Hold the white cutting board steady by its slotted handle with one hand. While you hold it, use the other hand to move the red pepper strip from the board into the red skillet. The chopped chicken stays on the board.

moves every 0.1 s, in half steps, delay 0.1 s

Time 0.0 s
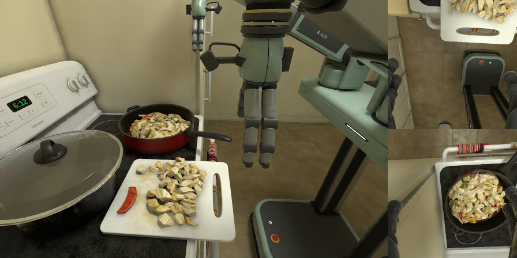C531 R502524454500600500493500400126t500425646i512574647m488574647e525474454 L521542322500600500507500600126t500575645i512426647m488426647e543490330

R500498500 L500498500
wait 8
R500502500498500500500t500501500i500499500m500499500 L500500502500502500500t500499500i500501500m500501500
R496516486493496505500t500505500i500495500m500495500 L492504503498510500500t500495500i500505500m500505500
R492534471485492508500 L483510506494518499500i500505500m500505500
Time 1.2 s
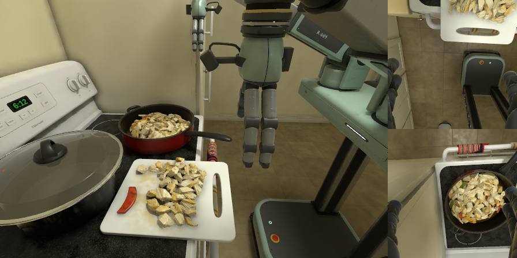C531 R502524454500600500493500400126t500425646i512573647m488573647e525474454 L521542322500600500507500600126t500575645i512426647m488426647e543490330

R484554452475486513500t500504500i500496500m500496500 L471516508492530499500t500495500i500505500m500505500
R476568437468484516500t500504500i500496500m500496500 L465522510490538497500t500496500i500504500m500504500
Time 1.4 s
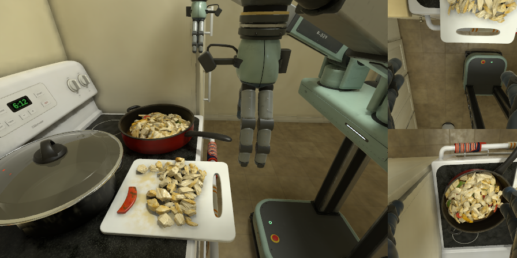C531 R502527452498600496495496400123t500429646i512569647m488569647e526476454 L520543322500600499512501599124t500571646i512430647m488430647e542491331

R472574423462484519500i500496500m500496500 L461526513488542498500t500496500i500505500m500505500
R473576411460484519500t500509500i500496500m500496500 L463528513488544500500t500491500i500504500m500504500
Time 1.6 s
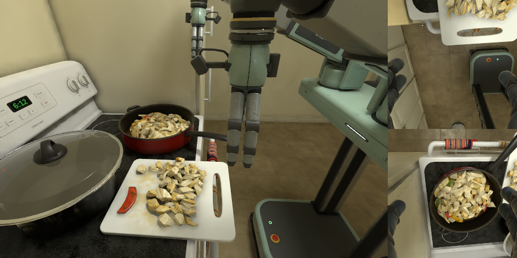C531 R499534445493599485502485401118t500432646i512567647m488567647e527485454 L516545323500600495525505597118t500568646i512433647m488433647e537493334

R476574402460484519500t500504500i500496500m500496500 L466528514488546500500t500497500i500504500m500504500
R483570393460486517500t500507500i500491500m500491500 L468528514486546500500t500493500i500504500m500504500
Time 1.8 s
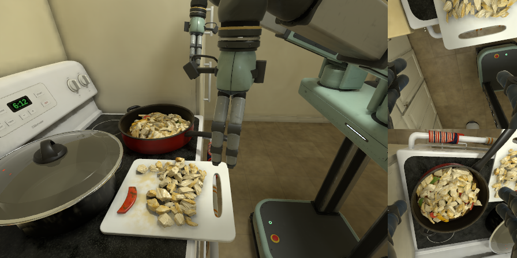C531 R496541437488596473508473404111t500436646i512564647m488564647e527492453 L513548324500600491538508592110t500563646i512436647m488436647e535496337

R490566388460486517500t500506499i500496499m500496499 L468528516486544500500t500495500i500504500m500504500
R498562385460488515500t500506499i500492499m500492499 L470528516486544500500t500493500i500509500m500509500
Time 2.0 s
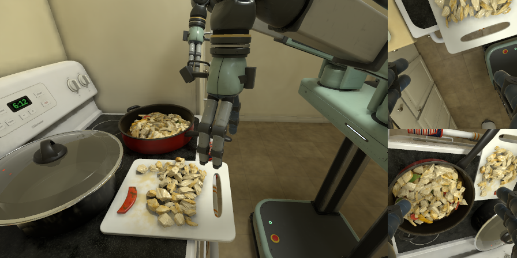C531 R495546430486592464512466407106t500438646i512561647m488561647e528496452 L511550325499599488548511587107t500562646i512438647m488438647e534497338

R506558384459490513500t500506500i500496500m500496500 L471528514488544500500t500494500i500504500m500504500
R514554383459492511500t500505500i500495500m500495500 L474528515488544500500t500495500i500509500m500509500
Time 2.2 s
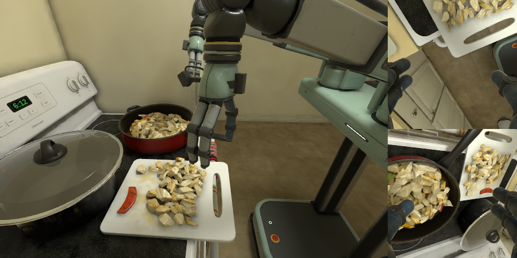C531 R494551419484587453517456412098t500443645i512558647m488558647e529504449 L508553326497599484559514580100t500558646i512441647m488441647e533499341

R523552382461494511500t500505500i500494500m500494500 L476528515488544502500t500495500i500504500m500504500
R531548381461494509500t500502501i500494501m500494501 L476526515486546502500t500494500i500504500m500504500
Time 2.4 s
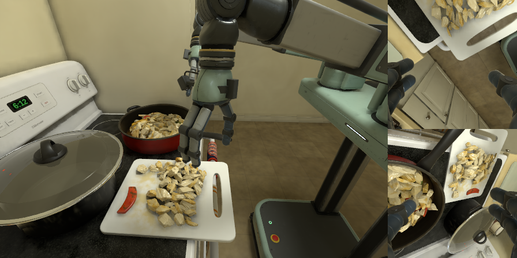C531 R495557406482578440522444420090t500446646i512554647m488554647e532515444 L505556327495598480571517568091t500554646i512446647m488446647e531503345

R542544382461496507500t500499500i500496500m500496500 L476526515486546502500t500495500i500504500m500504500
R548542383460498505500t500507500i500495500m500495500 L476526515486544500500t500500499i500504500m500504500
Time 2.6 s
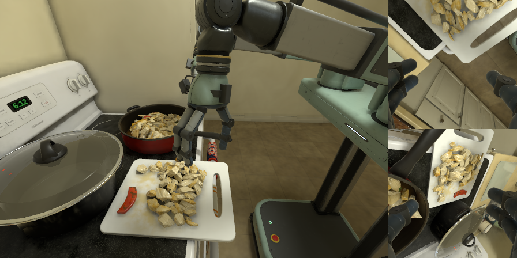C531 R497560399481572434524438425086t500448646i512551647m488551647e534519442 L503558328492597478578520560087t500552646i512448647m488448647e532504346

R554540384460500505500 L476524515488544500500t500500499i500504500m500504500
R558538388460502503500t500508500i500495500m500495500 L478524515488544500500t500499500i500504500m500504500
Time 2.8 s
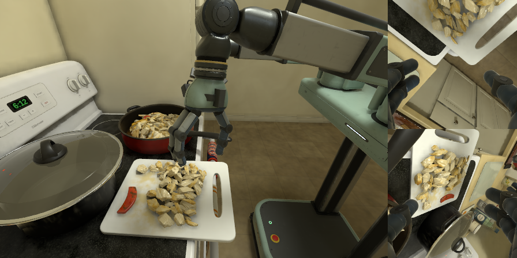C531 R502565385480561424526428436081t500450646i512548647m488548647e540530435 L500561330488596475587522545082t500550646i512451647m488451647e531508350

R565536391460506501500t500506500i500495500m500495500 L477524513488544500500t500497500
R569538393459508497500t500506500i500495500m500495500 L476524515486544502500
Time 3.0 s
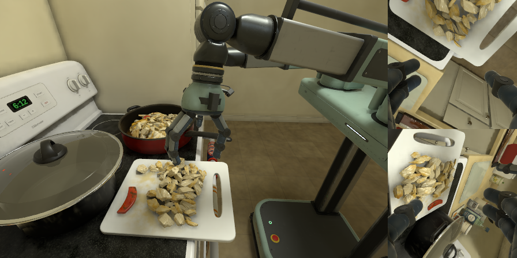C531 R506567378480554419526423442075t500454646i512546647m488546647e543534433 L499562330486595473591523535081t500550645i512452647m488452647e531509351

R574540396461512495500t500506500i500495500m500495500 L474524515486546502500t500489500i500509500m500509500
R576544400461516493500t500504500i500495500m500495500 L474526515486546500500t500498500i500503500m500503500
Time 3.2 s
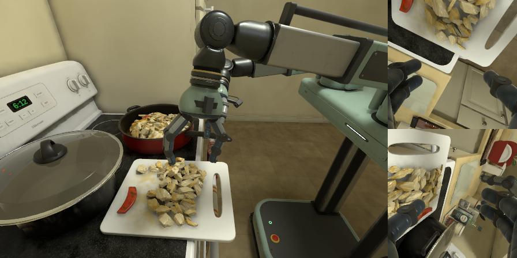C531 R513571366478542412524415454067t500458646i512543647m488543647e553545425 L496565332481594471595525518077t500548645i512454647m488454647e532513353

R575550408464520488500t500504500i500495500m500495500 L473526513486544500500t500491500i500508500m500508500
R573556420466526484500t500505500i500495500m500495500 L474526515488544500500t500504500i500496500m500496500
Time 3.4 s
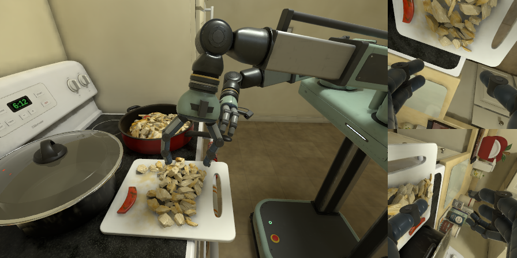C531 R518574359475534409521411460063t500460646i512541647m488541647e557549422 L494567333478593471597525507068t500543646i512458647m488458647e532514354

R560564436471530481500t500505500i500495500m500495500 L472526516488544500500t500504500
R550572449477534479500t500505500i500495500m500495500 L470526516488546500500
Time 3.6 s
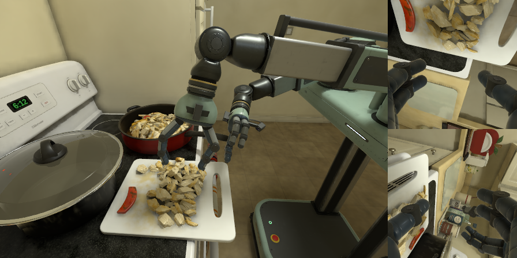C531 R526580350468524408513405471057t500463646i512537647m488537647e569560415 L491570334474592470597524490067t500543646i512458647m488458647e531518356

R534582463485536478500t500505500i500495500m500495500 L468526514488544500500
R519588477491536475500t500505500i500495500m500495500 L466528514488544500500
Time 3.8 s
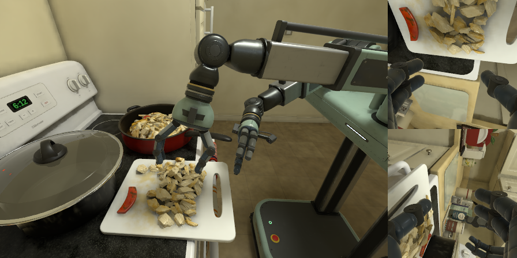C531 R530586345460520410504403476051t500466646i512534647m488534647e576567411 L488572335470591470594523476074t500546646i512455647m488455647e531521357

R507588489497534476500t500506500i500495500m500495500 L463528513486544500500
R498582496499532478500i500495500m500495500 L459530513486546500500
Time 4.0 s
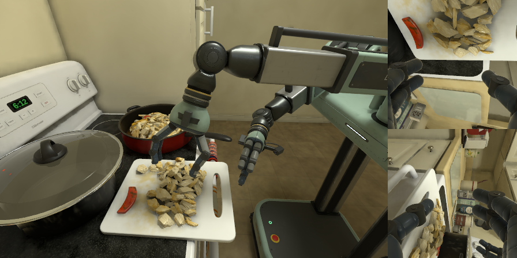C531 R531592344454521414497402478047t500468646i512532647m488532647e578570409 L486574336467590471591522466075t500547646i512455647m488455647e530522357

R494568499502526482500t500503499i500498499m500498499 L457532511488546500500
R492552501502520486500t500510497i500492498m500492498 L455534512488544500500
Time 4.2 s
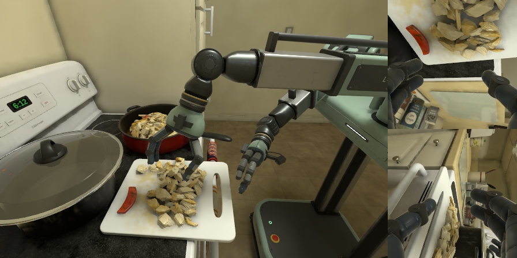C531 R530600343447523418488403480041t500472646i512530647m488530647e581575406 L482577337464589472586520453075t500547646i512454647m488454647e529525357

R494532503t500504499i500498499m500498499 L451538510488544500500
Rt500507498i500494499m500494499 L449540510488544500500
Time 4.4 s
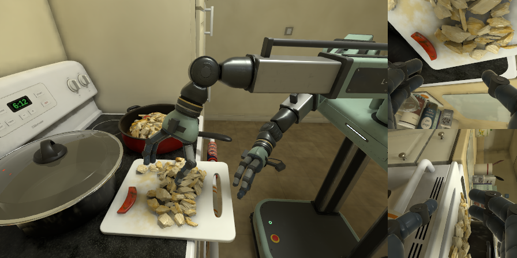C531 R529606344443527423481404480033t500476644i512526646m488526646e583578404 L477581339460588474577517438075t500547646i512454647m488454647e526529357

Rt500495501i500501501m500501501 L444542507488546500500
L442544505488544500500
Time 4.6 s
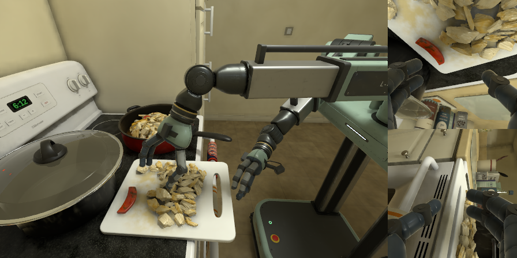C531 R529607344442528423480404480029t500478644i512524645m488524645e583579404 L472585339457587477568515428075t500547646i512454647m488454647e523533356

Rt500494502 L442544503488542500500
L446544503490536499500
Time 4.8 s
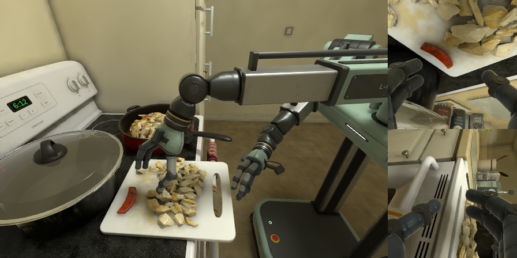C531 R529607344442528423480404480034t500474645i512525646m488525646e583579404 L467589340454586480558511419075t500547646i512454647m488454647e519536355

L454536500492530499500
L464530501494522499500
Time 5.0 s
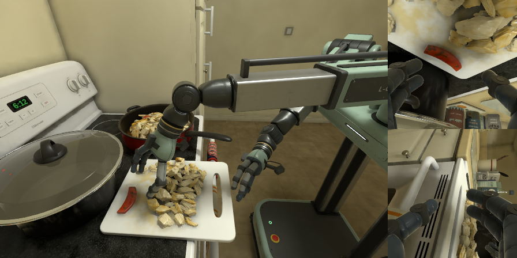C531 R529607344442528423480404480036t500473645i512526646m488526646e583579404 L463592340453586481551509414075t500547646i512454647m488454647e517538354

L478516501496514501500
L490506501
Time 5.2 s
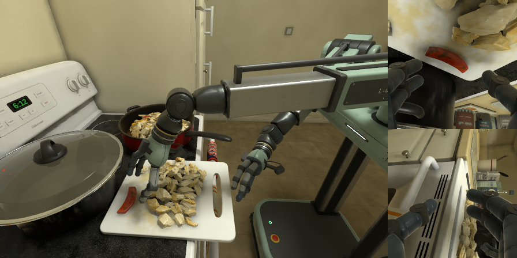C531 R529607344442528423480404480036t500472646i512526646m488526646e583578404 L459595340452586483543507410075t500547646i512454647m488454647e513542353

hold
hold
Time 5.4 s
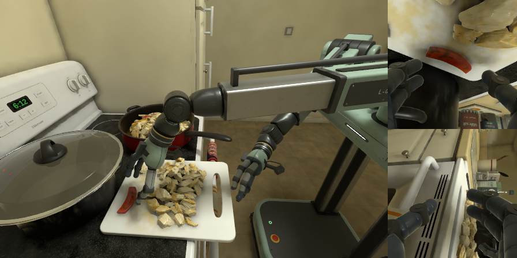C531 R529607344442528423480404480036t500472646i512526646m488526646e583578404 L458596340451586484541507409075t500547646i512454647m488454647e513542353

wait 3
R500496502 L500496502
hold
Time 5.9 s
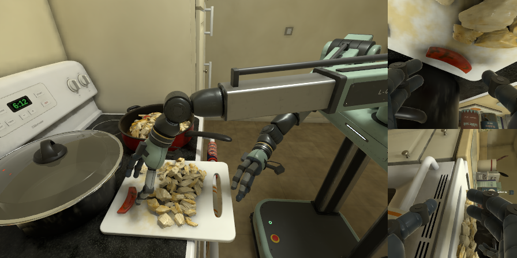C531 R529607344442528423480404480036t500472646i512526646m488526646e583578404 L458596340451586484541507409075t500547646i512454647m488454647e513542353

hold
L500498502
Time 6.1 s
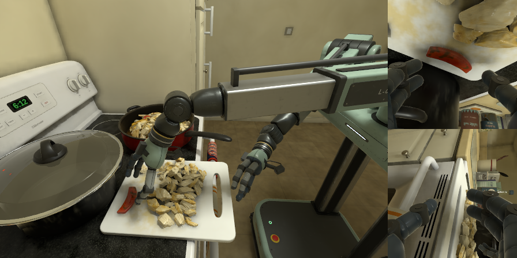C531 R529607344442528423480404480036t500472646i512526646m488526646e583578404 L458595340451586484541507409075t500547646i512454647m488454647e513542353

R500498500
hold
R498498500 L498500502
R486502502 L490514503501500496500
R472508504t500501499 L480530504503500494500
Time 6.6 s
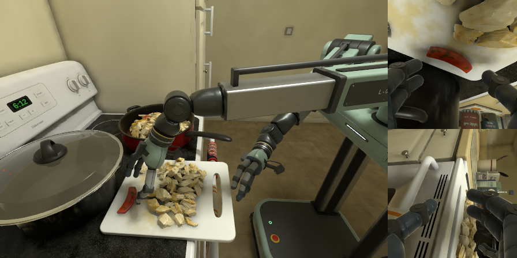C531 R529607344442528423480404480036t500472646i512526646m488526646e582578404 L458596340451586484541507409075t500547646i512454647m488454647e512542353

R466510502t500505499i500497500m500497500 L474538505503500492500
R466510502t500505500i500496500m500496500 L476534505
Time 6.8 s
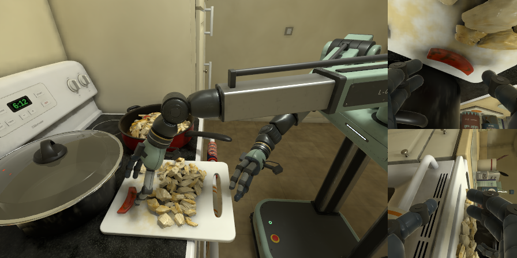C531 R527607344442528423480404480036t500472646i512526646m488526646e581579404 L457598340452587485541507409075t500547646i512454647m488454647e511543353

R474506503i500496500m500496500 L484524504501500496500
R482504504t500502500i500498500m500498500 L494514503
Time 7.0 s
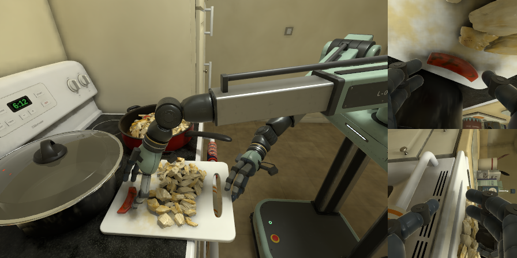C531 R524608344442528423480404480031t500476645i512524646m488524646e578580403 L455601341454588485542506409075t500547646i512454647m488454647e507546353

R490502503t500506498i500495499m500495499 L498508500
R496500501t500502499i500499500m500499500 L500502500
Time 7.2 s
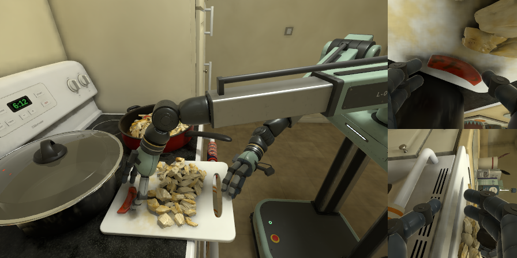C531 R522609344442528423480404480027t500477645i512522646m488522646e576581403 L454603341455588486542506409075t500547646i512454647m488454647e506547353

Rt500506498i500496499m500496499
Rt500500501i500500501m500500501
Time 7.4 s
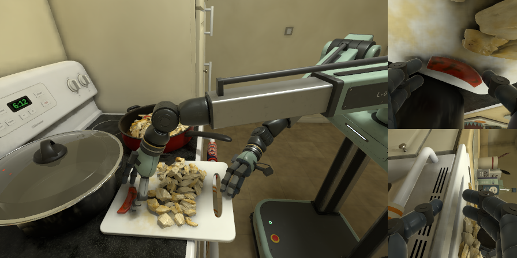C531 R522609344442528423480404480023t500480644i512520646m488520646e576581403 L454604341455588486542506409075t500547646i512454647m488454647e506547353

Rt500503500i500497500m500497500
Rt500501502i500497501m500497501
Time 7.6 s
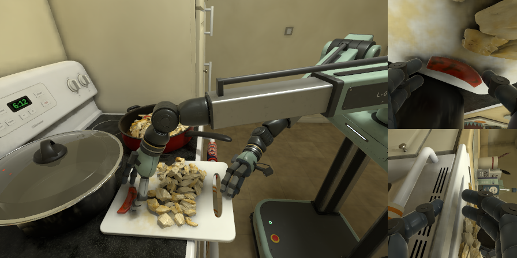C531 R522609344442528423480404480020t500482644i512519646m488519646e576581403 L454604341455588486542506409075t500547646i512454647m488454647e506547353

Rt500503501i500496500m500496500
Rt500503501i500496500m500496500
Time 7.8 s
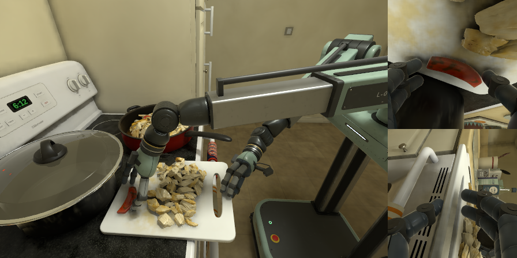C531 R522609344442528423480404480019t500482645i512518646m488518646e576581403 L454604341455588486542506409075t500547646i512454647m488454647e506547353

Rt500502500i500495500m500495500
Rt500499500i500495500m500495500
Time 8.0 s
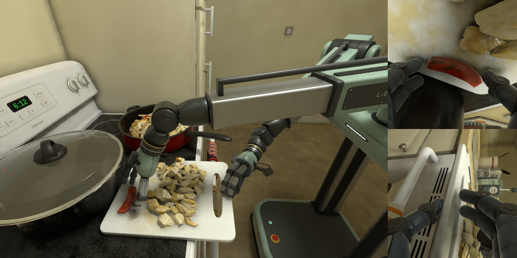C531 R522609344442528423480404480016t500483646i512516646m488516646e576581403 L454604341455588486542506409075t500547646i512454647m488454647e506547353

Ri500495500m500495500
Ri500495500m500495500
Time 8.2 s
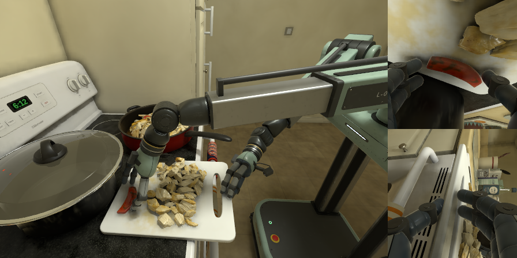C531 R522609344442528423480404480013t500483646i512512647m488512647e576581403 L454604341455588486542506409075t500547646i512454647m488454647e506547353

Ri500495500m500495500
Rt500501500i500495500m500499500
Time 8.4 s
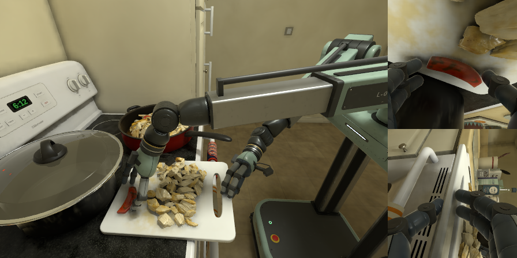C531 R522609344442528423480404480011t500482646i512510647m488511647e576581403 L454604341455588486542506409075t500547646i512454647m488454647e506547353

Rt500503499i500499499m500498499
Rt500507498i500496498m500495498
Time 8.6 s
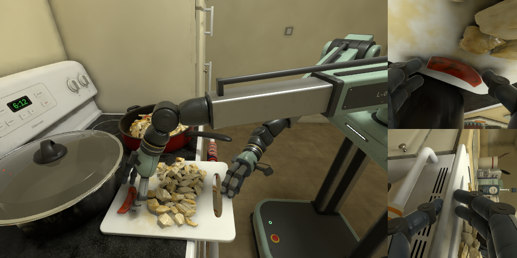C531 R522609344442528423480404480011t500482646i512509647m488510647e576581403 L454604341455588486542506409075t500547646i512454647m488454647e506547353

Rt500511496i500493497m500492497
Rt500511495i500492496m500491496
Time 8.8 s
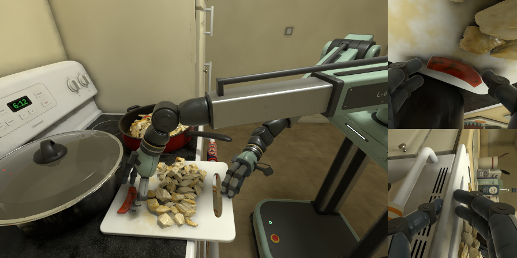C531 R522609344442528423480404480009t500483646i512509647m488510647e576581403 L454604341455588486542506409075t500547646i512454647m488454647e506547353

Rt500511496i500491496m500490496
hold
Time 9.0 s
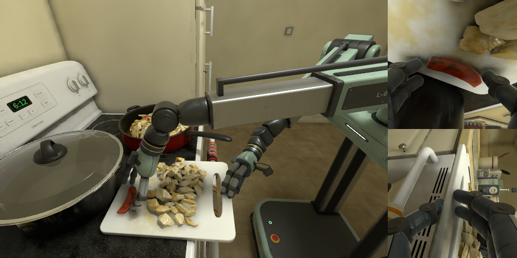C531 R522609344442528423480404480008t500484645i512509646m488509647e576581403 L454604341455588486542506409075t500547646i512454647m488454647e506547353

hold
Ri500492497 L505498491500498498500
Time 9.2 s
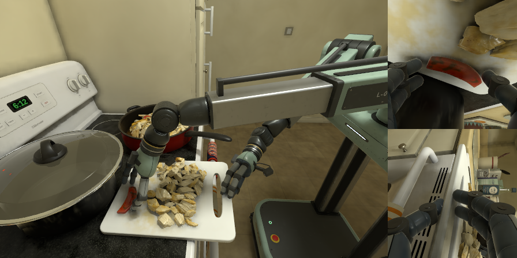C531 R522609344442528423480404480007t500484645i512508646m488509646e576581403 L454604341455588486542506409075t500547646i512454647m488454647e506547353

L512500480501498496500
L518498467501496494500
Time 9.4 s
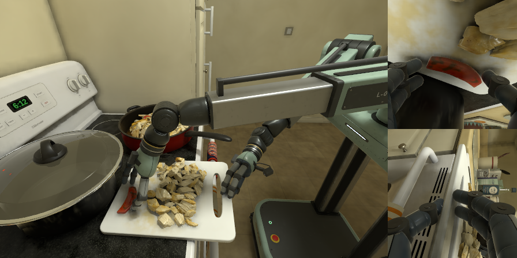C531 R522609344442528423480404480007t500484645i512508646m488509646e576581403 L454604340456589486542506410075t500547646i512454647m488454647e506547352

L523498459503494494500
L526498452503492492500
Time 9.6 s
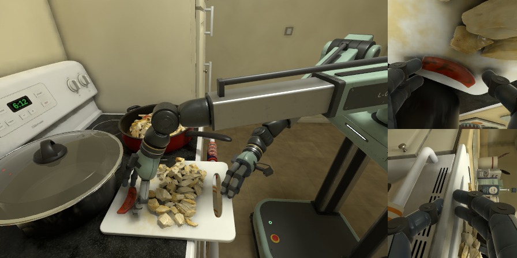C531 R522609344442528423480404480007t500484645i512508646m488509646e576581403 L456604337458589486543506410075t500547646i512454647m488454647e507547349

L528498450503492492500
L526498452503494492500
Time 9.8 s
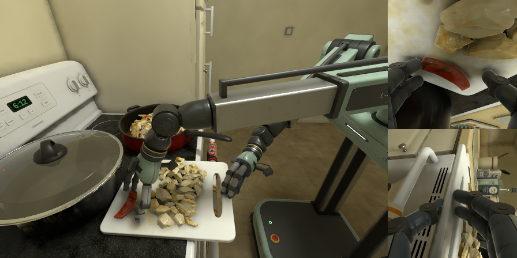C531 R522609344442528423480404480007t500484645i512508646m488509647e576581403 L458604334459590486545506411075t500547646i512454647m488454647e507546347

L525498455503494494500
L519498461501494494500
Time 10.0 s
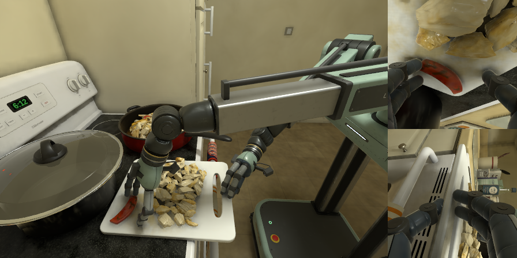C531 R522609344442528423480404480007t500484645i512508646m488509647e576581403 L461604329463592486547506412075t500547646i512454647m488454647e508546341

L515498472
L510498483499496496500
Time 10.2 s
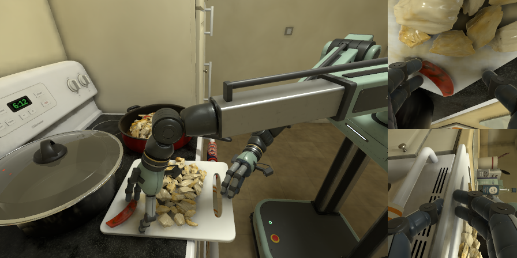C531 R522609344442528423480404480007t500484645i512508646m488509647e576581403 L462604326464592486549506413075t500547646i512454647m488454647e509545340

hold
hold
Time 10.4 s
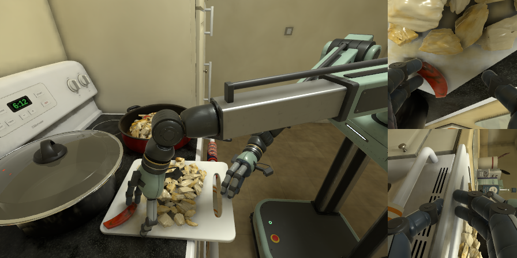C531 R522609344442528423480404480007t500484645i512508646m488509647e576581403 L463604324465593485550505413075t500547646i512454647m488454647e509545338

L500496500500500500500
hold
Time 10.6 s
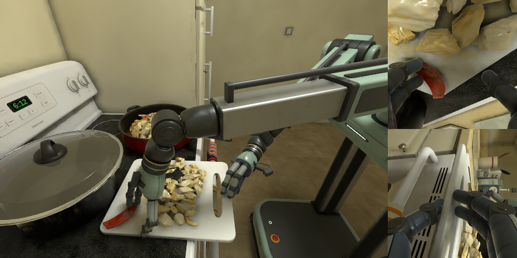C531 R522609344442528423480404480007t500484645i512508646m488509647e576581403 L463604324466593485550505414075t500547646i512454647m488454647e509545338

hold
L497490506499500504500
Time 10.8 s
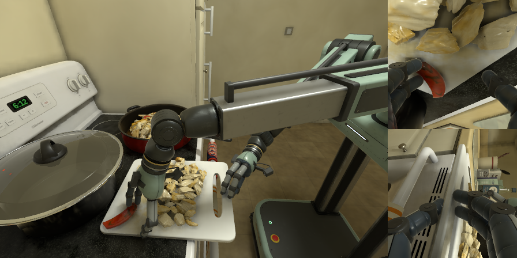C531 R522609344442528423480404480007t500484645i512508646m488509647e576581403 L463604323466593485550505414075t500547646i512454647m488454647e509545338

L491482509497500508500
L476480505494500513500
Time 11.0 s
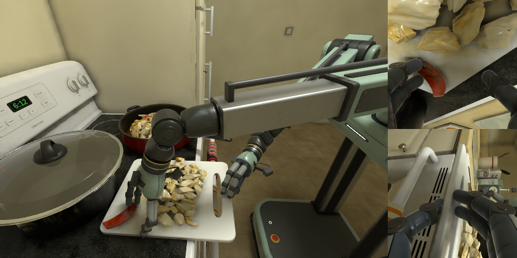C531 R522609344442528423480404480007t500484645i512508646m488509646e576581403 L463603324465592485550505414075t500547646i512454647m488454647e509545338

L461484495492500517500
L449496480492500519500
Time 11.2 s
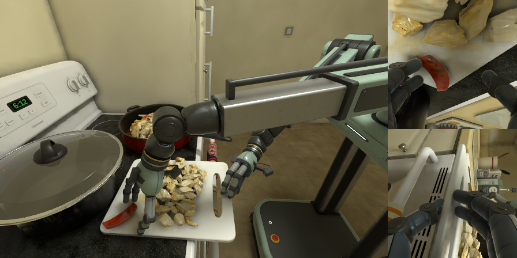C531 R522609344442528423480404480007t500484645i512508646m488509646e576581403 L460601324460590483550506413075t500547646i512454647m488454647e509544340

L448506468494500517500
L460512467
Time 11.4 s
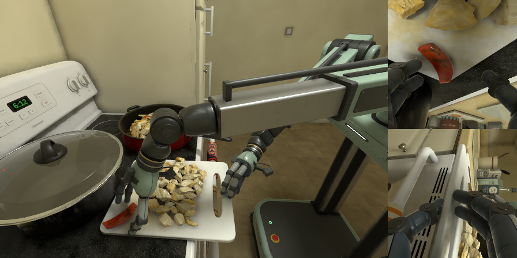C531 R522609344442528423480404480007t500484645i512508646m488509647e576581403 L456601322456588481549506413075t500547646i512454647m488454647e508545340

L479516474
L498512484500500498500
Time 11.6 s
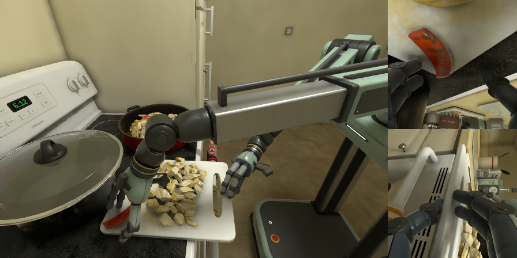C531 R522609344442528423480404480007t500484645i512508646m488509646e576581403 L452602319454586480549507413075t500547646i512454647m488454647e505547337

L512506486501500494500
L524500485503500492500
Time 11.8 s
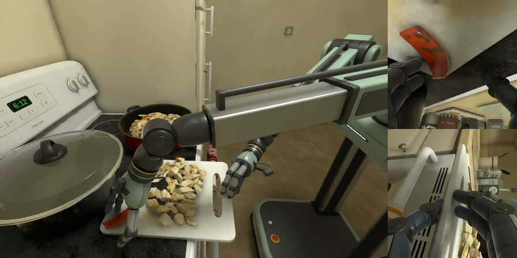C531 R522609344442528423480404480007t500484645i512508646m488509646e576581403 L453604317455587481549506413075t500547646i512454647m488454647e505548335

L530498480505500489500
L534498480506500487500
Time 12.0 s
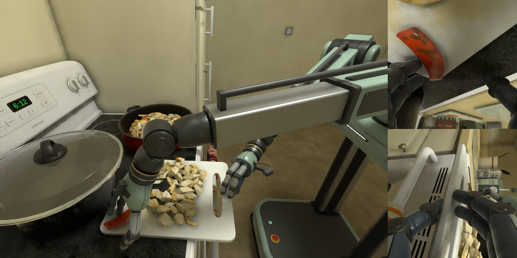C531 R522609344442528423480404480007t500484645i512508646m488509647e576581403 L455604316457588482550506413075t500547646i512454647m488454647e506547333

L534498480506500487500
L530498482505500489500
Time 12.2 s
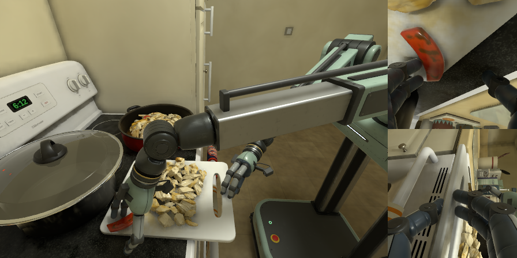C531 R522609344442528423480404480007t500484645i512508646m488509646e576581403 L457604314460590483550506413075t500547646i512454647m488454647e506547332

L523496487503500492500
L516494500505496493500
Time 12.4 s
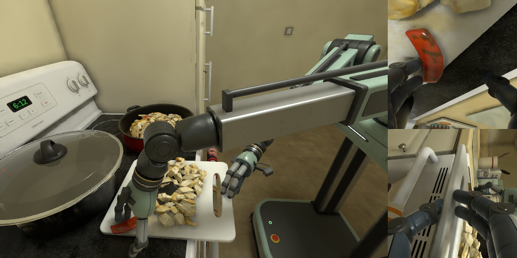C531 R522609344442528423480404480007t500484645i512508646m488509646e576581403 L461604312463592485550506414075t500547646i512454647m488454647e507546329

L512492513507492493500t500496496i500505495m500505495
L513490523509486493500t500490492i500512487m500512487
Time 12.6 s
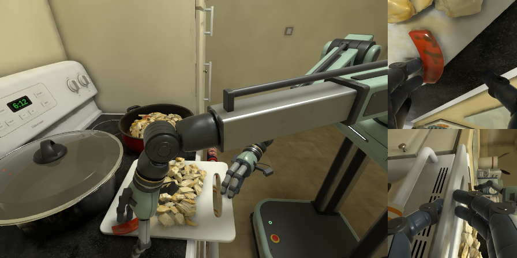C531 R522609344442528423480404480007t500484645i512508646m488509646e576581403 L462604313465593486552506415074t500546645i512455646m488456646e507545329

L514492530513482490500t500487486i500513485m500513485
L514496534513480490500t500489491i500502498m500502498
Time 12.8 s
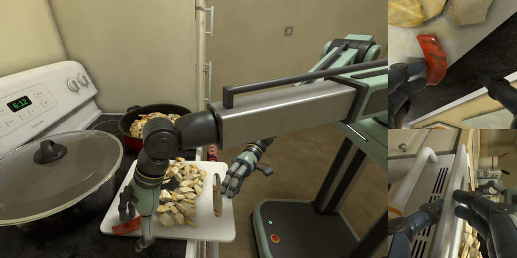C531 R522609344442528423480404480007t500484645i512508646m488509646e576581403 L463603315467594487555507417060t500540641i512463639m488463639e507544329

L514500532513482490500t500496499i500500502m500499502
L512504529511486493500t500503500i500502496m500502496
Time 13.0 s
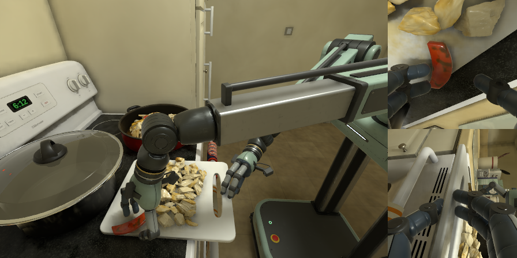C531 R522609344442528423480404480007t500484645i512508646m488509646e576581403 L464603318472595489561509421051t500533634i512464638m488464638e506543332

L509506521509488495500t500503499i500504493m500504493
L506504513t500500494
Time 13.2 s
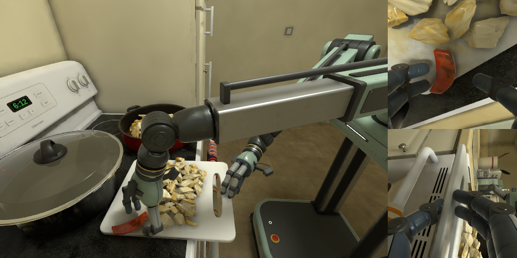C531 R522609344442528423480404480007t500484645i512508646m488509646e576581403 L465604320474596491564511424050t500535634i512468633m488468633e505543332

Lt500497496i500498500m500498500
Lt500497499i500501500m500501500
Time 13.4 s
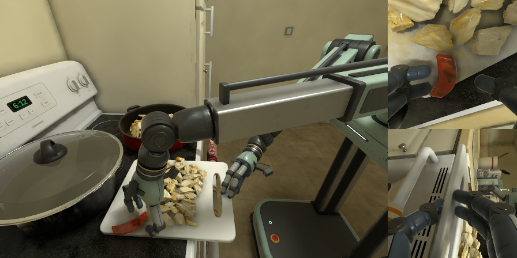C531 R522609344442528423480404480007t500484645i512508646m488509646e576581403 L465604321474596492565511425049t500534632i512468631m488468631e505544332

Lt500500501i500501499m500501499
Lt500501502i500501499m500501499
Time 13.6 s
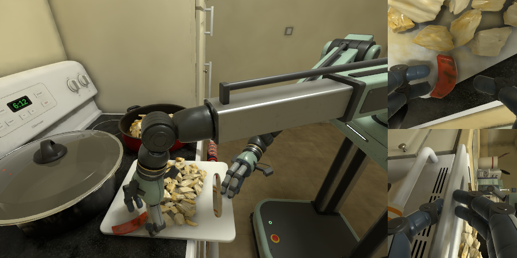C531 R522609344442528423480404480007t500484645i512508646m488509646e576581403 L465604321474596492565511425047t500533631i512468632m488468632e505544333

Lt500498499i500503498m500503498
L498502502t500499498i500502499m500500499
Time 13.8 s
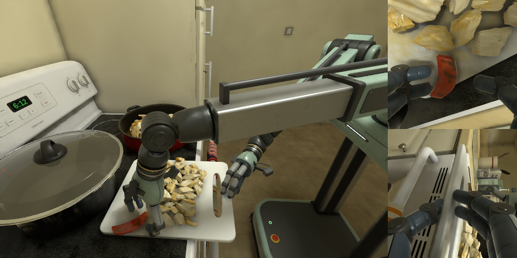C531 R522609344442528423480404480007t500484645i512508646m488509647e576581403 L465604321474596492565511425047t500533632i512469631m488469631e505544333

L494512503500502500500t500497498i500503499m500502499
L491518505500504500500t500501499i500501500m500501500
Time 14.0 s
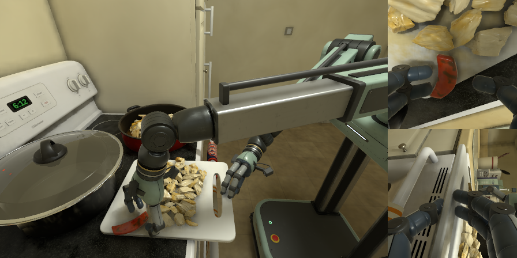C531 R522609344442528423480404480007t500484645i512508646m488509646e576581403 L465604321474596492565511425045t500532630i512471630m488470630e505544333

L491520505500506500500t500498500i500502500m500503500
L493516505t500500499i500499501m500500501
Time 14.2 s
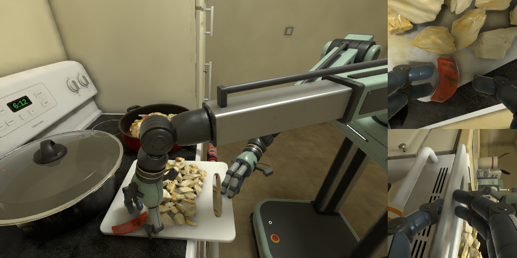C531 R522609344442528423480404480007t500484645i512508646m488509646e576581403 L464607322474596492564511424043t500532630i512471630m488471630e504546333

L496512502
L498508502
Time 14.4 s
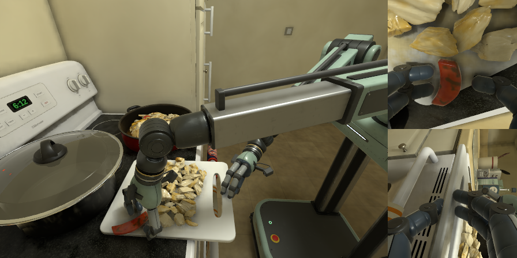C531 R522609344442528423480404480007t500484645i512508646m488509646e576581403 L464608322474596493563511423042t500531630i512471630m488471630e504547333

Li500499500m500499500
Lt500495501i500505500m500505500
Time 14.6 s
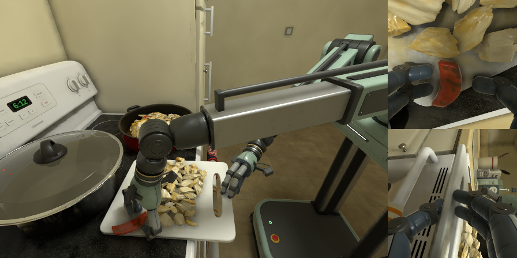C531 R522609344442528423480404480007t500484645i512508646m488509646e576581403 L464608322474596492563511423043t500531628i512471631m488471631e504547333

hold
Lt500495501i500505500m500505500
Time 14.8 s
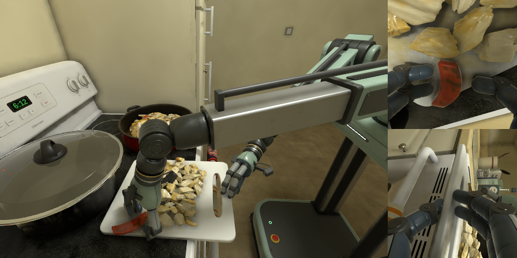C531 R522609344442528423480404480007t500484645i512508646m488509646e576581403 L464608322474596492563511423037t500528628i512474631m488474631e504547333

Lt500497501i500505500m500505500
Li500505500m500505500
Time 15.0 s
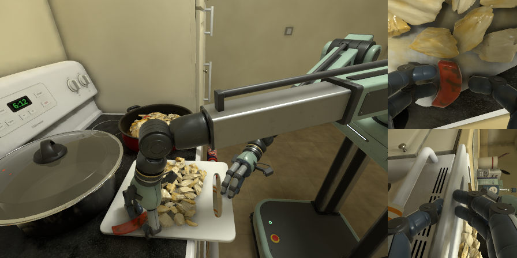C531 R522609344442528423480404480007t500484645i512508646m488509646e576581403 L464608322474596492563511423034t500526628i512475631m488475631e503547333

Lt500498501i500505500m500505500
Lt500498501i500505500m500505500
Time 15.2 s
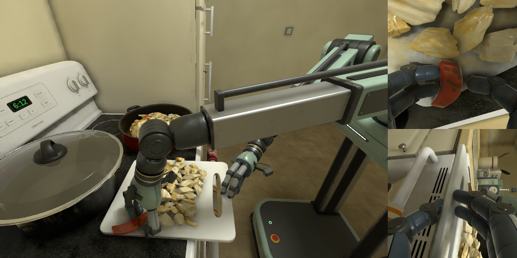C531 R522609344442528423480404480007t500484645i512508646m488509646e576581403 L464608322474596492563511423028t500524629i512479631m488479631e503547333

Lt500497501i500505500m500505500
Lt500497501i500505500m500505500
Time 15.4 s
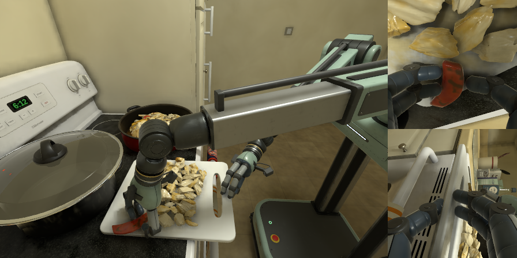C531 R522609344442528423480404480007t500484645i512508646m488509646e576581403 L464608322474596492563511423024t500523629i512482631m488482631e503547333

Lt500497501i500505500m500505500
Lt500496501i500505500m500505500
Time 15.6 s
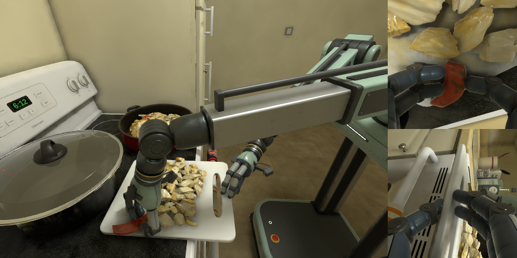C531 R522609344442528423480404480007t500484645i512508646m488509646e576581403 L464608322474596492563511423020t500521629i512484631m488484631e503547333

Lt500499501i500505500m500500499
Lt500500499i500501500m500501499
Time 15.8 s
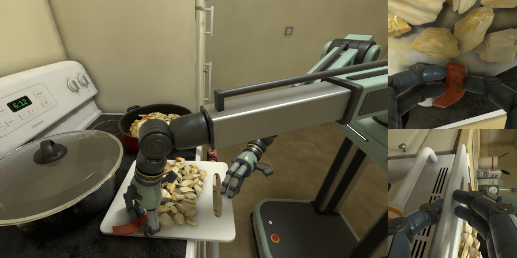C531 R522609344442528423480404480007t500484645i512508646m488509646e576581403 L464608322474596492563511423018t500520630i512486631m488485631e504547333

Lt500497498i500502498m500503498
Lt500495497i500504497m500505498
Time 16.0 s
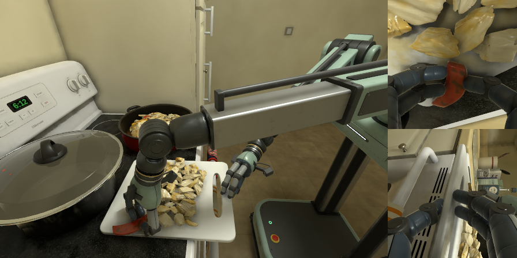C531 R522609344442528423480404480007t500484645i512508646m488509646e576581403 L463608322474596492563511423018t500520629i512486630m488485630e503547333

L502502500t500494498
Lt500493498i500505498m500507498
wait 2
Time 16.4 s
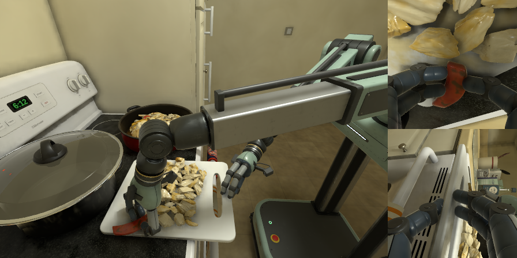C531 R522609344442528423480404480007t500484645i512508646m488509646e576581403 L464608322474596492563511423017t500520629i512487630m488485630e504547333

Lt500494497
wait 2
L500494500
L502486500
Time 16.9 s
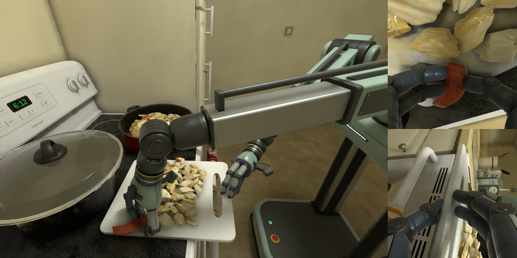C531 R522609344442528423480404480007t500484645i512508646m488509646e576581403 L464608322474596492563511423016t500520629i512487630m488485631e504547333

L502474502
L506462501t500495498i500504499m500505498
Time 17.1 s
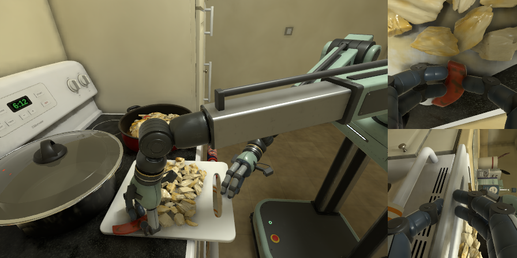C531 R522609344442528423480404480007t500484645i512508646m488509646e576581403 L464607322474596493563511423013t500518629i512486631m488490629e504546333

L510452503t500498499i500503499m500500501
Rt500511495m500492497 L515448504i500504499
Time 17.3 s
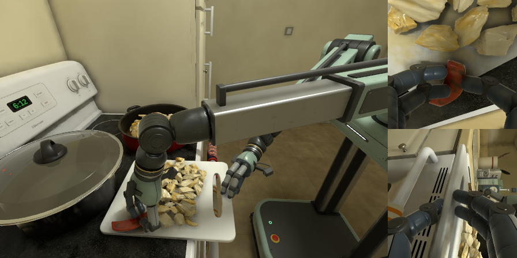C531 R522609344442528423480404480007t500484645i512508646m488509646e576581403 L464603322474596493563511423012t500518629i512486631m488491629e505543333

L515462504m500499501
Lt500497499i500505498m500501500
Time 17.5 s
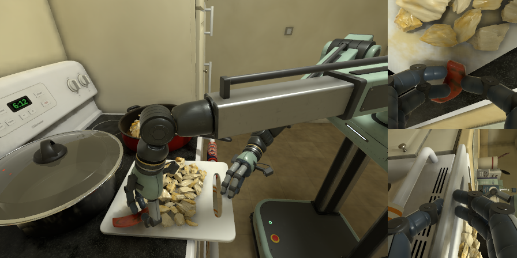C531 R522609344442528423480404480007t500484645i512508646m488509647e576581403 L466600322474596493563511423013t500518629i512486631m488491630e505541333

hold
hold
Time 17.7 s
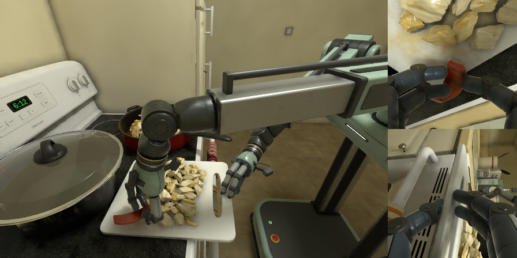C531 R522609344442528423480404480007t500484645i512508646m488509647e576581403 L466598322474596493563511423013t500518629i512486631m488491629e506539333

hold
L519478506
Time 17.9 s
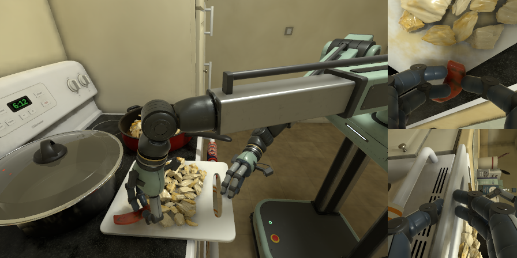C531 R522609344442528423480404480007t500484645i512508646m488509647e576581403 L466598322474596493563511423012t500518629i512486631m488491629e506539333

L536460518500502500500
L552444548500510500500
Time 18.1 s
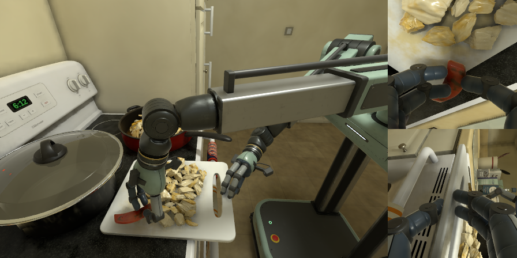C531 R522609344442528423480404480007t500484645i512508646m488509647e576581403 L469596323474596493563511423012t500518629i512486631m488492629e509536334

L554440580500520500500
L546444607500524500500
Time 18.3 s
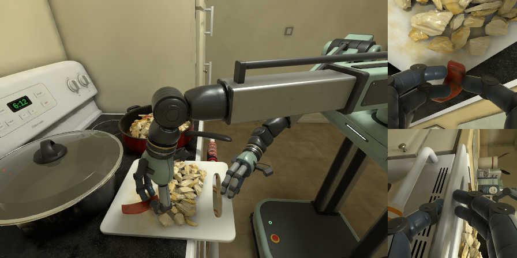C531 R522609344442528423480404480007t500484645i512508646m488509647e576581403 L472592327474596493561511421012t500518629i512486631m488492629e511534336

L535450621500524500500
R500498502 L522458630500522498500i500505498
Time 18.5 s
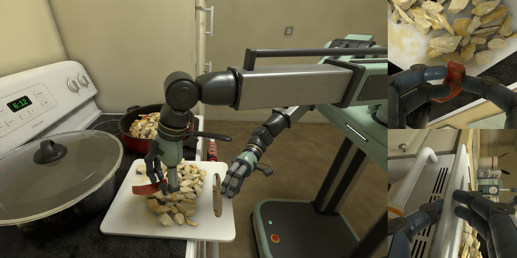C531 R522609344442528423480404480007t500484645i512508646m488509647e576581403 L476587336473596495554511417012t500518629i512486631m488492629e516530342

L515464633502522498500
L507468634502520500500
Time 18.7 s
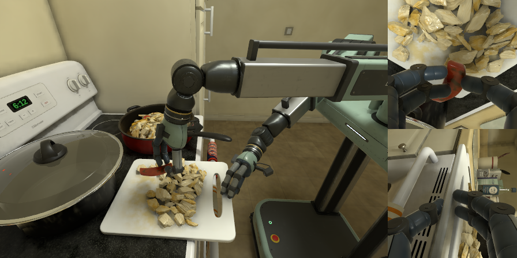C531 R522609344442528423480404480007t500484645i512508646m488509647e576581403 L478584348473596497549511413012t500518629i512487631m488492629e519527351

L501472635502518500500
L495476638500518500500
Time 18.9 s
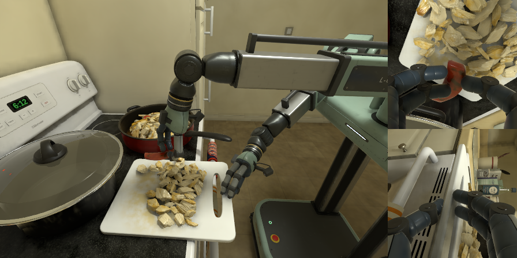C531 R522609344442528423480404480007t500484645i512508646m488509647e576581403 L479581362473596499542511410012t500518629i512487631m488492629e520524364

L491480638500518500500
L487484639502518500500
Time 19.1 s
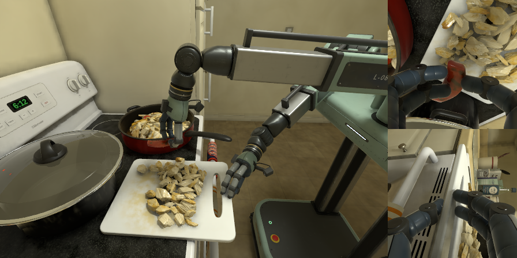C531 R522609344442528423480404480007t500484645i512508646m488509647e576581403 L478579374473596500538511408012t500518629i512487631m488492629e519522373

L483490637502518500500
L479496636502518500500
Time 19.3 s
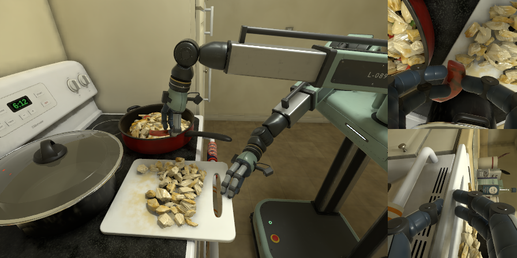C531 R522609344442528423480404480007t500484645i512508646m488509647e576581403 L476578386473596502533511406012t500518629i512487631m488492629e517521382

L477504636500518500500
L472516632500520500500
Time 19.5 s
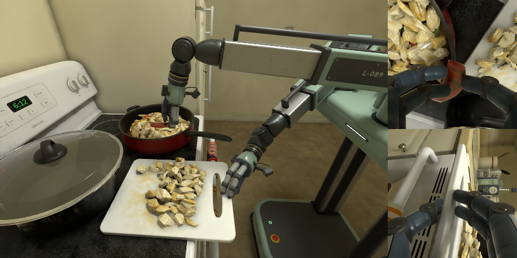C531 R522609344442528423480404480007t500484645i512508646m488509647e576581403 L474578398474596504528511405012t500518629i512487631m488492629e515522392

L470530629500520500500
L471552619502516500500
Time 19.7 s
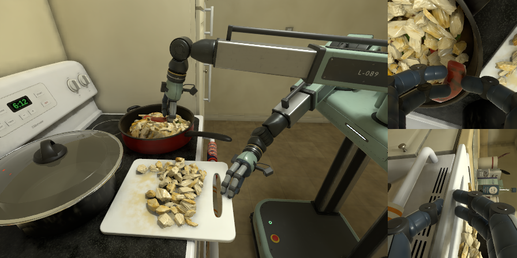C531 R522609344442528423480404480007t500484645i512508646m488509647e576581403 L472581409474596505522511403012t500518629i512487631m488492629e512523401

L473570604502512500500
L479580575t500496499i500506497
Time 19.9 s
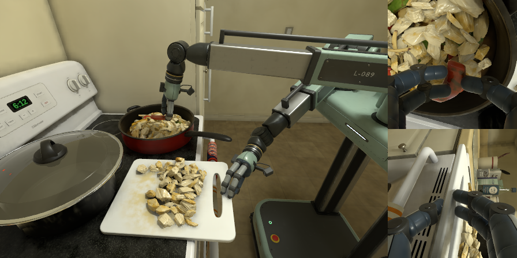C531 R522609344442528423480404480007t500484645i512508646m488509647e576581403 L469586419475597506518511402012t500518629i512487631m488492629e509528408

L486578546
L493564523m500501500
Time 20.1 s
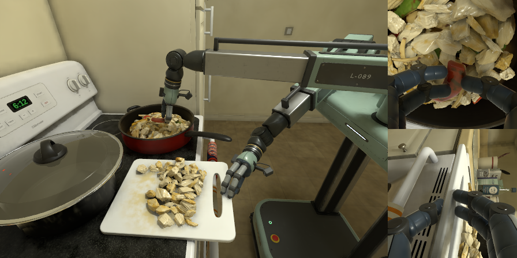C531 R522609344442528423480404480007t500484645i512508646m488509647e576581403 L467593424475597507517511402012t500518630i512487631m488492629e507534412

L497546510m500499500
L499524504t500497498
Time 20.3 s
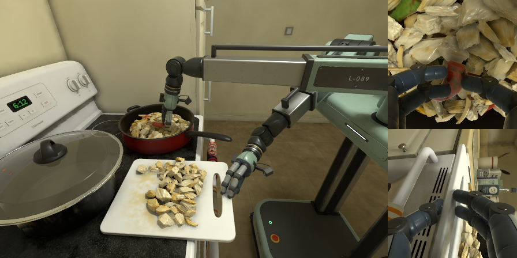C531 R522609344442528423480404480007t500484645i512508646m488509647e576581403 L467597425475597507517511402012t500518630i512487631m488492629e507537413

hold
L502502500
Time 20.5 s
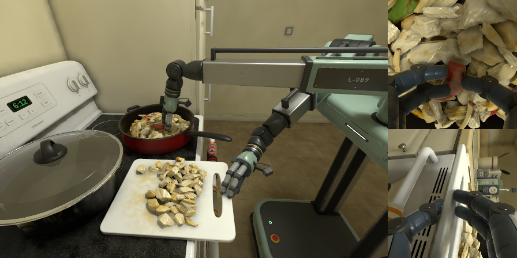C531 R522609344442528423480404480007t500484645i512508646m488509647e576581403 L467600425475596507517512402012t500518630i512487631m488491629e506539413

hold
hold
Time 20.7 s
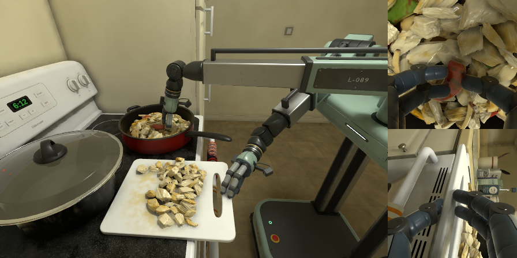C531 R522609344442528423480404480007t500484645i512508646m488509647e576581403 L467600425475596507517512402013t500518630i512487631m488491629e507540413

hold
L500502500
L500506500t500497499i500504498m500501500
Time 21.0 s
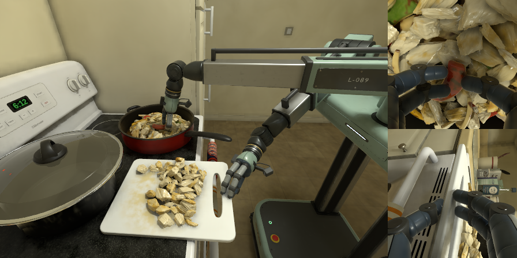C531 R522609344442528423480404480007t500484645i512508646m488509647e576581403 L467600425475596507517512402013t500518630i512487631m488491629e507540413

Lt500499499i500501499m500501500
Lt500501500i500499500m500499500
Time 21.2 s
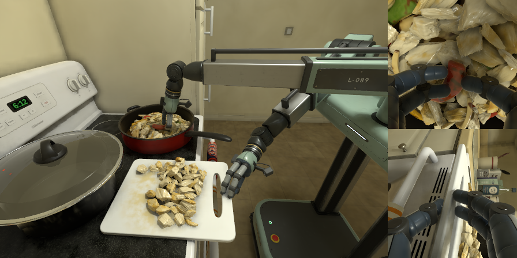C531 R522609344442528423480404480007t500484645i512508646m488509647e576581403 L467600425475596507517512402012t500518630i512487631m488491629e507540413

Lt500504500i500497500m500496500
Lt500506500i500494500m500494500
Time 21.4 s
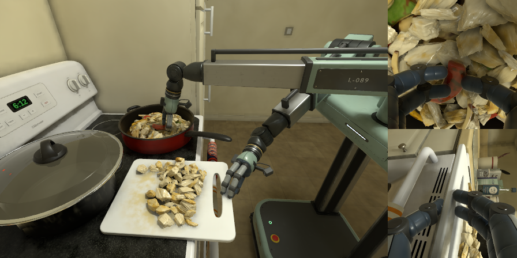C531 R522609344442528423480404480007t500484645i512508646m488509647e576581403 L467601425475596507517512402013t500518630i512487631m488491629e507541413

Lt500513501i500484500m500483501
Lt500509501i500487500m500484501
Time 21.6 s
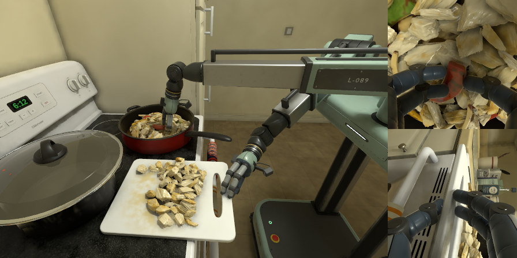C531 R522609344442528423480404480007t500484645i512508646m488509647e576581403 L467601425475596507517512402018t500521630i512484631m488488629e507541413

hold
Lt500501500
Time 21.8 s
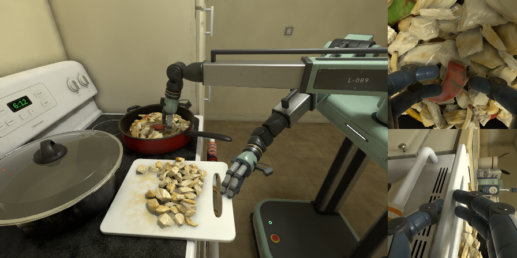C531 R522609344442528423480404480007t500484645i512508646m488509647e576581403 L467601425475596507517512402035t500529631i512475631m488478630e507541413

L500494502i500499499
L500486502t500499498
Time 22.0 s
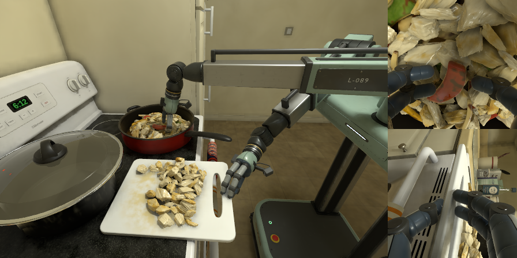C531 R522609344442528423480404480007t500484645i512508646m488509647e576581403 L467601425475596507517512402041t500530631i512472631m488473630e507541413

L500474502t500499499
L500462500t500503500i500495501m500495501
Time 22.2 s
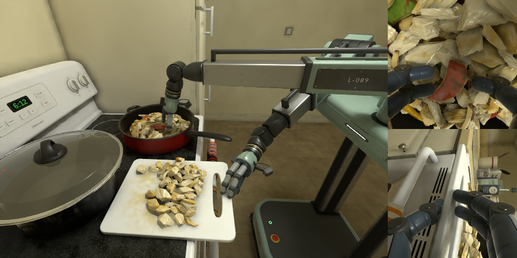C531 R522609344442528423480404480007t500484645i512508646m488509647e576581403 L467600425475596507517512402041t500530630i512472631m488473630e507540413

L504444499t500507505i500493505m500492505
L506428499
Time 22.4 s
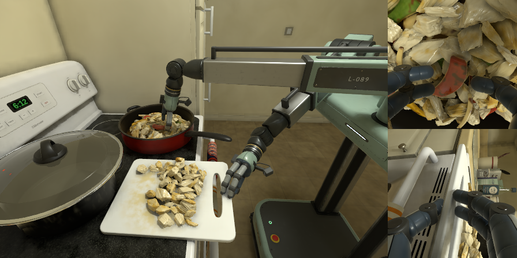C531 R522609344442528423480404480007t500484645i512508646m488509647e576581403 L467597425475596507517512402041t500530630i512471631m488472631e507538413

L512408500
Rt500508497i500494498m500493498 L518398500
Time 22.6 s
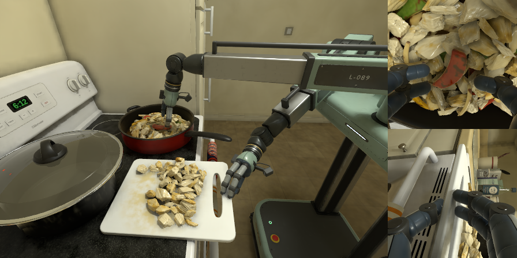C531 R522609344442528423480404480007t500484645i512508646m488509647e576581403 L468591425475596507517512402052t500535633i512466634m488466634e507533413

Rt500503499i500498499m500498499 L526392499
Rt500499500i500501500m500501500 L530394498
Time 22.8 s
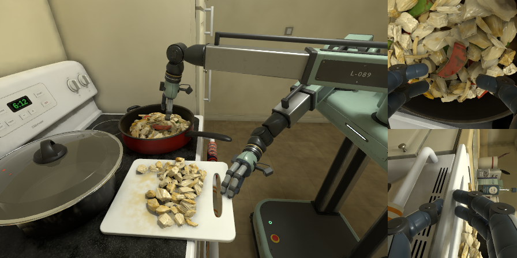C531 R522609344442528423480404480008t500484645i512509646m488509647e576581403 L469581425474596507517512402055t500536635i512465635m488465635e509522413

Rt500497500i500503500m500503500 L528410498
R502498500t500495500i500505500m500505500 L524430499
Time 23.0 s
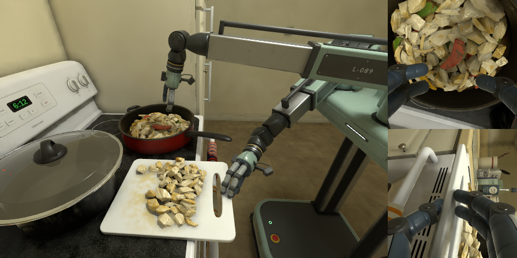C531 R522609344442528423480404480010t500483646i512510647m488510647e576581403 L472572425474596507517512402055t500536635i512465635m488465635e512514413

R510498501t500484499i500520499m500520499 L516458500
R520498499t500487500i500518500m500517500
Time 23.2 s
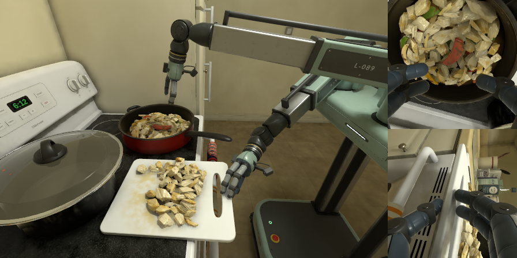C531 R522609344442528423480404480016t500480646i512512646m488513647e576581403 L474566425474596507517512402055t500536635i512465635m488465635e513510413

R532496498502500502500t500493500i500513500m500513500
R538494497504498503500t500499500i500506500m500506500
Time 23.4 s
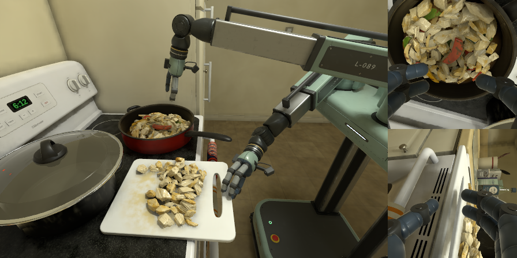C531 R524609344442528423480404480039t500470645i512525646m488526647e578580404 L475565425475596507517512402055t500536635i512465635m488465635e514510413

R544492496511494509500t500494500i500509500m500509500
R546486496516490514500
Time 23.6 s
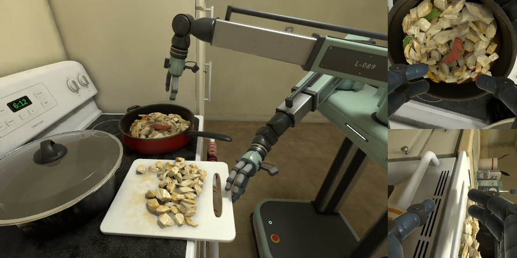C531 R526609344442528423481404479041t500470645i512527646m488528647e580580403 L475565425475596507517512402055t500536635i512465635m488465635e514510413

R550476496514490514500m500506500
R550466496
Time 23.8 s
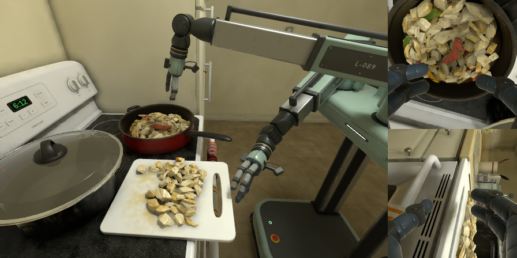C531 R530608344443529423485404475050t500466645i512533646m488533647e583579404 L475565425475596507517512402055t500536635i512465635m488465635e514510413

R542462497496502497500
R532462498486508488500
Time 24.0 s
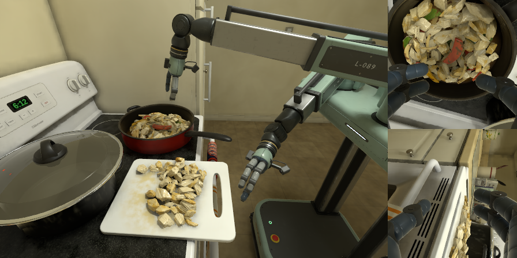C531 R535605343444530423489405471054t500464645i512535646m488535647e588575404 L475565425475596507517512402055t500536635i512465635m488465635e514510413

R520464497484510486500
R512468500489508489500
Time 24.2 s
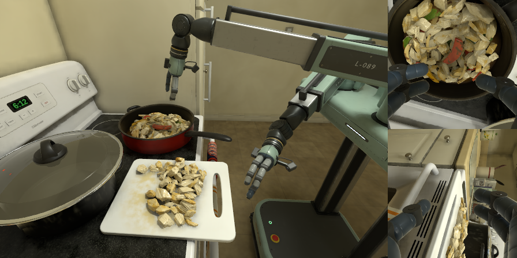C531 R538601343443529423484404476055t500464645i512535646m488535647e591572404 L475565425475596507517512402055t500536635i512465635m488465635e514510413

R506476499
hold
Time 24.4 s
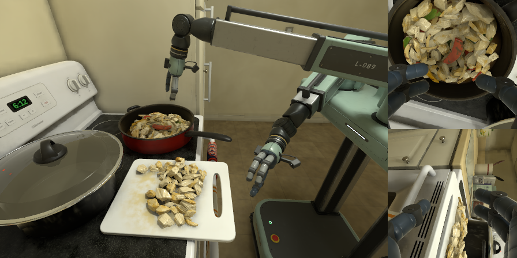C531 R539599343442528424481404479055t500464645i512535646m488535647e592571404 L475565425475596507517512402055t500536635i512465635m488465635e514510413

R500494500498500498500
hold
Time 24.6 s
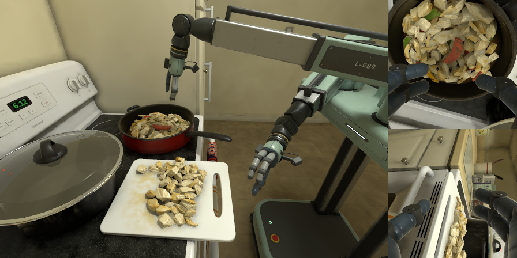C531 R539598343442528424480404480055t500464645i512535646m488535647e592570404 L475565425475596507517512402055t500536635i512465635m488465635e514510413

hold
hold
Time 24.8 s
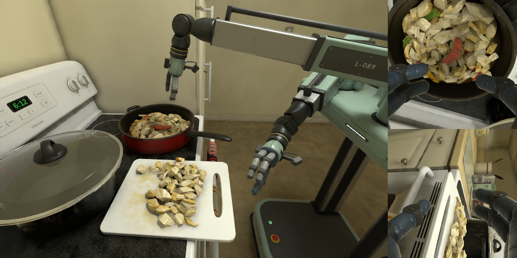C531 R539598343442528423480404480055t500464645i512535646m488535647e592570404 L475565425475596507517512402055t500536635i512465635m488465635e514510413

hold
hold
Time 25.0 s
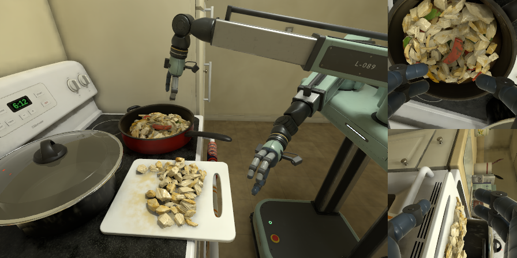C531 R539598343442528423480404480055t500464645i512535646m488535647e592570404 L475565425475596507517512402055t500536635i512465635m488465635e514510413

hold
hold
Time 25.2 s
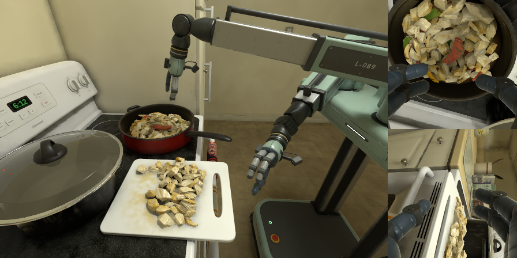C531 R539598343442528423480404481055t500464645i512535646m488535647e592570404 L475565425475596507517512402055t500536635i512465635m488465635e514510413

hold
hold
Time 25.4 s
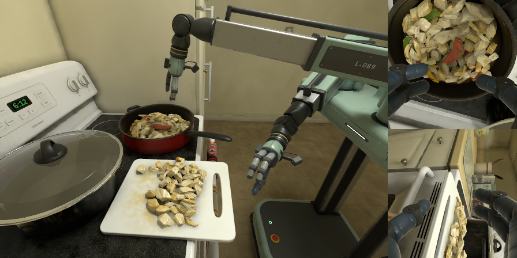C531 R539598343442528423480404481055t500464645i512535646m488535647e592570404 L475565425475596507517512402055t500536635i512465635m488465635e514510413

done
